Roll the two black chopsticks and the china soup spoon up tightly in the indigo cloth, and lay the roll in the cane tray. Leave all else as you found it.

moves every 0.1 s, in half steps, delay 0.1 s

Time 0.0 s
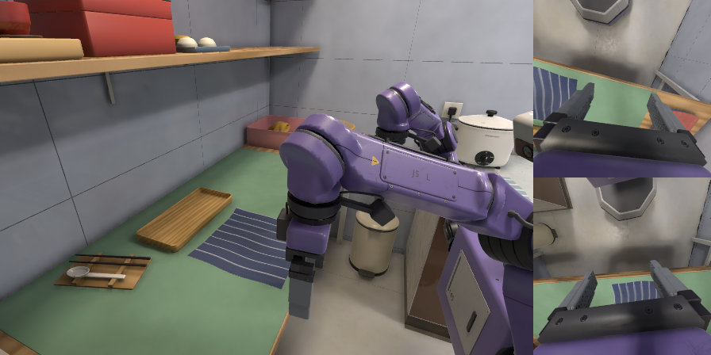C526 R572587410500600500470500405094e630567459 L517587332500600500470500405094e595564335

hold
R500498500 L500496500
R500490500e500490500 L500490500e500490500
R500478500e500478500 L500478500e500478500
R500466500e501464502 L500466500e501464502
R502456499e500456500 L502456499e500456500
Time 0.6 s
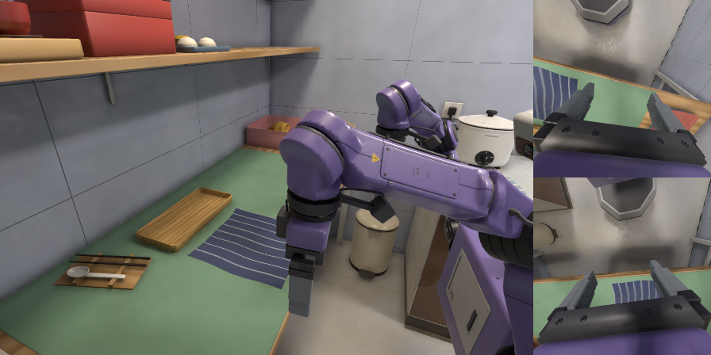C526 R572585410500600500470500405094e630566459 L517585332500600500470500405094e594562335

R500446500e502450496 L500446500e498450497
R500438500e502446492 L500438500e498448492
R500442500e501446495 L500442500e497448495
R500444500e501448497 L500446500e498450497
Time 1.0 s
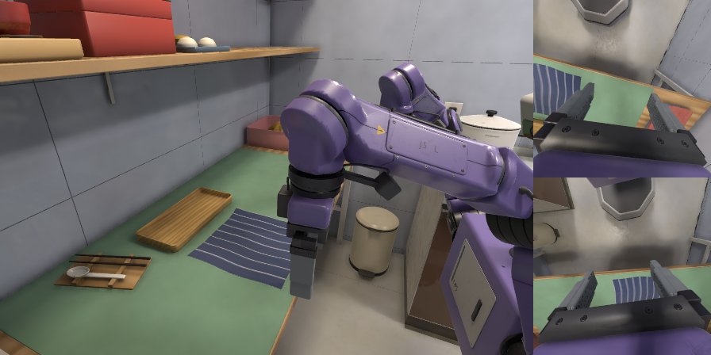C526 R572574410500600500470500405094e631554458 L517574332500600500470500405094e594551333

R500452500e500450500 L500452500e501450502
R500450500e500450500 L500450500e501450502
R502450499e500450500 L500450500e500450500
R502450499e501452502 L500450500e500450500
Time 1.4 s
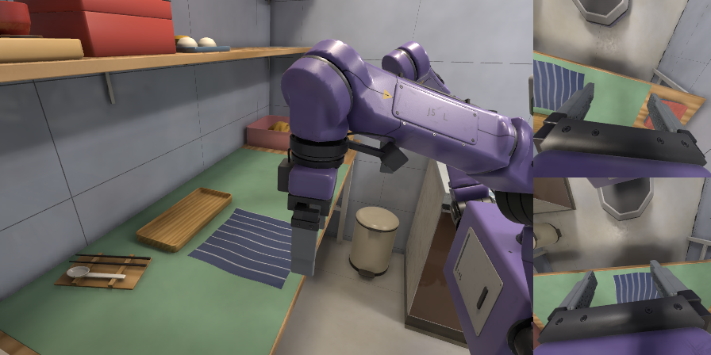C526 R572566410500600500470500405094e631548458 L517567332500600500470500405094e594544334

R500450500e500450500 L500450500e500450500
R500450500e500450500 L500448500e500450500
R500450500e500450500 L500450500e501450502
R500450500e500450500 L500450500e500450500
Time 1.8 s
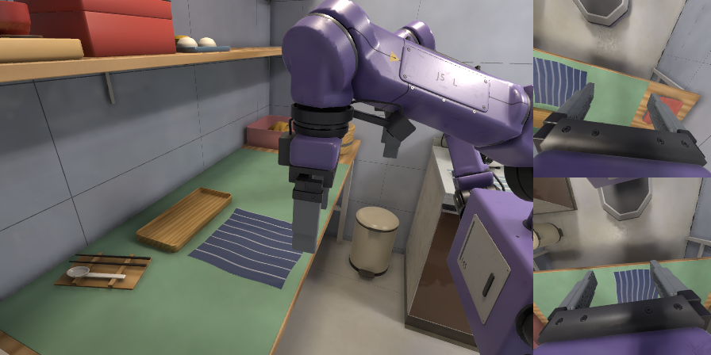C526 R572556410500600500470500405094e631536458 L517556332500600500470500405094e594533333

R500450500e500450500 L500450500e500450500
R500450500e500450500 L500450500e500450500
R500450500e500450500 L500450500e501450502
R500450500e500450500 L502450499e501450502
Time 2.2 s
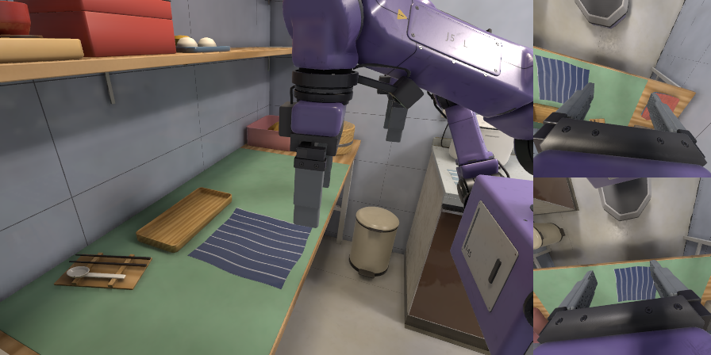C526 R572548410500600500470500405094e631529458 L517548332500600500470500405094e594526333

R500450500e500450500 L502450499e502450499
R500452500e499452503 L500452500e502450499
R500452500e499450503 L500452500e500450500
R500452500e499450503 L500452500e501450502
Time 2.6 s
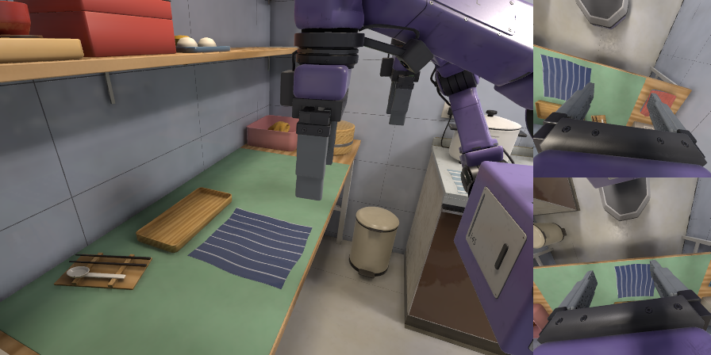C526 R572539410500600500470500405094e631520458 L517539332500600500470500405094e594517333

R500456500e499452505 L500456500e503452505
R500466500e498460508 L500466500e503456510
R500478500e498474508 L500478500e502470508
hold
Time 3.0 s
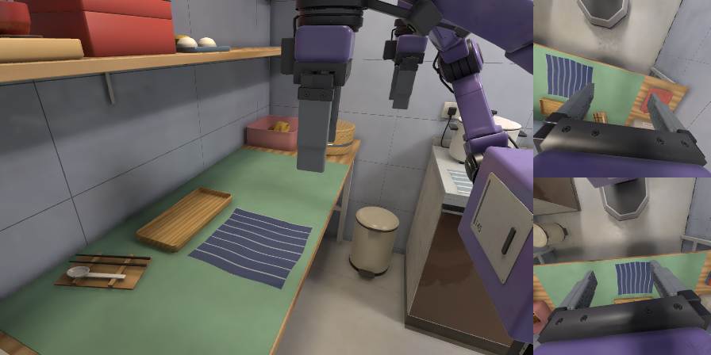C526 R572531410500600500470500405094e630511459 L517531332500600500470500405094e594507335

hold
hold
hold
hold
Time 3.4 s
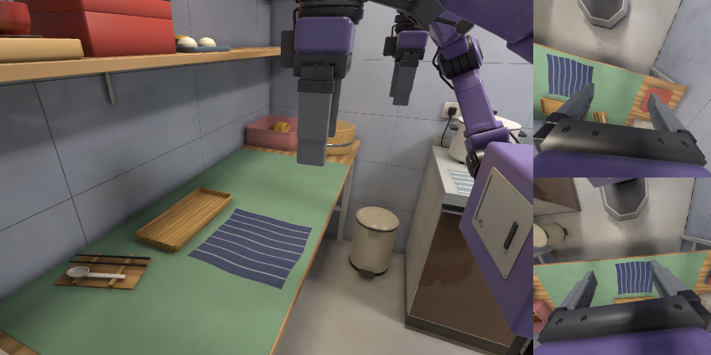C526 R572530410500600500470500405094e630510459 L517530332500600500470500405094e594507335

Le503496489
Le505488474
Le507484461
R502500499500500500460 L500500500500500500460e505484455
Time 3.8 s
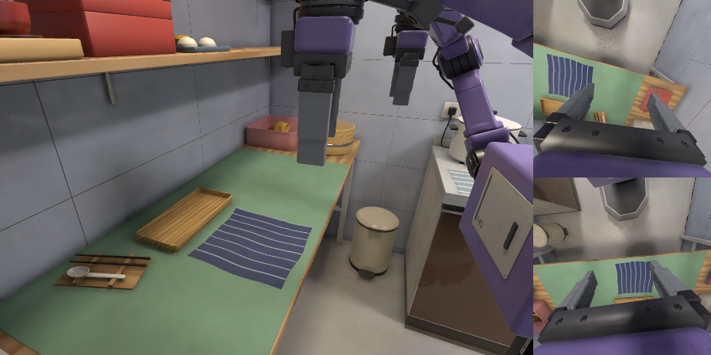C526 R572530410500600500470500405094e630510459 L517530332500600500470500405094e595506333

R502518499500488500460 L502518499500496500460e511486463
R500546500500468500460 L500546500500492500460
R499588503500442500478 L501586502500484500475
R499622503500418500500e445582575 L499622503500478500500
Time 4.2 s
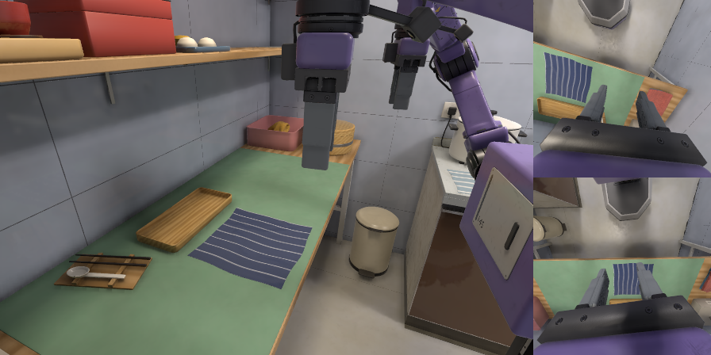C526 R573535409500600501481500402038e629512461 L517535332500600500473500404040e597504327

R499646503500404500500e433604578 L499644503500474500500
R500652500499398498500e430616570 L499652498500472500500e512508528
R499654498499396498500e435620558 L499652498500472500500e500498500
R501654497499396498500e442626547 L501652497500470500500e488490472
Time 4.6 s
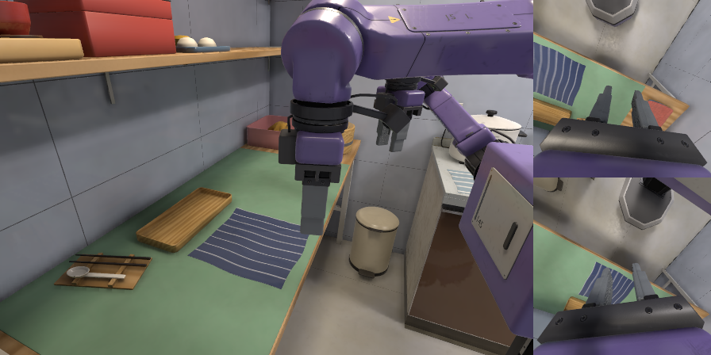C526 R572564410500600500546500411037e615534477 L517564332501600500491500400037e600505334

R501654497500396500500e450634537 L502652499499472503500e475492462
R500654500500398500500e459640529 L500652500499472503500e465502477
R500640500500406500500e469632519 L499638503501474502500e458510497
R503620501500420500500e481618511 L498618501501478502500e455512499
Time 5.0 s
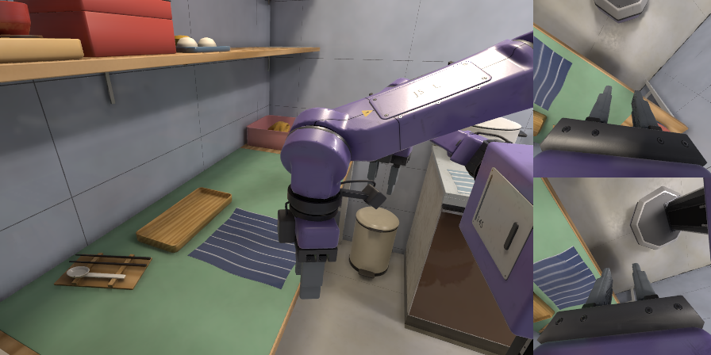C526 R572588410500600500587500450037e608552482 L517589332500600500506500400037e597504329

R503580501500446500500e492580507 L500578500501484502500e467506492
R502540499500472500500 L502538499
R502510499
hold
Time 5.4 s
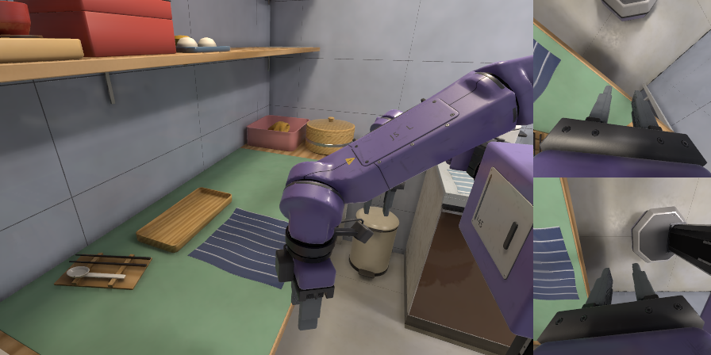C526 R572602410500600500598500480037e606569483 L517602332500600500515500401037e590506329

hold
L498500501
hold
L500500500 B501500499
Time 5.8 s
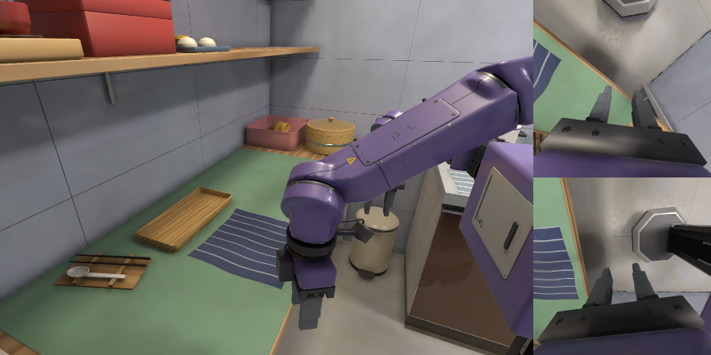C526 R573602410500600500598500480037e606569483 L517602332500600500515500401037e590506329

B508500497
B519500492
B532500487
L492504502499500498500 B543499481
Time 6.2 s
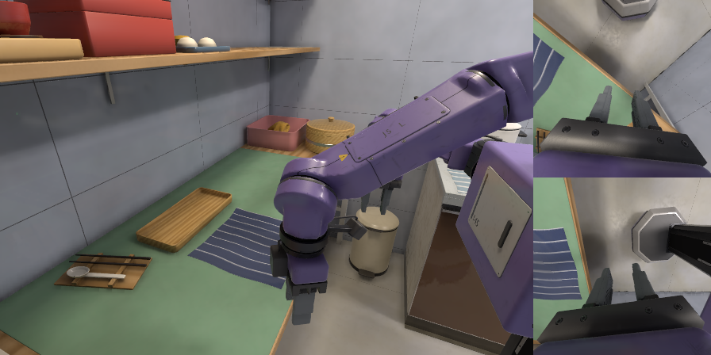C526 R569601412499600500598501478037e604569485 L513601335499600500514501401037e587506330

B553499477
L498502504 B560499474
L499500503 B565498474
B568498471
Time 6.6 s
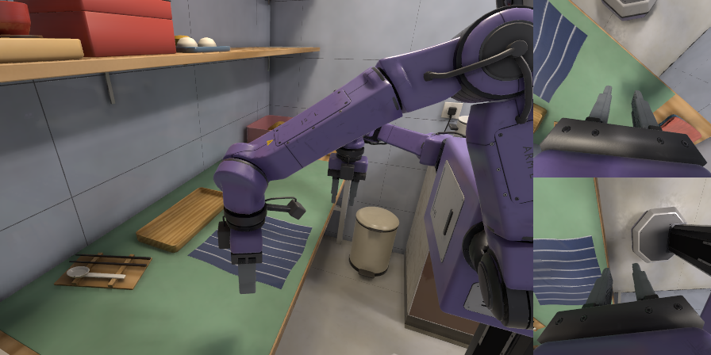C526 R551602425500600500596500472037e592569494 L489602352500600500508500400037e566506341

B569498472
B567498473
B562498474
B556499478
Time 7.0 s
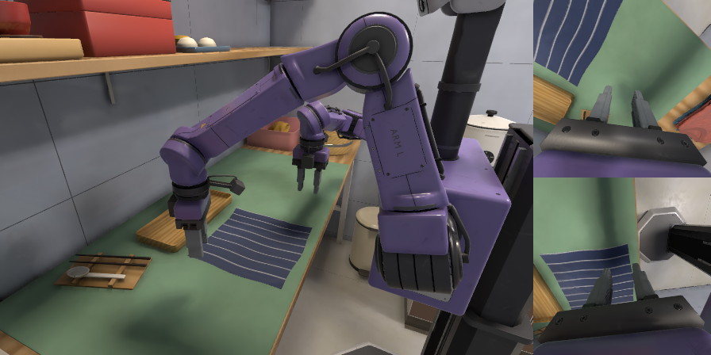C526 R530602442500600500593500464037e577569508 L462602375500600500499500400037e538506357

B547499482
L502498496 B537499485
B525500489
B513500496
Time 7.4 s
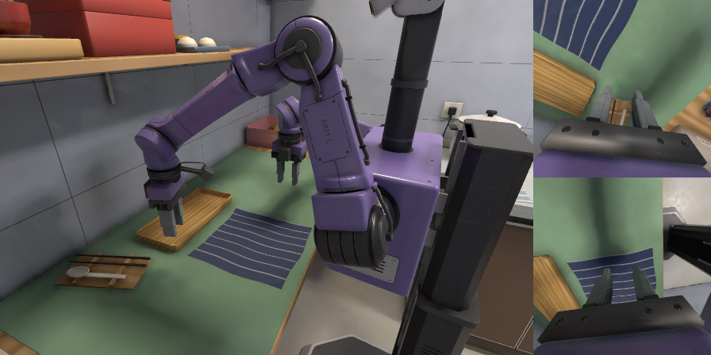C526 R516602455500600500591500459037e565569520 L445602392500600500494500400037e516506372

hold
hold
hold
hold
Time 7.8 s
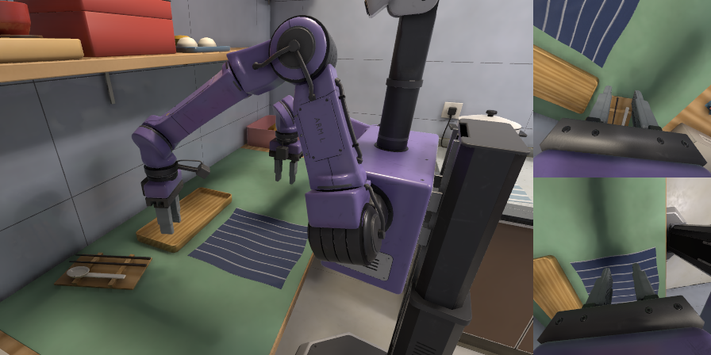C526 R516602455500600500591500459037e565569520 L445602392500600500494500400037e515506372

hold
hold
hold
R491508512500500500491 L485508502500500500512
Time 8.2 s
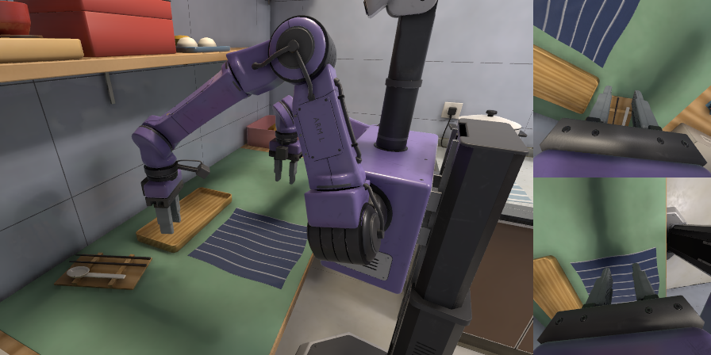C526 R516602455500600500591500459037e565569520 L445602392500600500493500400037e515506373

R476520531 L462518507
R451538558 L426536512
R431552579e512554504 L395548516
R418558596e506566499 L371552519
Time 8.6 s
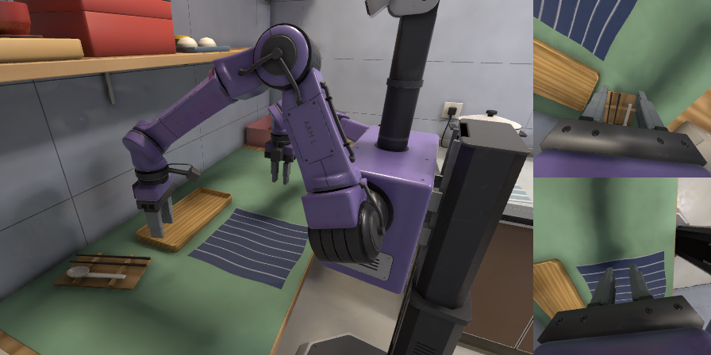C526 R509607464500600500591500459028e566574521 L434607394500600500493500400049e504511375

R411558605 L361548521
R411552608 L358534520
R416542602501502502500e486540488 L362522520501502502500
R435532581e483532487 L385510515
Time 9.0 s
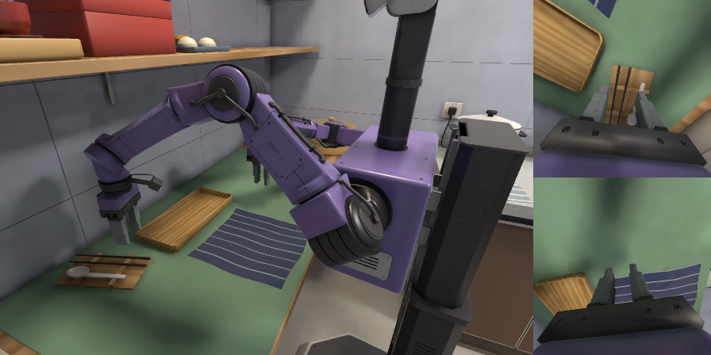C526 R495616480501600500591499459028e566582520 L412613397501600500493500400049e488522376

R453520558e487524489 L416506511
R475510532 L453500507
R489502513 L480498502
hold
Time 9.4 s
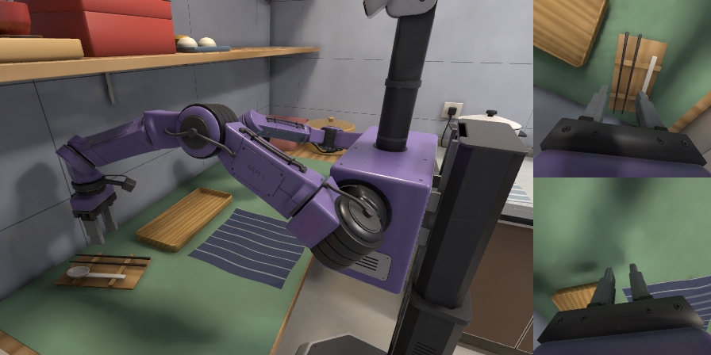C526 R487620490500600500591500458028e564586518 L398615399501600500492500400049e475538375

hold
hold
L496524498
L494548494
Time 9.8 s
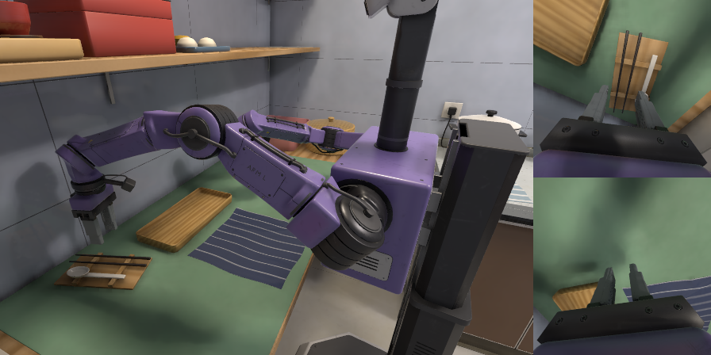C526 R487620490500600500591500458028e563586518 L398615399500600500492500400049e475538375

L495576491498498501500
L493586492
L497582495
L498568497501500502500
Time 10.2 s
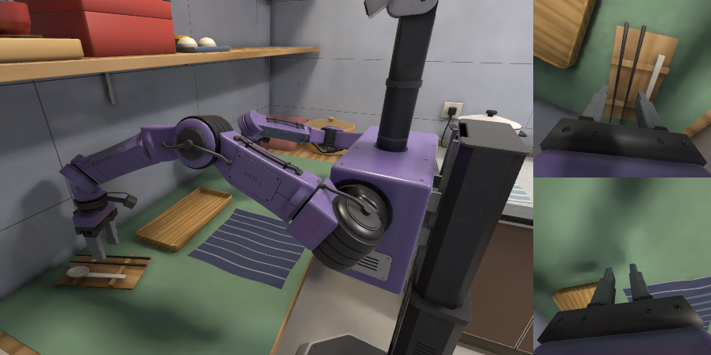C526 R487620490500600500591500458028e564586518 L397628398500600499493499400049e473543376

L500544500
L500524500
L500508500
L500502500500500500460
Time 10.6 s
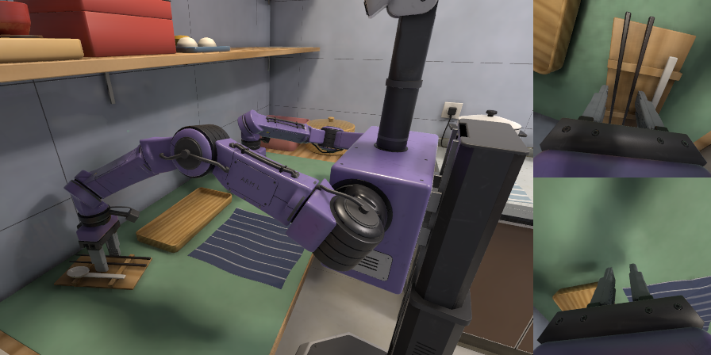C526 R487620490500600500591500458028e564586518 L397635398499600500493500400049e471547377

L500500500500500500460
L500498500500500500460
hold
hold
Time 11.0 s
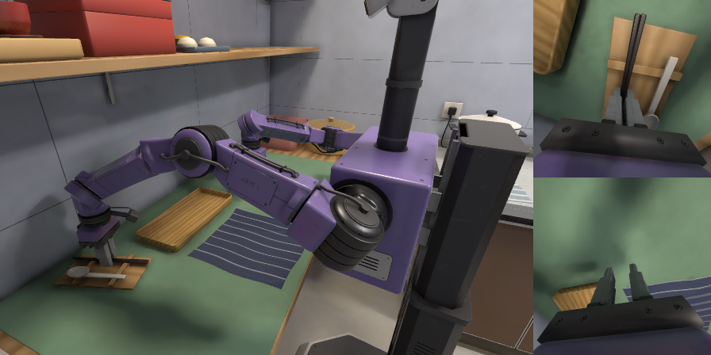C526 R487620490500600500591500458028e564586518 L397635398499600500493500400010e471548377

L500498500
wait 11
L505486501
L512470504
L537446515
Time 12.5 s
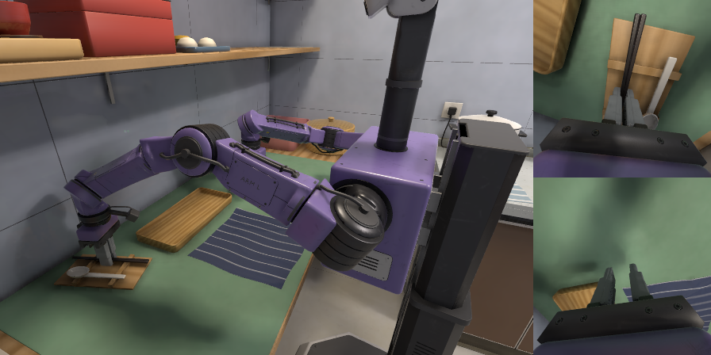C526 R487620490500600500591500458028e563586518 L397633398499600500493500400009e472546377

L567432525500498500500
L600432538500488500500
L623444545499474498500e597406542
L637466553499450498500e605420546
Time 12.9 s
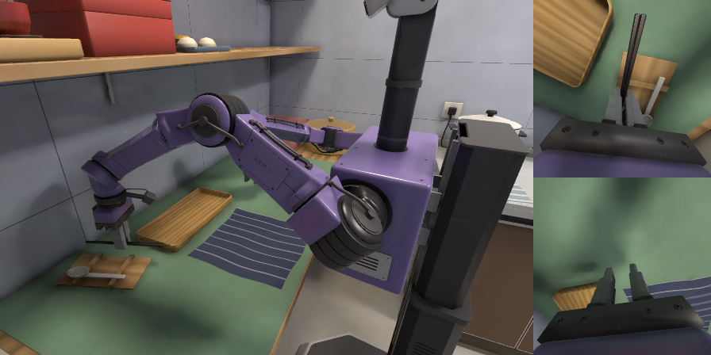C526 R487620490500600500591500458028e563586518 L409623403499600500497500400009e480534379

L643484552501430497500e598432532
L647498554501416497500e588440510
L649502553501412497500e580446496
L647504554501412497500e575454492
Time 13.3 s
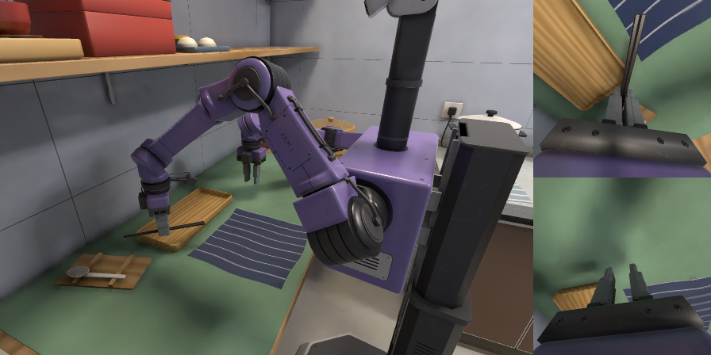C526 R487620490500600500591500458028e563586518 L435620412499600500539500408009e498520385

L647504554501412497500e569460491
L642508554499416498500e559468490
L637516553499424498500e548476490
L621532546500446500500e524488493
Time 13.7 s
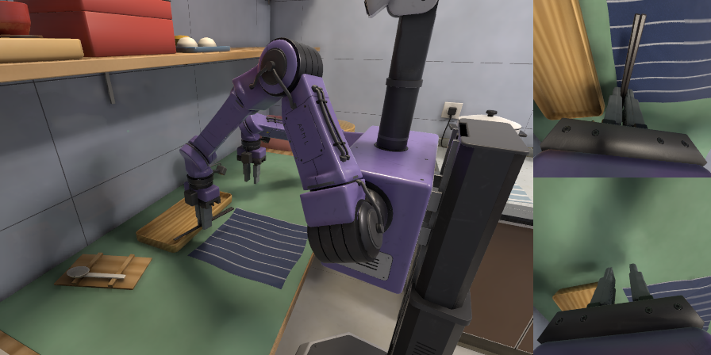C526 R487620490500600500591500458028e563586518 L460621421499600499580500440009e511513384

L603548539502466499500e500500500
L579560530e481510507
L558564523e469518514
L536558513e466522513
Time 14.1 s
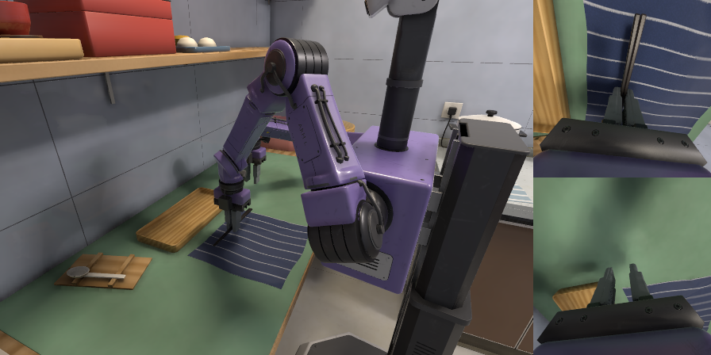C526 R487620490500600500591500458028e563586518 L478630428499600499591500457009e513512384

L519546508e466520509
L507528503e473514502
L501514502e480508498
hold
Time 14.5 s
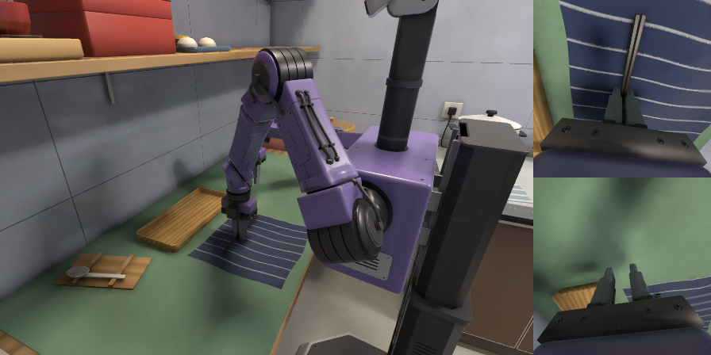C526 R487619490500600500591500458028e564586518 L481637429500600500591500458009e508515385

L500508500500500500510
hold
L502506499
hold
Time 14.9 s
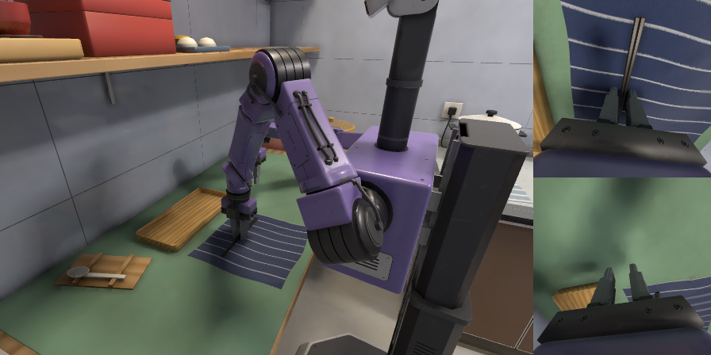C526 R487620490500600500591500458028e564586518 L481637429500600500591500458019e506515385

hold
L502494499
L498478497
L481454488
L461434477
L430426461500504500500
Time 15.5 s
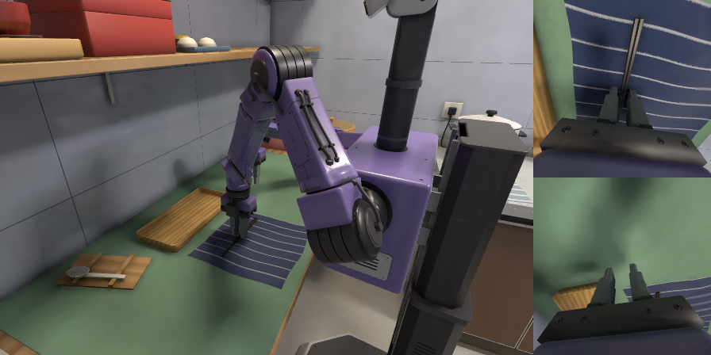C526 R487620491500600500591500458028e564586518 L479632428499600500591500458019e507512380

L404432448499512498500
L383446437499526498500e445496424
L373462429500540500517e430510423
L368476425498554501500e423522423
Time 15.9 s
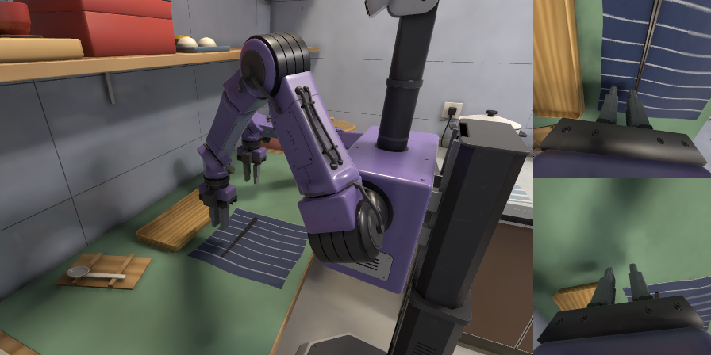C526 R487620490500600500591500458028e564586518 L465621421500600500587500451019e502510371

L366484424498564501500
L364488425498570501500
R500500500 L363488424500570500500
L363488424501570502500
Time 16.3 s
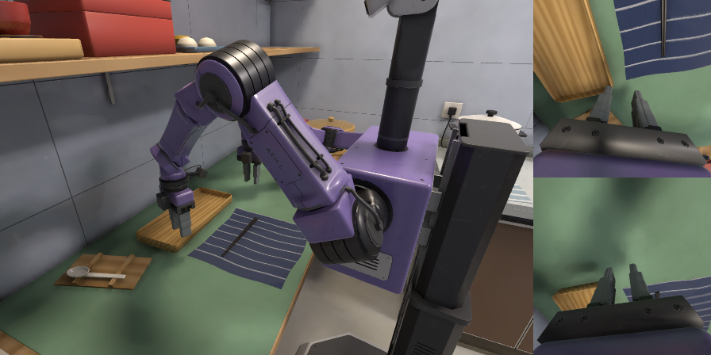C526 R487620490500600500591500458028e564586518 L441617408500600500564500423036e488515357

L363488424499570503500e437564442
L364488425499570503500
L369490430499568503500
L386490438498558501500
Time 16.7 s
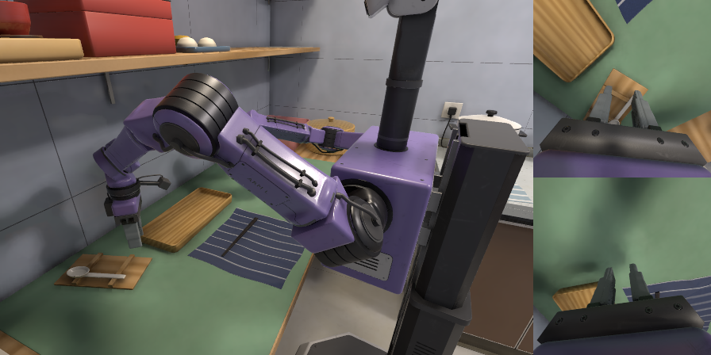C526 R487619490500600500591500458028e564586518 L417615394500600500526500403036e477526346

L410492451498546501500
L444494473501530502500
L472496489501516502500
L490498499
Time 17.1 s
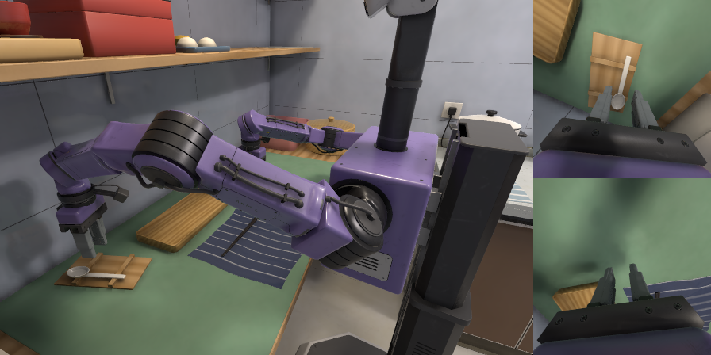C526 R487620490500600500591500458028e564586518 L399614384500600500495500400036e470537344

hold
hold
hold
hold
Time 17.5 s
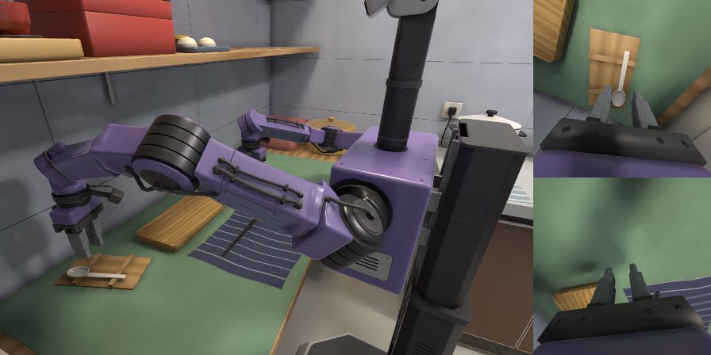C526 R487620490500600500591500458028e563586518 L398614384500600500493500400036e469538345

L498524501
L496550500500498500500
L494576501
L493586500e481540507
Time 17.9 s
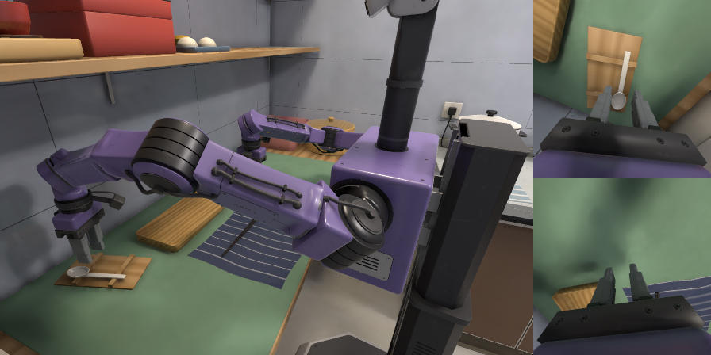C526 R487619490500600500591500458028e563586518 L397621384500600500493500400036e468541346

L496584500500498500500e481542504
L497570499
L500548500
L501528502
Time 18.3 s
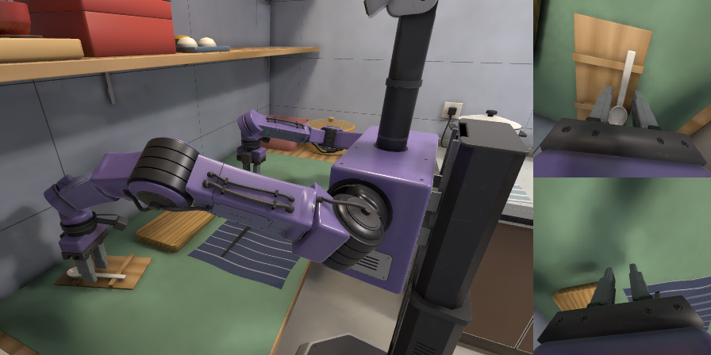C526 R487620490500600500591500458028e564586518 L396633384500600500494500400036e465546347

hold
L500502500500500500464
hold
L500496500
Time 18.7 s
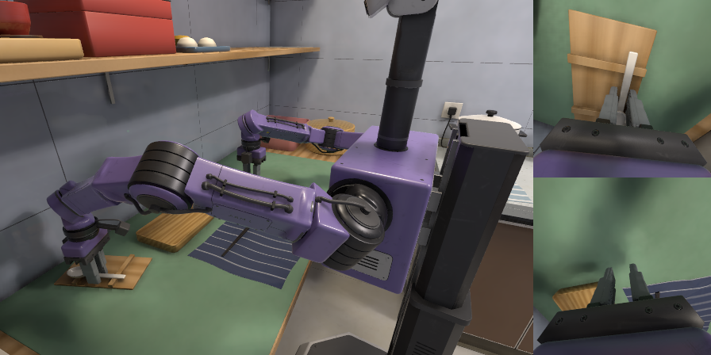C526 R487620490500600500591500458028e564586518 L397636384500600500494500400011e464548347

hold
hold
hold
L504486500
L512470504
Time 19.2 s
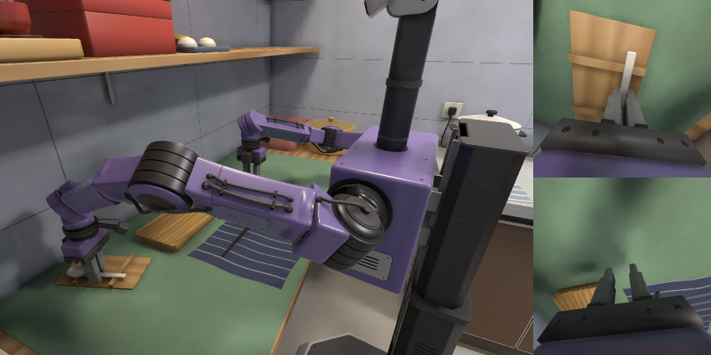C526 R487620490500600500591500458028e564586518 L397635384500600500494500400011e465548347

L535446516
L565432531
L595432545500490500500
L619444554500478500500
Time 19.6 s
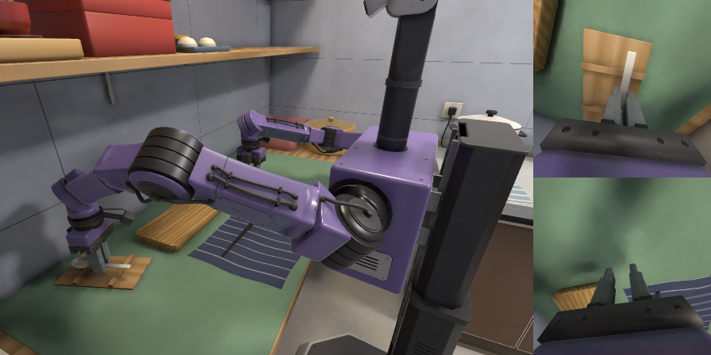C526 R487620490500600500591500458028e563586518 L402628387500600500494500400011e468540345

L632466560501458497500e556418508
L640484565501442497500e559424525
L642498566501430497500e561430543
L642502566499424498500e570432558
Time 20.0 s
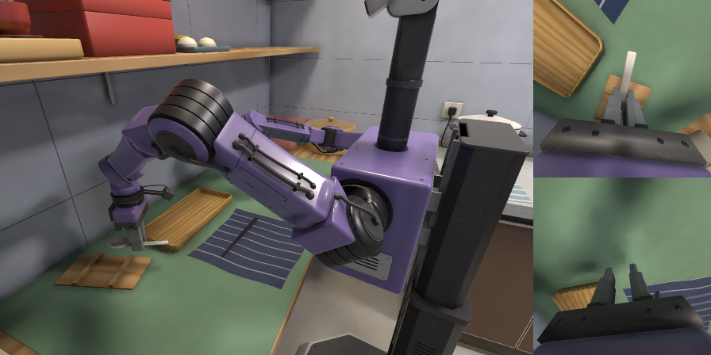C526 R487620490500600500591500458028e563586518 L424620397499600500516500401011e478525346

L644504565499422498500e575440567
L642504566502422499500
L643504568502424499500
L641504564502426499500
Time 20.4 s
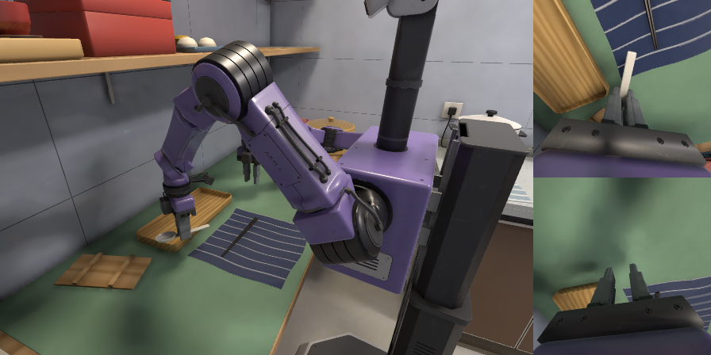C526 R487620490500600500591500458028e563586518 L449620409499600500559500419011e491514358

L635512561501434497500
L623524557501444497500
L605542551501464497500e547502563
L589558542502480499500e527514561
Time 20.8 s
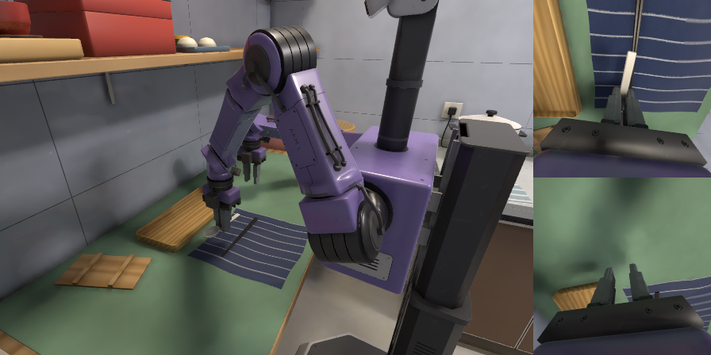C526 R487619490500600500591500458028e563586518 L473622419499600500586500450011e507508371

L565566531e510522555
L546564522e502526550
L526550512e494524536
L510536505500500500500
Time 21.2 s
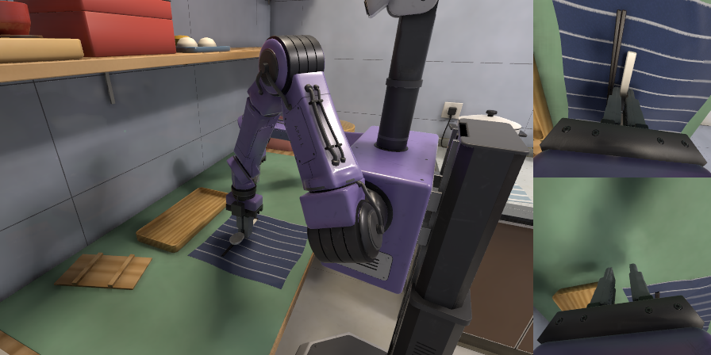C526 R487620490500600500591500458028e563586518 L486633425500600500590500457011e511511381

L503520501
L500508500500500500510
L500502500
hold
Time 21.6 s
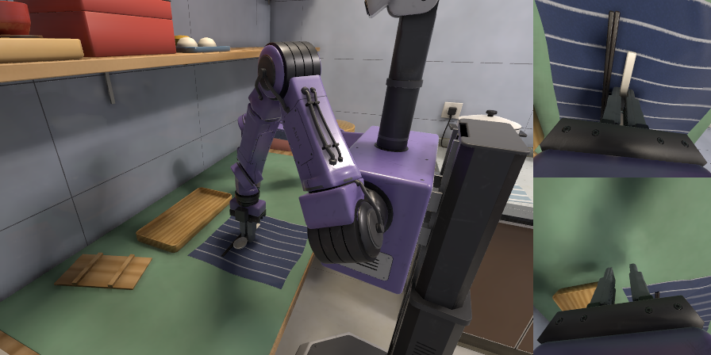C526 R487619490500600500591500458028e563586518 L488637426500600500590500457022e510513384

hold
hold
L500500500500500500490
hold
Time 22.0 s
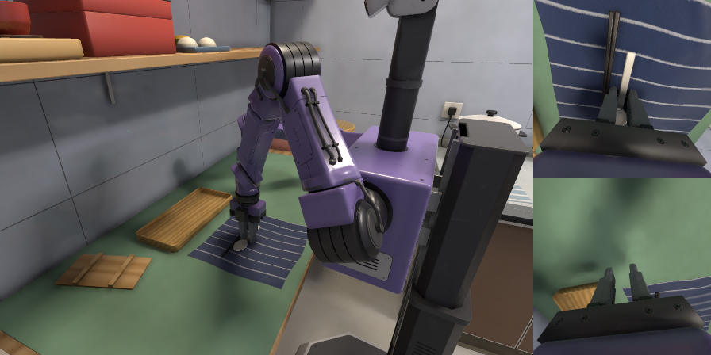C526 R487620490500600500591500458028e564586518 L488637426500600500590500457021e510513384

L500498500500500500509
L500478500
L500452500
L500428500
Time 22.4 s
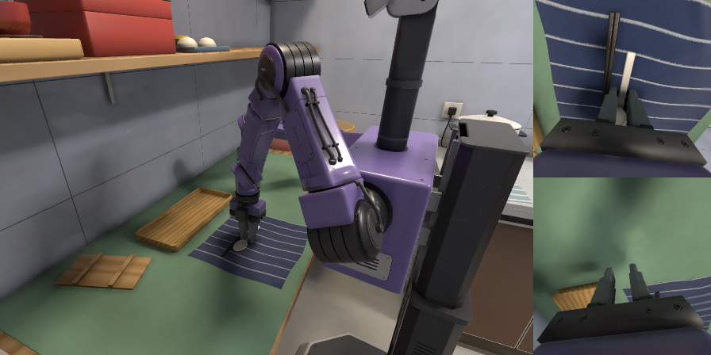C526 R487620490500600500591500458028e564586518 L488636426500600500590500457021e511513383

L502420499
L502438499
hold
L499492498
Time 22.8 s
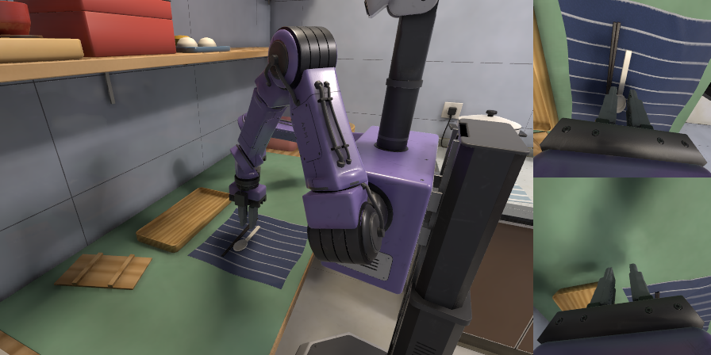C526 R487619490500600500591500458028e563586518 L488623426500600500590501457021e515507375

hold
hold
hold
B493500506
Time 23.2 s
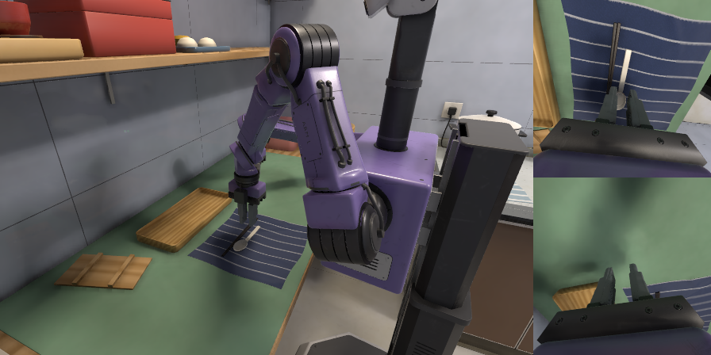C526 R487620490500600500591500458028e563586518 L488622426500600500590500457021e516507375

B478500519
B462499533
R507492491 B453498542
B453498542
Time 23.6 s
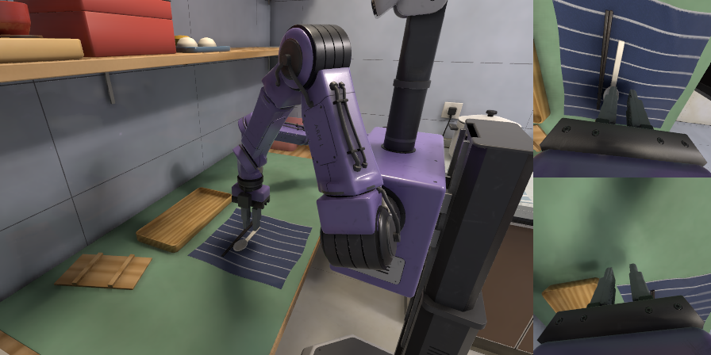C526 R490620480500600500593500463028e565586510 L494622416500600500593500463021e529507364

B463499532
L496502505 B480499517
R495506508
R494506506
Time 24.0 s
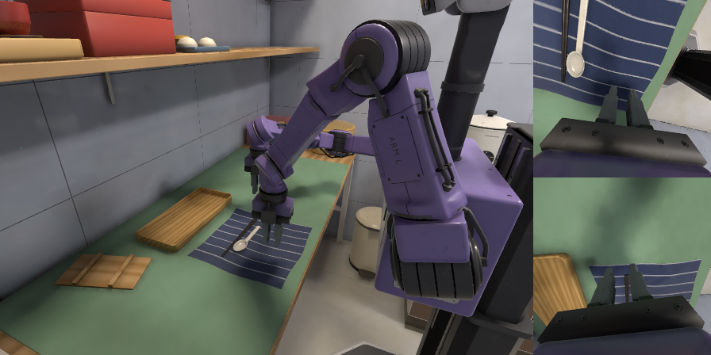C526 R496619465499600500596501471028e567586504 L505622402499600500596501470021e540507356

L497502502
hold
hold
hold
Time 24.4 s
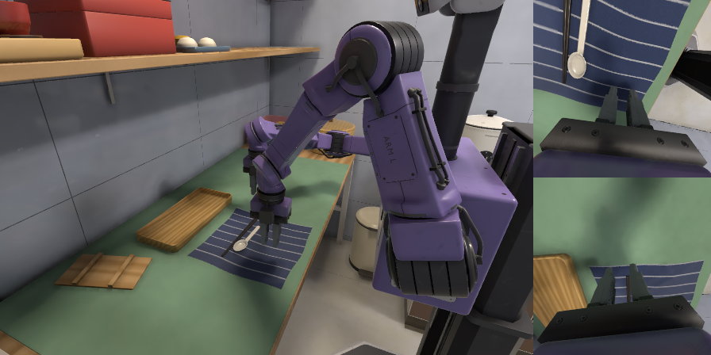C526 R495620466500600500596500471028e567586505 L504622403500600500595500470021e539507356

hold
hold
hold
R493502497500502500500 L483500503500502500508
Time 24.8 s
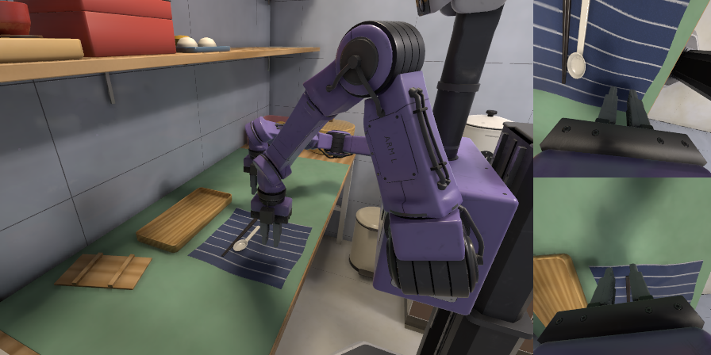C526 R495620467500600500596500471028e567586505 L504622403500600500595500470021e539507356

R484504496500504500500 L459502509
R467510492500506500500 L419506516500506500500
R454514490500508500500 L388510523500508500500
R446516488500510500500 L363510529500510500500
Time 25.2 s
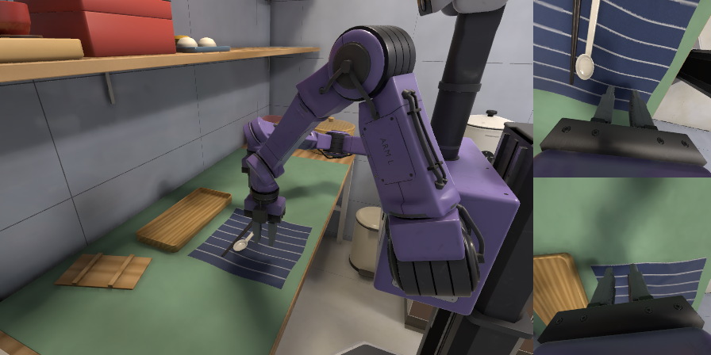C526 R492620466500600500595500468028e563587502 L496623405500600500595500468029e532511358

R441518487500512500500e457510460 L353510530500512500500e407564516
R441518487500512500500e457510456 L348510531501512502500e406574515
R442518486500512500500e459510455 L352510529501512502500e412582513
R449514489501510502500 L370510525501508502500
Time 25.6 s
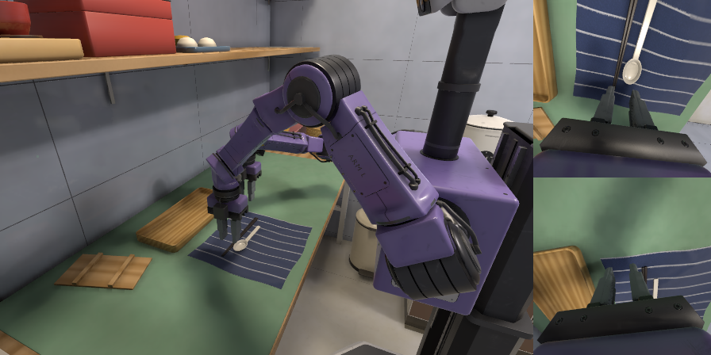C526 R482623464501600500593499462028e557588496 L473624410501600500593499462029e519520361

R460510491501508502500 L397506520501508502500
R475506494 L436504513
R488502496 L467500508
L488500503
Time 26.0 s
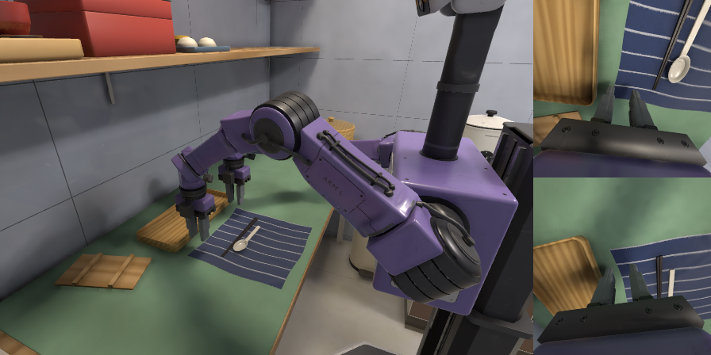C526 R474626462501600500590500457028e551588490 L452626414501600500591499458029e508533364

hold
hold
hold
R500522500 L502520499
R500544500 L503540498
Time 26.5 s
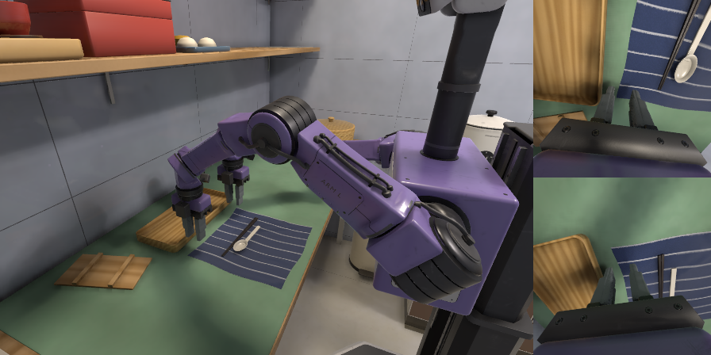C526 R474626462500600500591500458028e551588490 L452626414500600500591500458029e507534364

R499558498499502498500e504534491 L505556497499500498500
R499556498 L505554497
R499542498 L503542498
R500528500 L503526498
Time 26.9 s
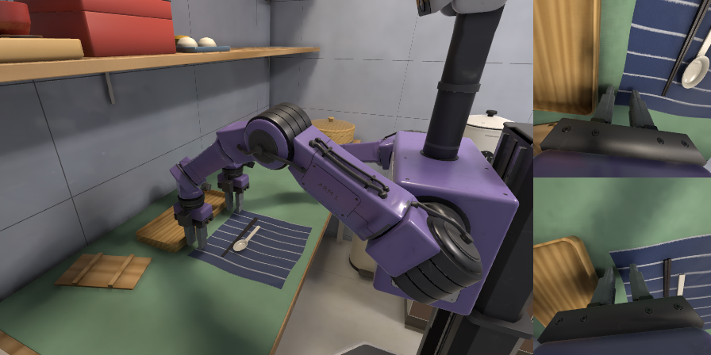C526 R474634462501600500590499457028e552592489 L452634414501600500591499458029e506537365

L502512499
hold
R500508500
hold
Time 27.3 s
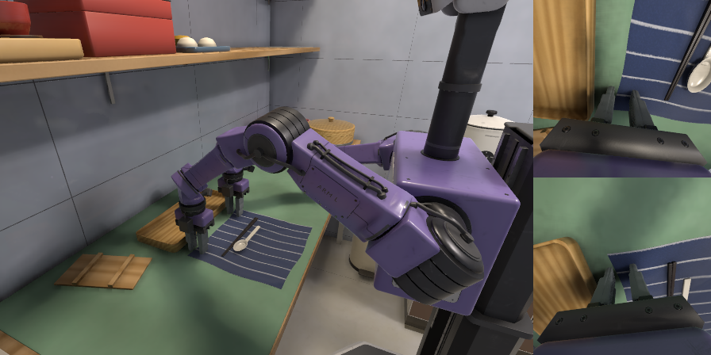C526 R474637462501600500590499457028e552594488 L453637414500600500591500458028e505539366

hold
R503508498500500500491 L503506498499502498491
R510506497500500500482 L507506496499502498481
R510506497 L509506495500500500500
R510506497500500500495 L509506495500500500495
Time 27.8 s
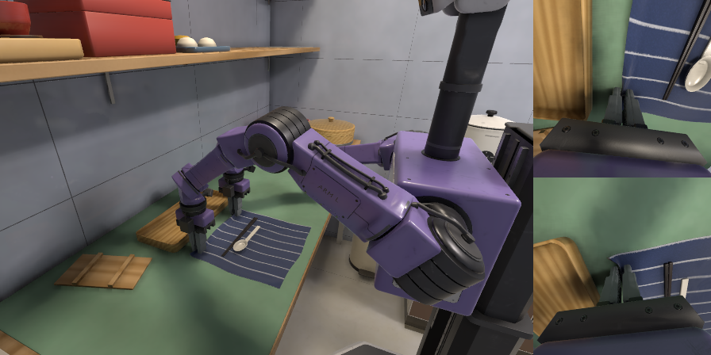C526 R475637461501600500590499457009e552594489 L453637413501600500590499457008e506539366

R513506494 L513506494
R513506494 L513508494
R510506497499500498500
hold
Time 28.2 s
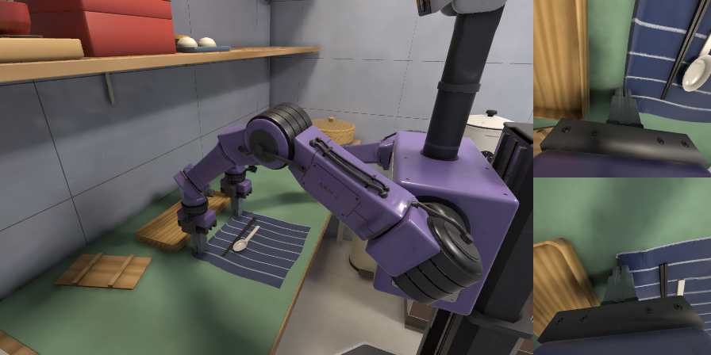C526 R476637460500600500590500457002e554594490 L455637413500600500590500457002e506536365

hold
L505508497
hold
R503506498 L505506497
R510496497 L510496494
R515484493e507498508 L516484492
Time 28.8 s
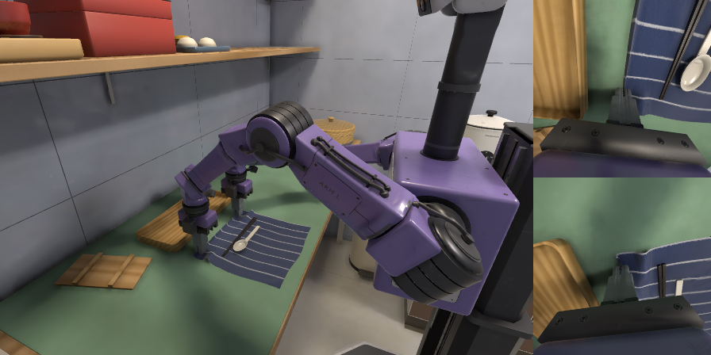C526 R477637460500600500590500457002e554594490 L455637412500600500590500457002e507536365

R524464490e508490514 L524466490
R531448486e509480518 L529450487
R541446482e513474525 L538448482
R548452478e517474527 L545454478
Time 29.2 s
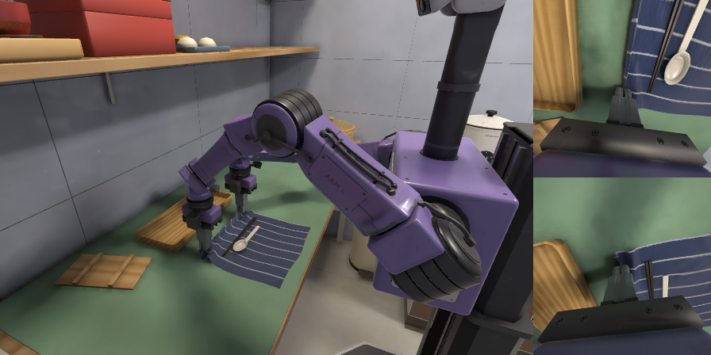C526 R482629458500600500590500457002e556591494 L460630410501600500590499457002e511528362

R554466477e522480529 L551468476
R559480474e524486528 L556480476
R562498475e527496526 L559496474
R559510474e528504523 L557508475
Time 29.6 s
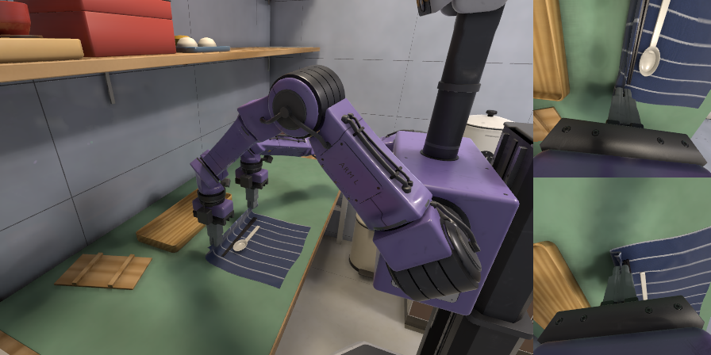C526 R491625454500600500590500457002e559589498 L469625406501600500590499457002e516522359

R551524476e524512516 L551520476
R544532480e521518511 L544530480
R539538483e522524510 L536536483
R535536484 L533536485
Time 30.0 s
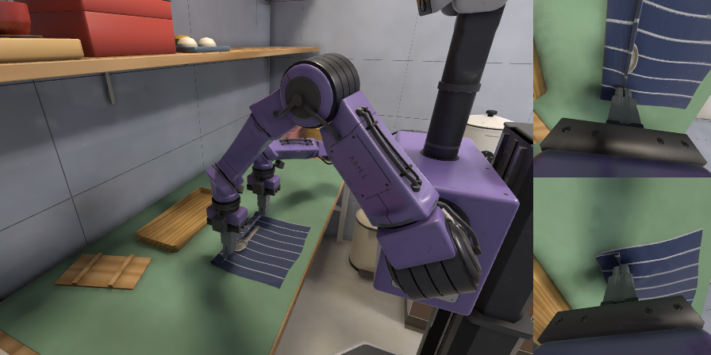C526 R500629450500600500590499457002e563590501 L478629402501600500590499457002e520517358

R528530488 L525528487
R518520491 L518518491
L509510495
R503504498500500500526 L505504497500500500526
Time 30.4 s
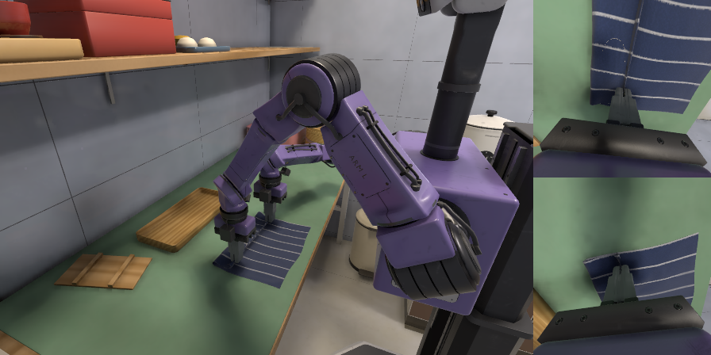C526 R504634448501600499590499457002e566593502 L482634400501600500590499457002e521517359

R505500497 L505502497
R509500495 L508500498
L508500498
Le497498495
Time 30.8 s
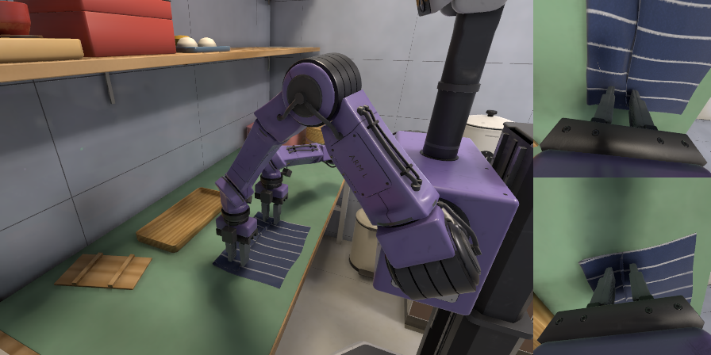C526 R506634447500600499590499457028e567594502 L483634400501600500590499457028e521517359

hold
hold
hold
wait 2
R510502497 L507502496
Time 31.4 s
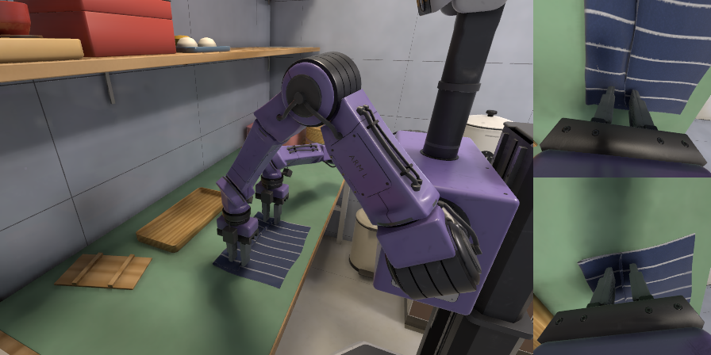C526 R506634447501600499590499457028e567593502 L483634400501600500590499457028e521517358

R518504491 L516504492
R534506487 L533506485
R544504480e515504510 L546502479
R557492475e516500511 L559492474
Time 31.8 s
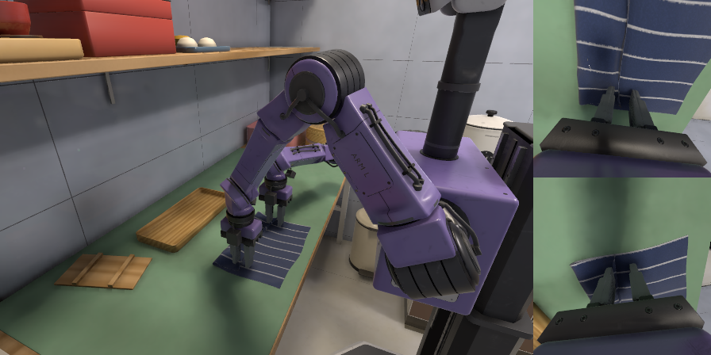C526 R510635445500600500590500457028e569593504 L488635397501600500590499457028e523515357

R566478470e513486513 L568476469
R583460464e513472518 L584460461500498500500
R595454457500498500500e510464517 L597454456
R594460458e508470514 L595460457501498502500
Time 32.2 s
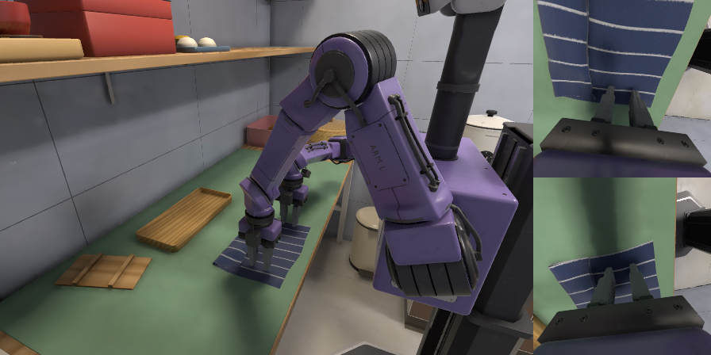C526 R522631440500600499590500457028e571592506 L500630392500600500590500457028e530510354

R577472465500498500500 L579472464
R548486478 L548486478
L520494490
hold
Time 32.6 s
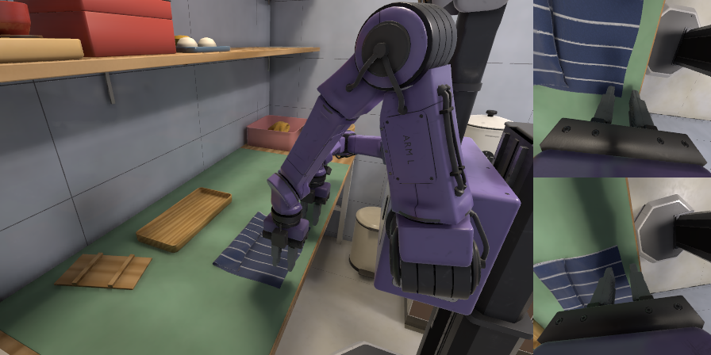C526 R534626434499600500591501458028e572587508 L513626386499600501591501458028e542503347

hold
hold
hold
R495518503 L497522502
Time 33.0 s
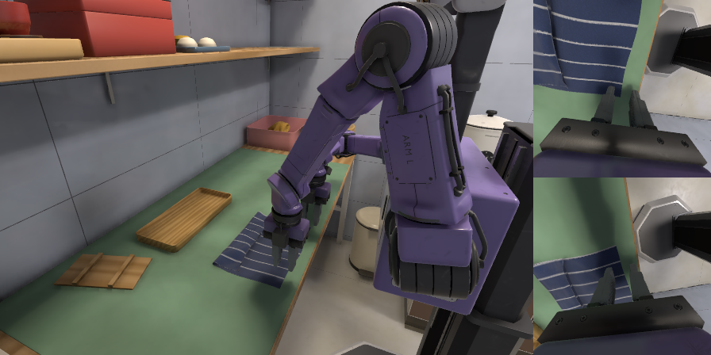C526 R534626434500600500591500458028e572586508 L513626386500600500591500458028e543503346

R489538504503498501500 L491542505500498500500
R485554507e509540495 L490556506498498501500
R485554507e510542494 L488554507
R491542505 L492542502
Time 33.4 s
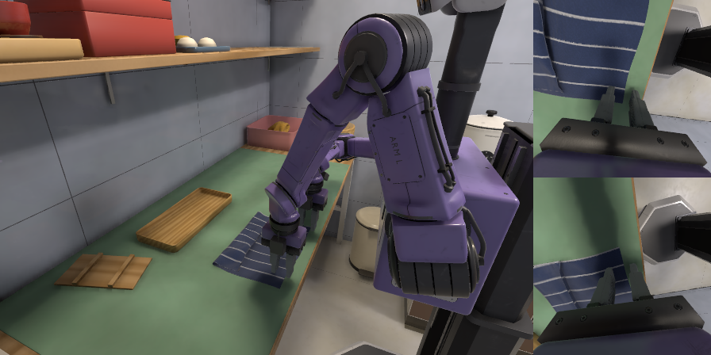C526 R532634435500600501591500459028e573592507 L511634387500600500591500459028e537506354

R497526502 L496528500501500502500
R500512500 L499514498
hold
hold
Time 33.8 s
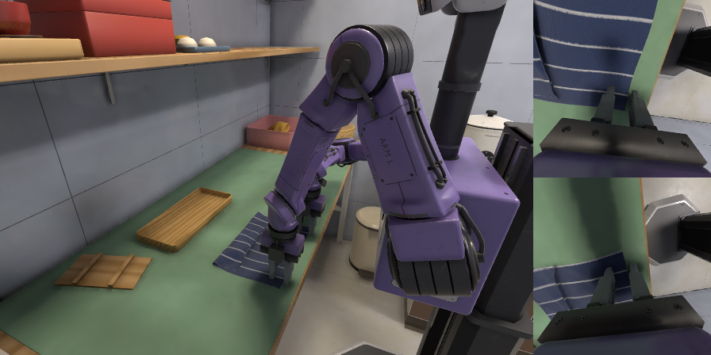C526 R532637435499600501591501459029e574594506 L510637387499600500591501459028e536508356

R500504500500500500500
hold
hold
R496504500500500500490 L497506502499500498491
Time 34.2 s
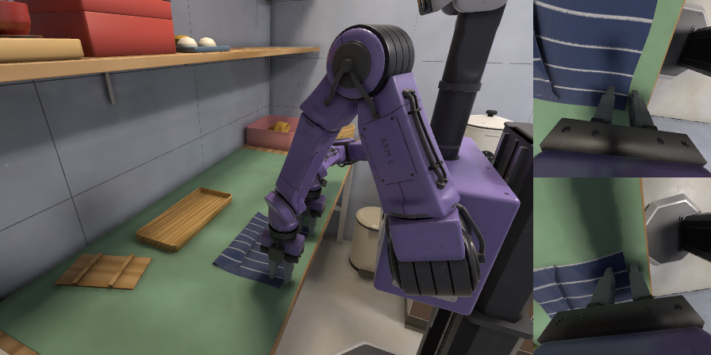C526 R532637435499600501591502459028e574594506 L510637387498600500591502459028e536508356

R492504502499500498481 L493504504499500498481
R489504504 L489506504
R489504504499500498495 L492506502499500498495
R485504507 L489506504
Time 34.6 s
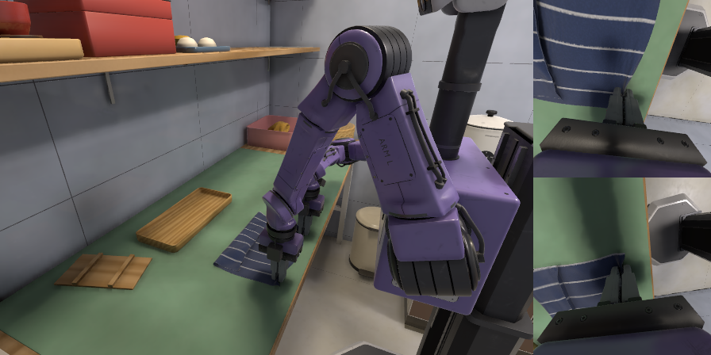C526 R531637435499600501591501459002e574594506 L509637388499600500591501459002e535508356

R485504507 L487506506
R487504506 L487506506
L490506503
hold
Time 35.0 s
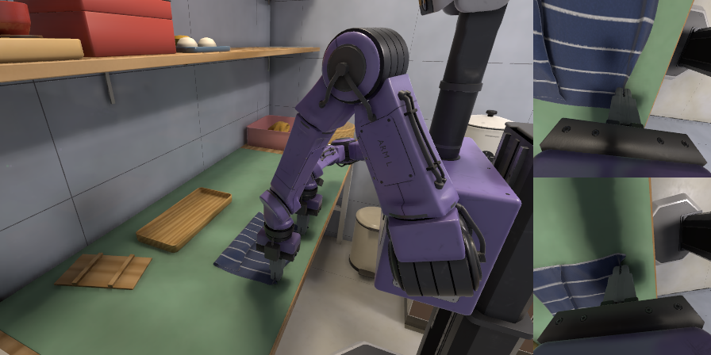C526 R529637436499600501591501459002e574594506 L508637388499600500591501459002e534509357

hold
hold
R497504502500500500497 L496504500500500500497
R497502502 L496502500
hold
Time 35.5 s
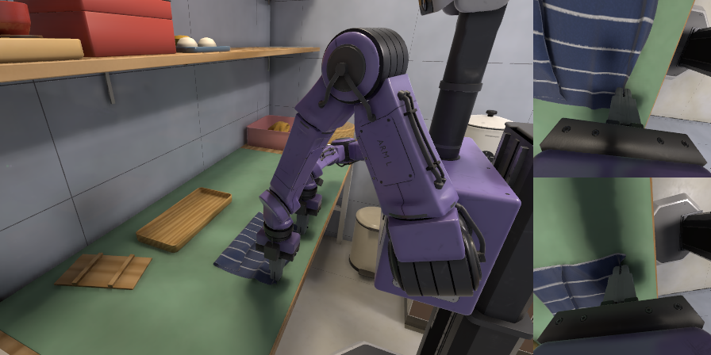C526 R529637436499600501591501459002e574594506 L508637388499600500591501459002e534509357

hold
hold
hold
hold
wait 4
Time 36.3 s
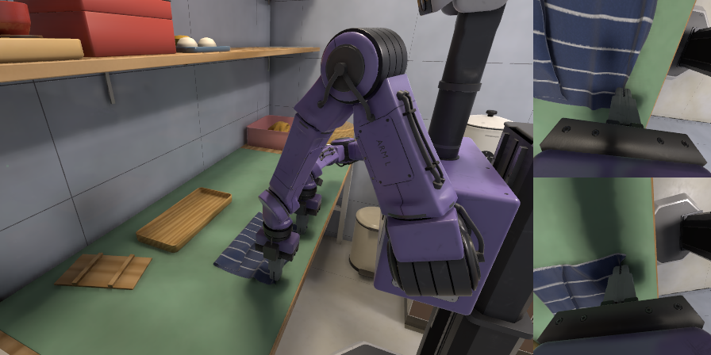C526 R529637436499600500591501459002e574594506 L508637388499600500591501459002e534509356

hold
R489492504 L490492503
R477480509 L479480508
R463462516e485482498 L461462517e495494477
R452452522e482478497 L449452524
R431452530e478478495 L428452532
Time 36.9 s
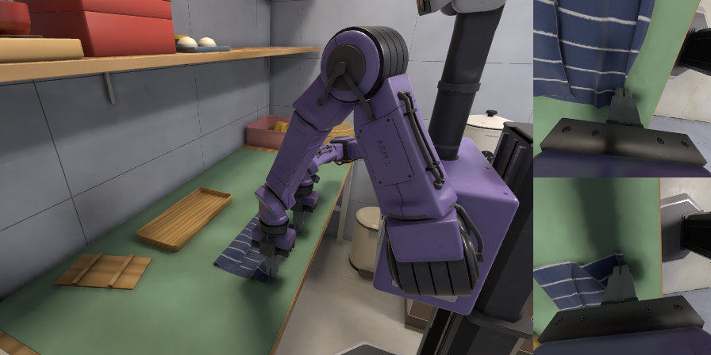C526 R524633438499600500591501459002e571591506 L503633390499600500591501459002e533508353

R413460538e472480489 L410460540
R397472546e469488484 L395476547
R390486550e465498477 L388488551
R390500550e464508471 L388500551
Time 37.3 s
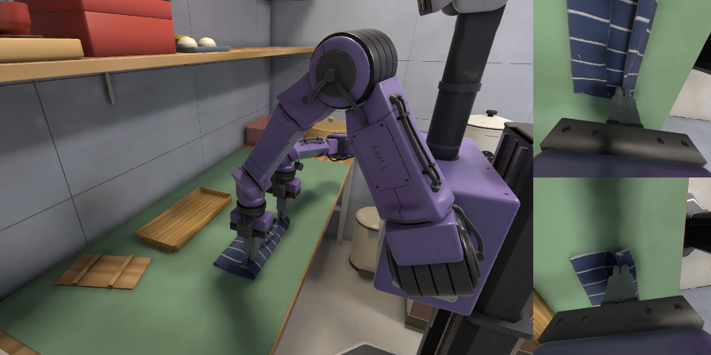C526 R511626444500600500591501459002e567588504 L490626397500600500591500459002e528510353

R393510548e463514466 L390508550
R405518543e464518463 L402518543
R418526538e469520465 L414524540
R432532531e477522470 L431530532
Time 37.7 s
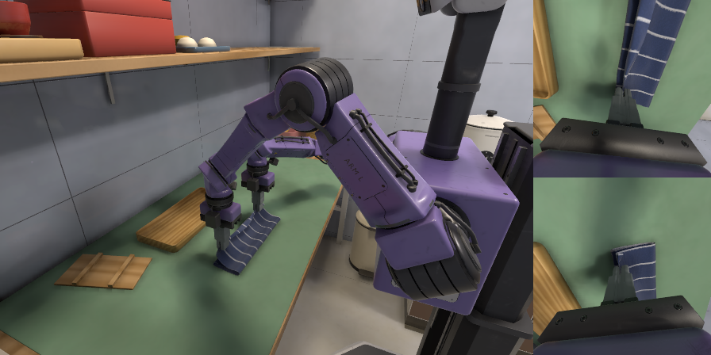C526 R492627453500600500591500459002e560590498 L470627405500600500591500459002e517520359

R443534525e481520472 L442532528
R452532522e482518474 L452532522
R459528518e483514475 L459528518
R472520512 L472520512
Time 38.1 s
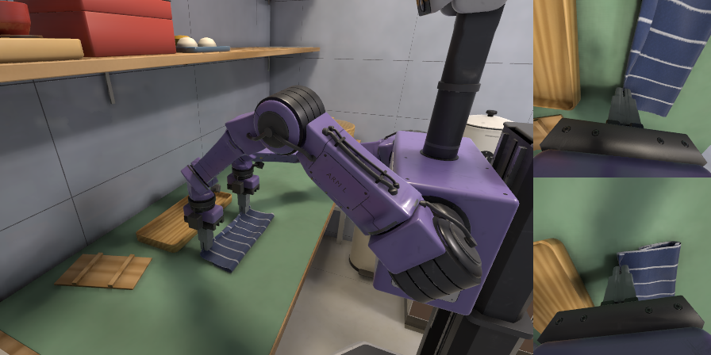C526 R481632458500600500591500459002e556593493 L459633411500600500591500459002e510531363

R485512507 L485512507
hold
R500500500501500502526 L499500503500500500526
R496498500500500500500 L497498502
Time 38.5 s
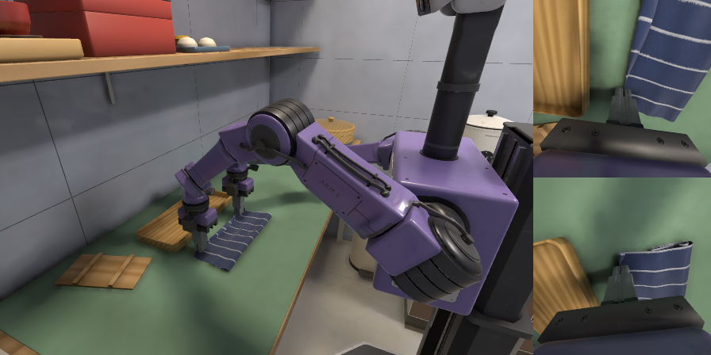C526 R477635460499600501591501459002e554594491 L455635412499600500591501459002e507535365

R492498502 L493496504500500500500
R492496502 L492496502
hold
hold
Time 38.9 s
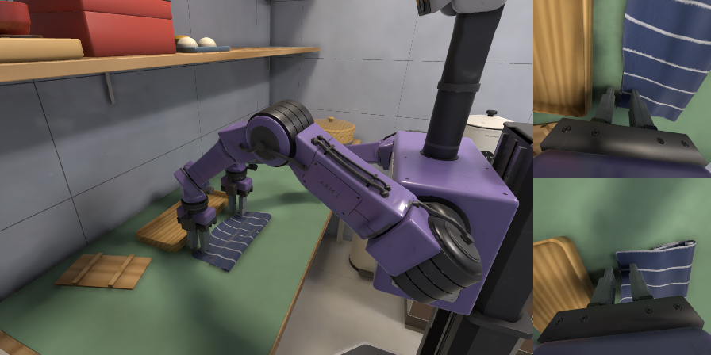C526 R476635460499600501591501459028e554594490 L454635413499600500591501459028e507535365

hold
hold
hold
R503488501 L503488498
R509476499 L509474495
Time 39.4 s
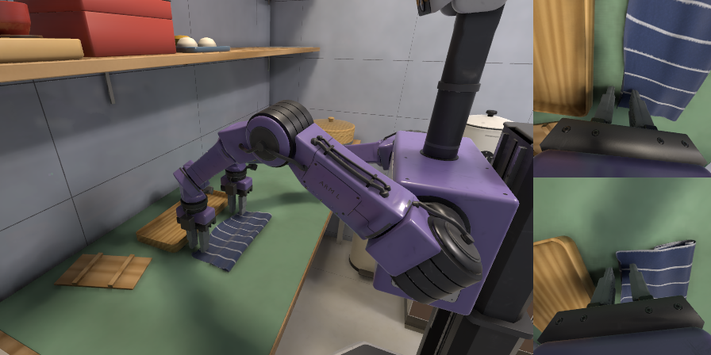C526 R476634460499600501591501459028e554594490 L454635413499600500591501459028e507536365

R531462498e513486522 L528460481
R556458496e527484537 L548458464499500498500
R577466496499500498500e543488549 L566466451
R584480496499500498511e548492548 L572480445499500498511
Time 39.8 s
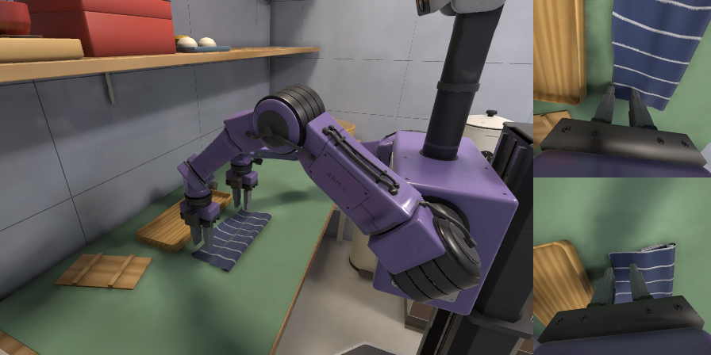C526 R484627460499600501591501459028e558591496 L461628408499600500591500459028e512526360

R568494496 L558494456
R543502498 L535500472
R519502500 L514502489
hold
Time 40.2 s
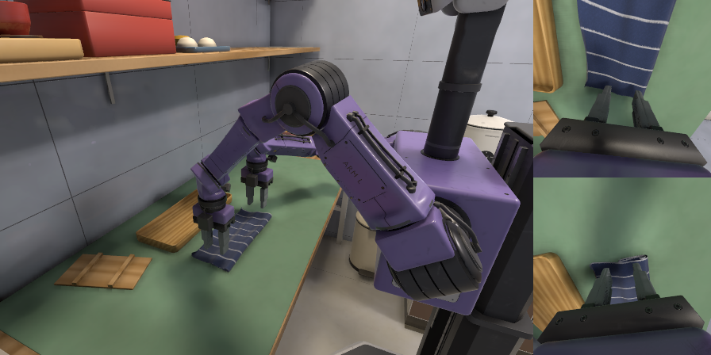C526 R493627459499600500591501459039e564590501 L468627402500600500591500459039e516520357

hold
R502500499
hold
hold
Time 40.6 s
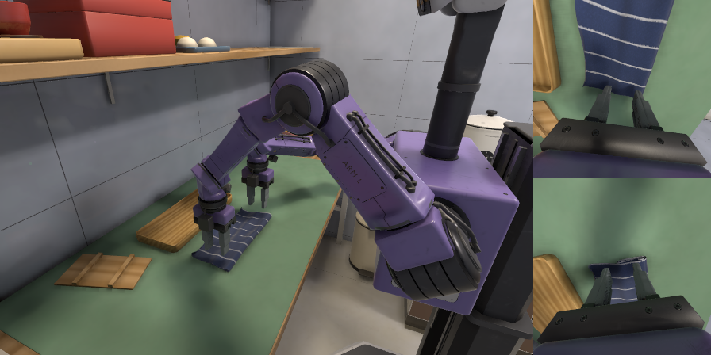C526 R494627459500600500591500459039e564590501 L469627402500600500591500459039e516520357

hold
R498522501500500496500 L500520500498500497500
R498542501498500492500 L500540500499500494500
R498554501497500490500e497528488 L500552500498500492500
R497548499496502493500e501528490 L498546501499500494500
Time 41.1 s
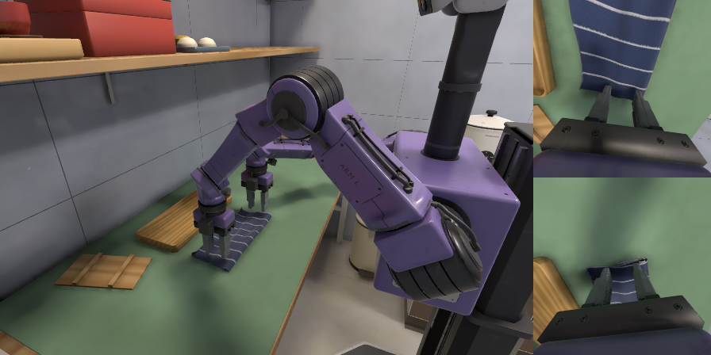C526 R494632460503600499591496459039e564593500 L469632402503600499591497459039e513523358

R499534498e503522493 L500534500
R500520500e502514496 L502520499499500498500
L500510500
hold
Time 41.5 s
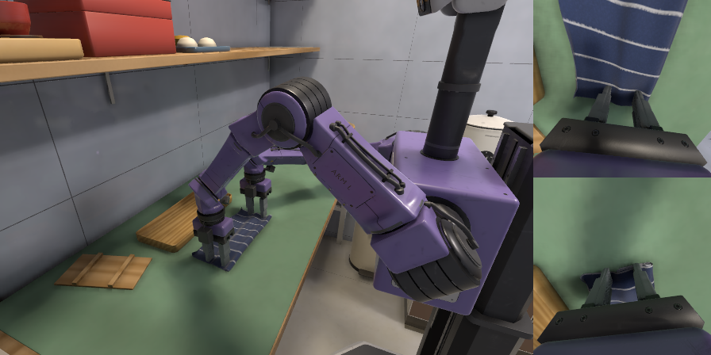C526 R493636459504600498591495458039e564595499 L469637402504600498591495459039e512526360

hold
R506508499499500498490 L505506497499500498490
R510508497499500498490 L510506497499500498490
R513508494501500497490 L513506494499500498490
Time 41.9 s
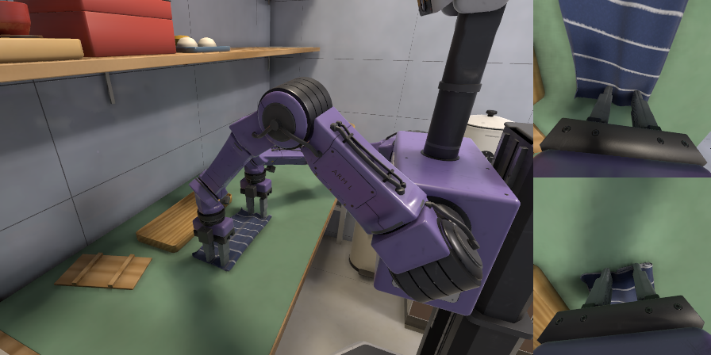C526 R494636459504600498591496458030e564596499 L469637402504600498591495459029e512526360

R516508492501500497490 L516506492499500498490
R518508491500498496490 L518506491499500498490
R516506492498498497490 L518506491501500497490
R516506492498500497490 L516506492501500497492
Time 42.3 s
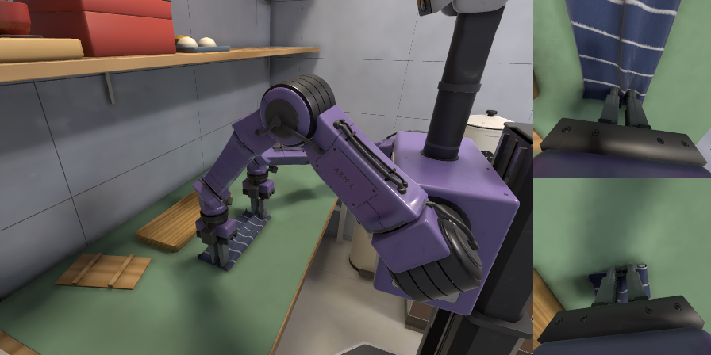C526 R496637458504600499591496458012e565595500 L471637401504600498591495459011e513525360

R515506493499500498494 L513506494499500498495
R511508496499500498495 L510506494
hold
hold
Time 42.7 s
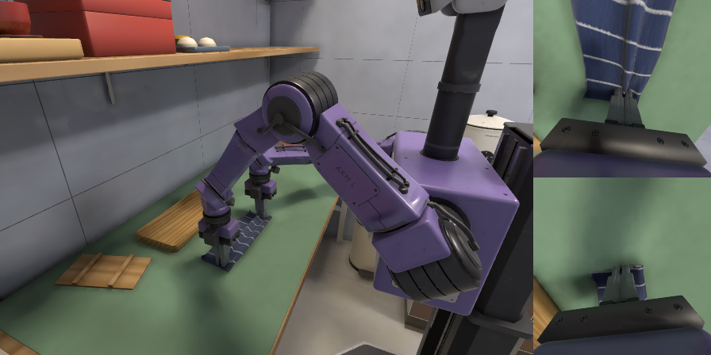C526 R497637457504600498591496458004e566595501 L472637400504600498591495459005e514524359

R504506500501500497500
L505506497499500498490
hold
hold
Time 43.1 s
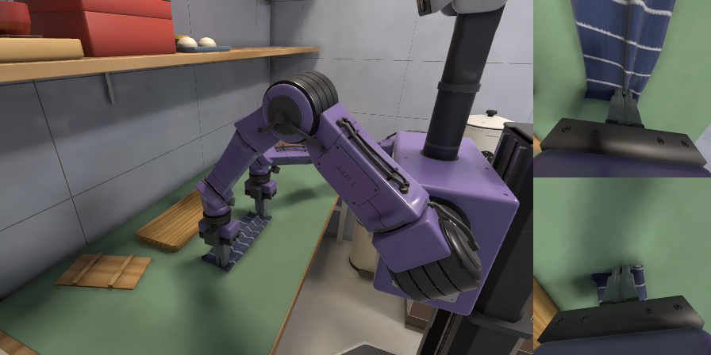C526 R497637457504600498591495458004e566595501 L472637400504600498591495459004e514524359

R504506500501500497497 L503504498
R504504500 L503502498
hold
hold
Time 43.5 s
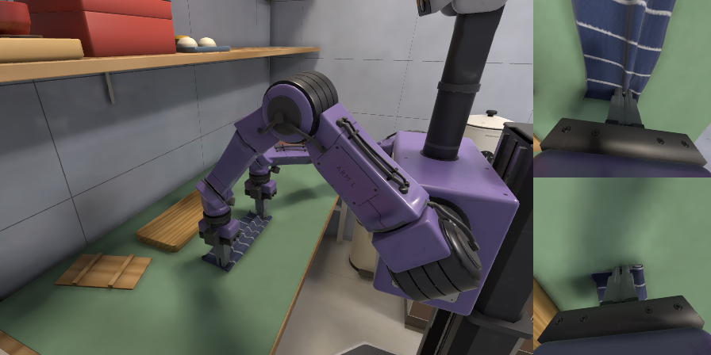C526 R497637457505600498591495458003e566595501 L473637400504600498591495459004e514524359

hold
hold
hold
hold
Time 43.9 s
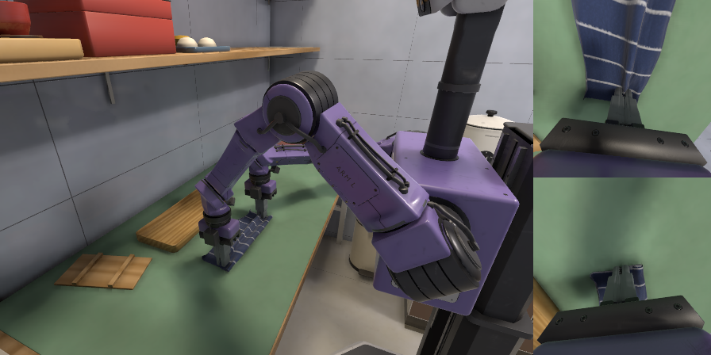C526 R498637457505600498591495458003e566595501 L473637400505600498591495459004e514524359

hold
hold
hold
hold
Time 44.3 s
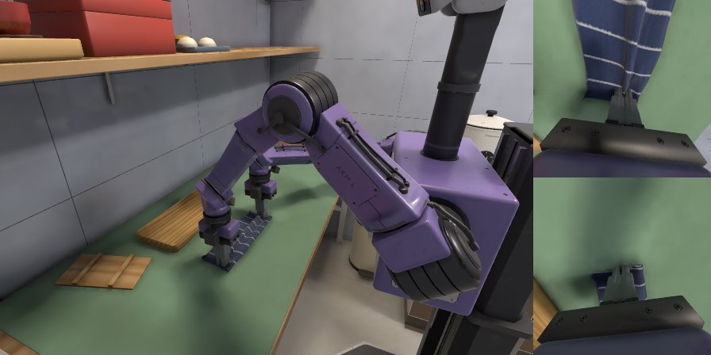C526 R498637457505600498591495458003e566595501 L473637400505600498591495459004e514524359

hold
hold
hold
hold
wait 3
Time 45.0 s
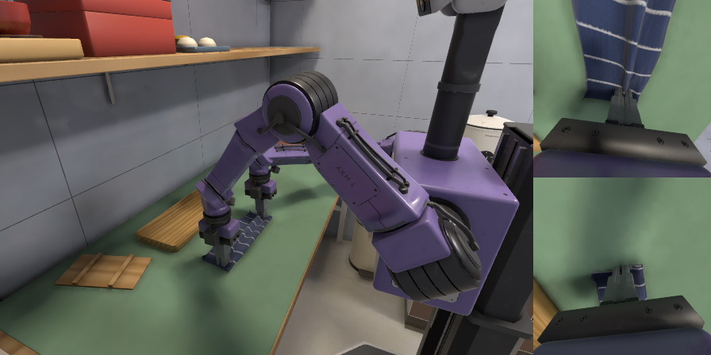C526 R498637457505600498591495458003e566595501 L473637400505600498591495459004e514524359

hold
hold
hold
hold
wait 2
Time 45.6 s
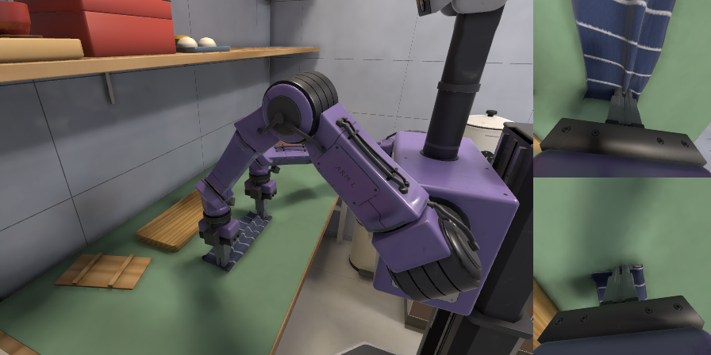C526 R498637457505600498591495458003e566595501 L473637400505600498591495459004e514524359

hold
hold
hold
hold
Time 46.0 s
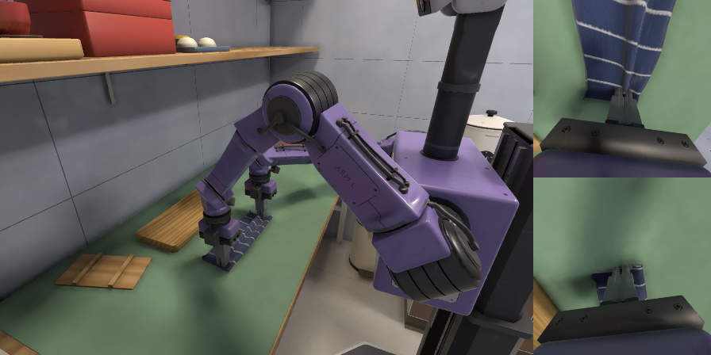C526 R498637457505600498591495458003e566595501 L473637400505600498591495459004e514524359

hold
hold
hold
hold
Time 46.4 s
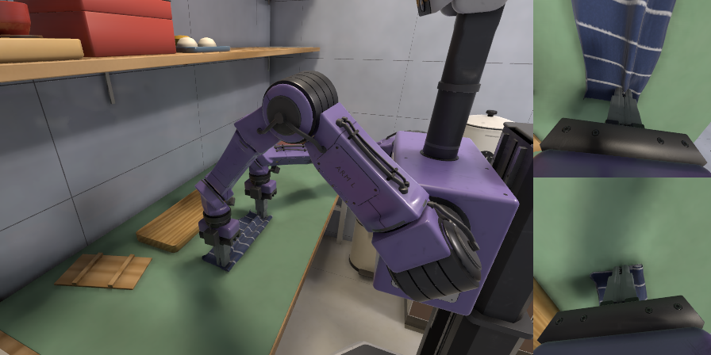C526 R498637457505600498591495458003e566595501 L473637400505600498591495459004e514524359

hold
hold
hold
hold
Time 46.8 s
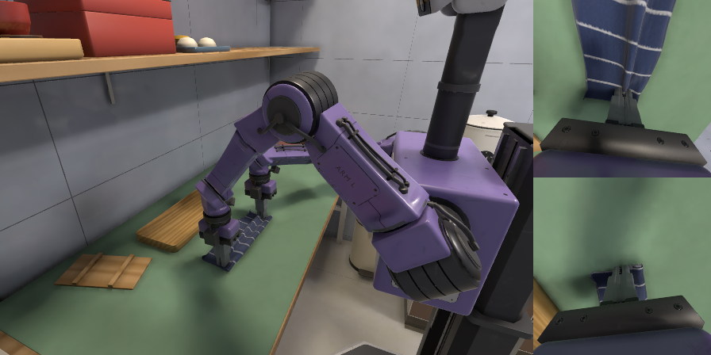C526 R498637457505600498591495458003e566595501 L473637400505600498591495459004e514524359

hold
hold
hold
hold
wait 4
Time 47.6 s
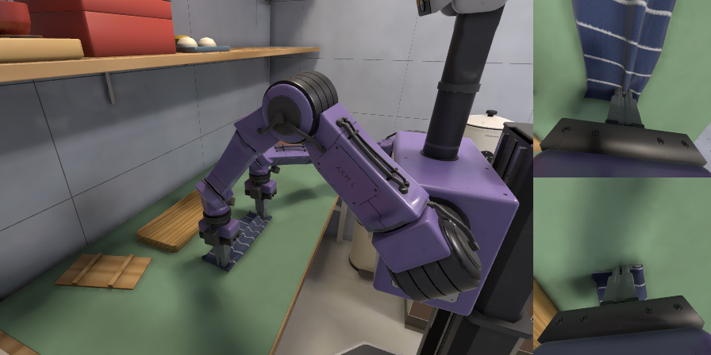C526 R498637457505600498591495458003e566595501 L473637400505600498591495459004e514524359

hold
R503500501 L503498498
R503494501 L503492498
R503484501 L503484498
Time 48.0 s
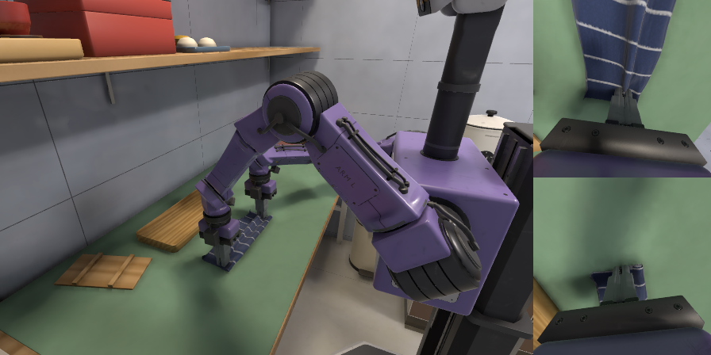C526 R498636457505600498591495458003e566595501 L473637400505600498591495459004e514523359

R503472501e496490500 L501474497
R502462499 L499462498
R500450500 L500450500
R500440500 L500438500e518474475
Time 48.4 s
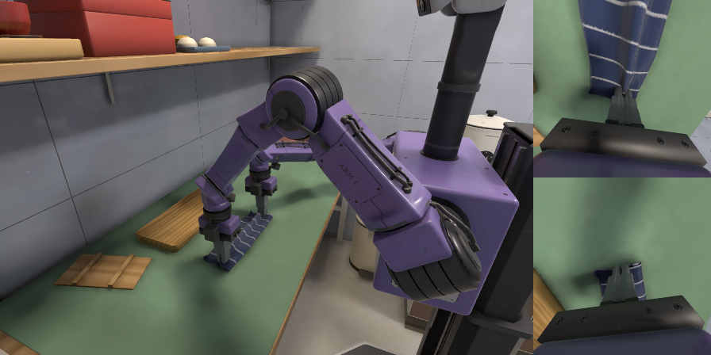C526 R498632457505600498591494458003e565593501 L473633400505600498591495459004e515521358

R500430500 L500430500
R498422501 L498422501
R493416504501500502500e490448503 L493418504501500502500
R477424512502500508500 L478424511503500505500
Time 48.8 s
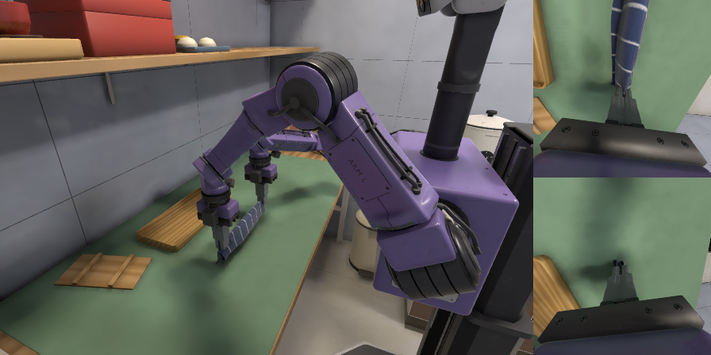C526 R498619458505600498591494458003e563582503 L473619400505600498591495459004e520515353

R459434520504500511500 L460436522504500511500
R431454537509500518500 L431454537507500519500
R408470549510500524500e474508476 L408470549510500524500
R392482558514500531500e469530467 L390482557513500529500
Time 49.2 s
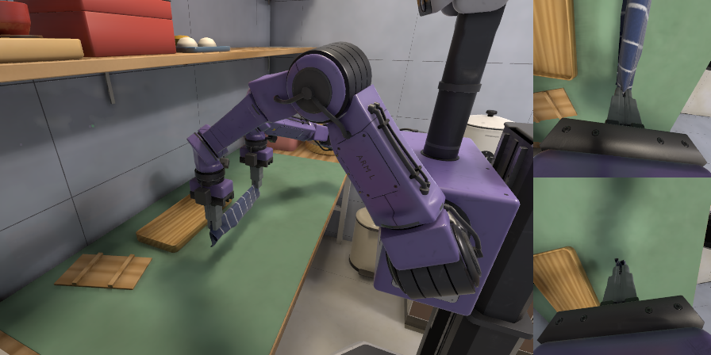C526 R491608461499600501591501458003e561578501 L467608403499600500591501459004e522514353

R386490562513500534500e471530468 L383488561515500533500
R389494560515500533500e474514472 L388492558515500533500
R398494555513500529500e477506474 L399492554514500531500
R419494544511500526500e480504479 L420492541510500524500
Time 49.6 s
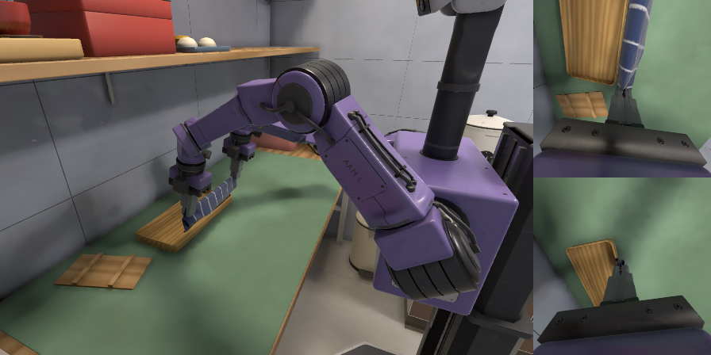C526 R470605473479597509588522459003e554581495 L445605415479597509589523460004e516522360

R440494532510500520500e488506484 L440494532507500519500
R466498518 L466498518
L486500508
hold
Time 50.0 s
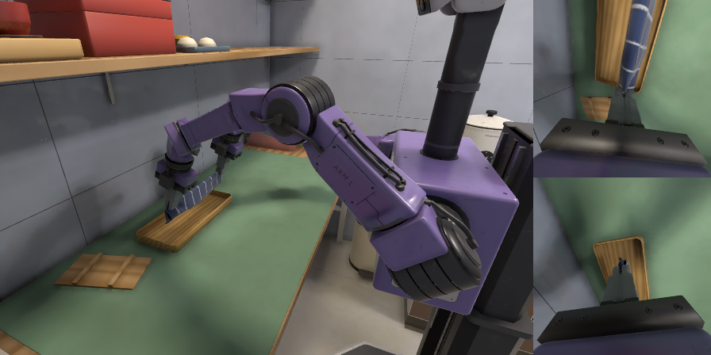C526 R460604478470594514586533460003e552582492 L435604420470594513586533461004e513526363

L500500500501500502500
hold
hold
hold
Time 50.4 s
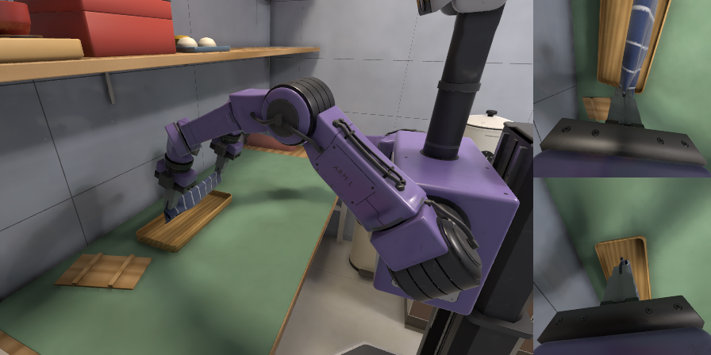C526 R460604478469594514585534461003e552582492 L435605421469594513586534461004e514526363

hold
hold
hold
hold
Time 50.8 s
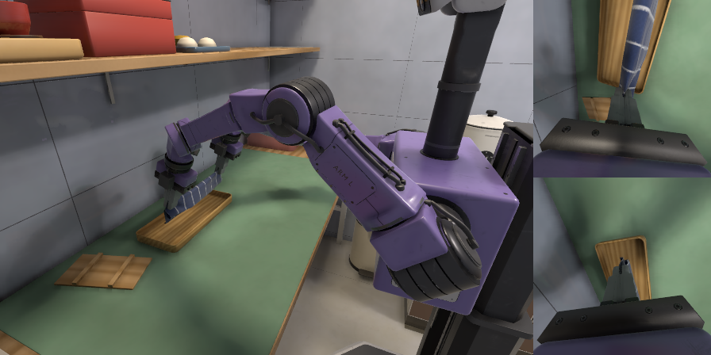C526 R460605478469594514585534461003e552582492 L435605421469594513586534461004e514526363

hold
hold
hold
hold
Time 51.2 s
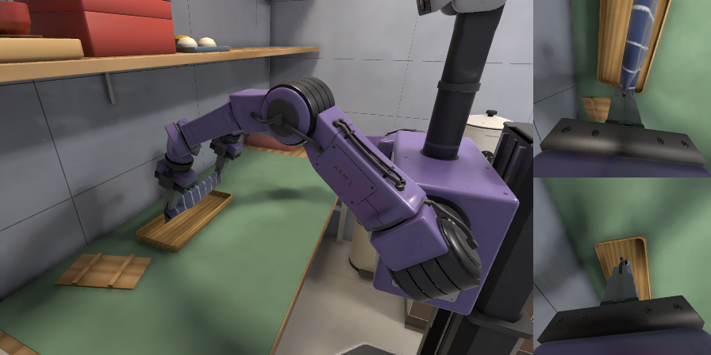C526 R460605478469594514585534461003e552582492 L435605421469594513586534461004e514526363

hold
hold
hold
hold
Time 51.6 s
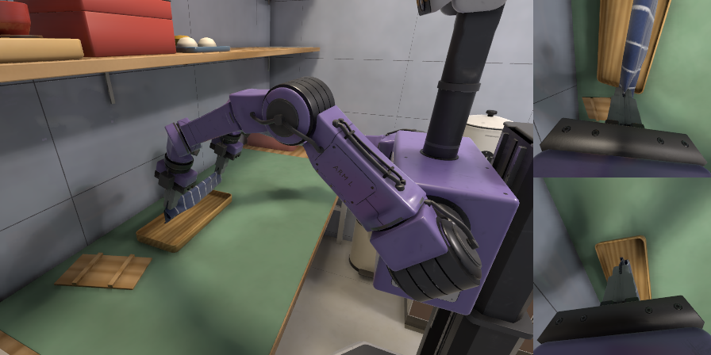C526 R460605478469594514585534461003e552582492 L435605420469594513586534461004e514526363

hold
R498512504498498501500 L501512502
R497528507 L502526503
R499550505 L502550503500498500500
R499568503e511536503 L499566503
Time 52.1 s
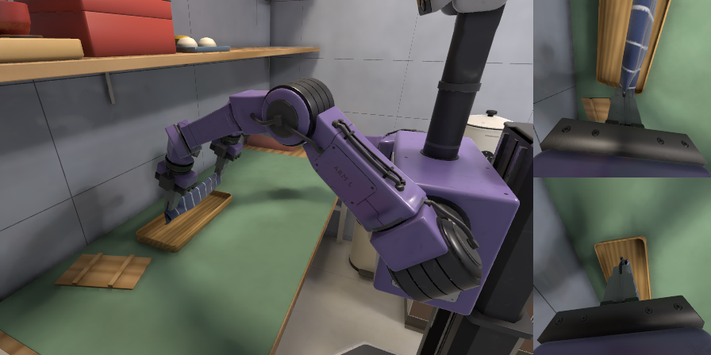C526 R459607479469594513586534461003e553584493 L435607421469594513586534461004e513527364

R495572503e509536499 L495572503
R489568504e502534492 L489568504
R477554509 L477554509
R467544515 L466542513
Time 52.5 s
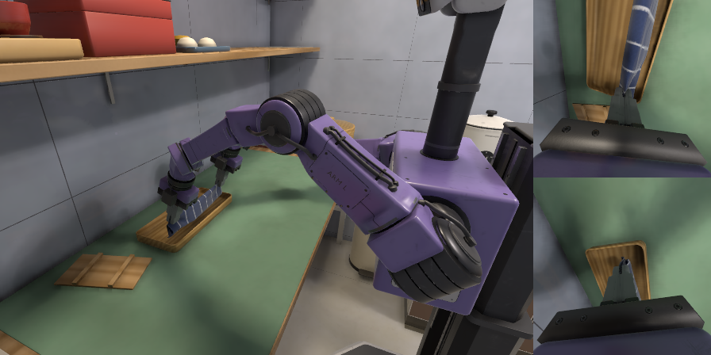C526 R458618479469594513586534461003e554589492 L434619421469594513586534462004e511532366

R459532518 L458532516
R456526520 L455526518
R455520518 L455522518
R458518516 L458520519
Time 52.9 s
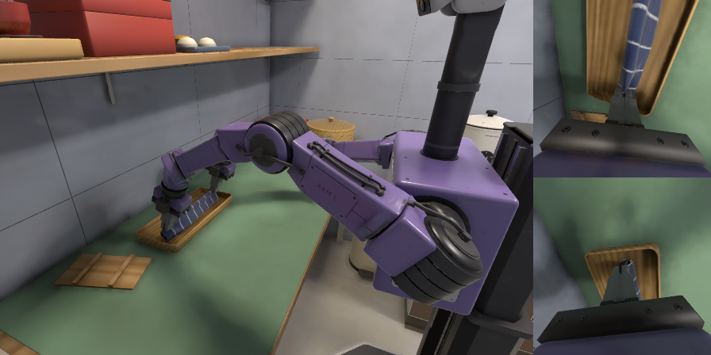C526 R451626483469594513586533461003e549588486 L426626425469594513586534462004e504545369

R468522512 L468524512
R481526507e489506478 L481528507
R493524504 L492524502
R498518501501500502500 L498518501
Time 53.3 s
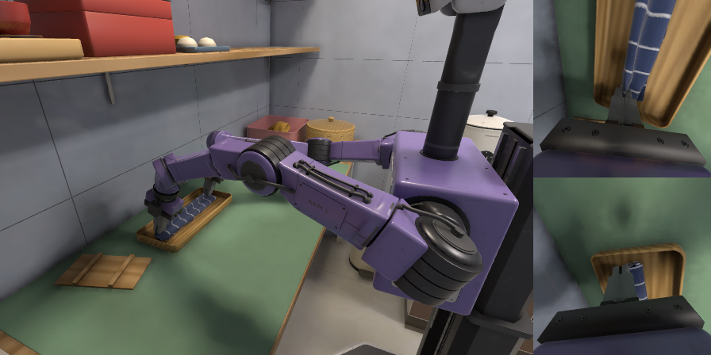C526 R445630485469594513586533461003e546587482 L421630427469594513586534462004e502553371

L501508502
R500504500
hold
L500500500
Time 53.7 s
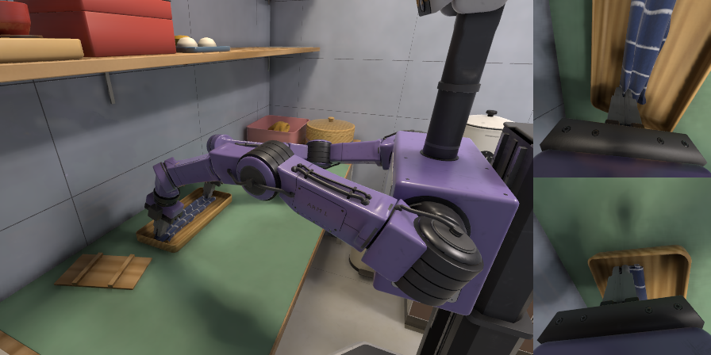C526 R445632485468594513586534461003e546589482 L421632427468594513586534462004e502555371

hold
hold
hold
R500498500500500500517 L500498500500500500517
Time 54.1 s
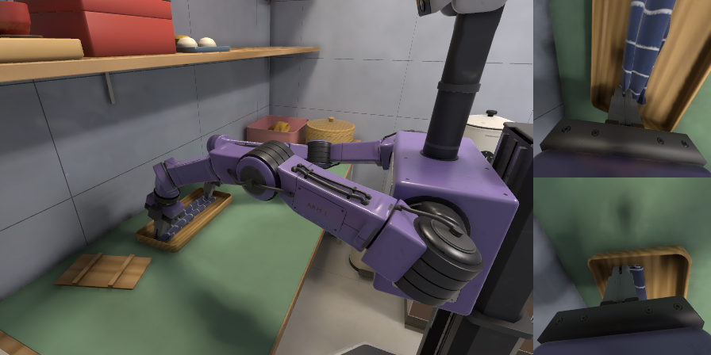C526 R445632485468594513586534461003e546589482 L421632427468594513586534462004e502555371

hold
R502492499 L502492499
R503484498 L503486498
R510468497 L509468495
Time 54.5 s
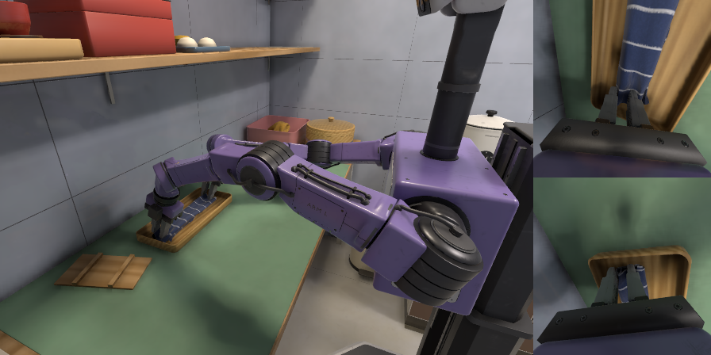C526 R445632485469594513586534461020e546588482 L421632427469594513586534462021e502555371

R517452497 L514452492
R524432502e513486525 L517430482
R530416507e511482526 L518416473
R537404515e516476530 L515404463e518420461
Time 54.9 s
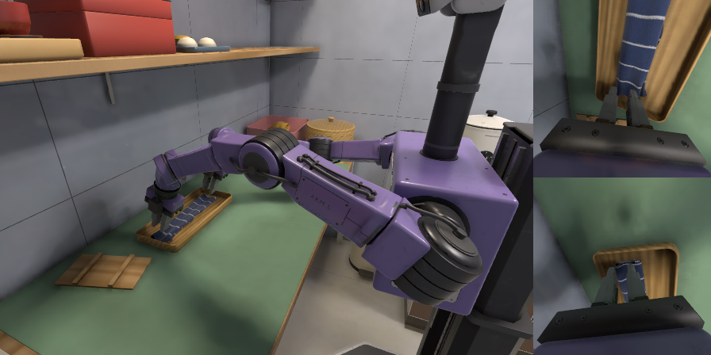C526 R448624485468594513586534461020e548587485 L423624426468594513586534462021e504547370

R538402521e519466535 L512402458
R533418520e518458534 L508418463
R523442514e509462523 L507442473
R512470509 L503470486
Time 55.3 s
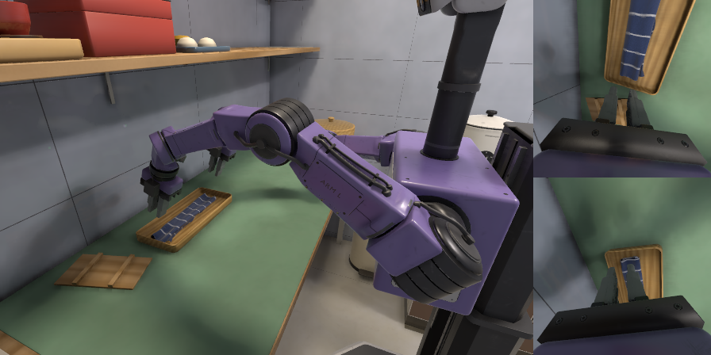C526 R454608488468594513585535461020e551581491 L425608419468594513586535462021e507533363

L501490495
L499500498
hold
hold
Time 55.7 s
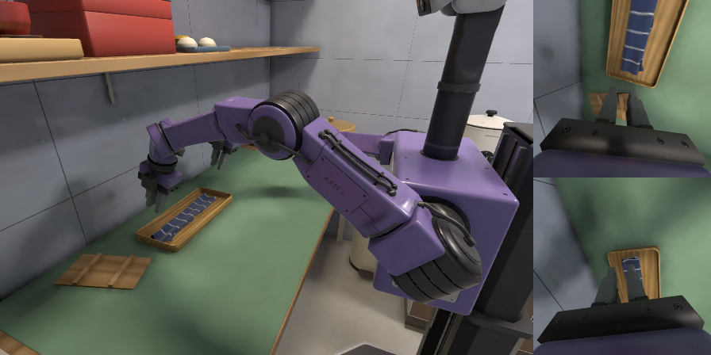C526 R456604489468594513586534461020e552579493 L425604417468594513586534462021e508531361

hold
hold
hold
hold
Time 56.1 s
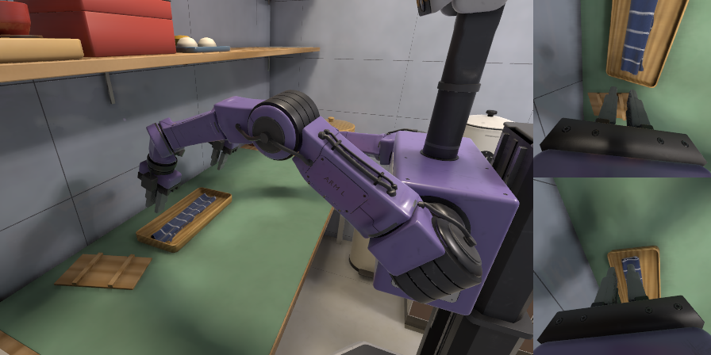C526 R456604489468594513586534461020e552579493 L425604417468594513586534462021e508531361

hold
hold
hold
hold
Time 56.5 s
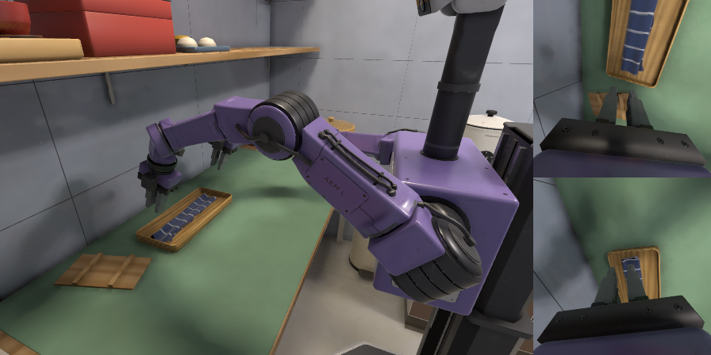C526 R456604489468594513586534461020e552579493 L425604417468594513586534462021e508531361

done
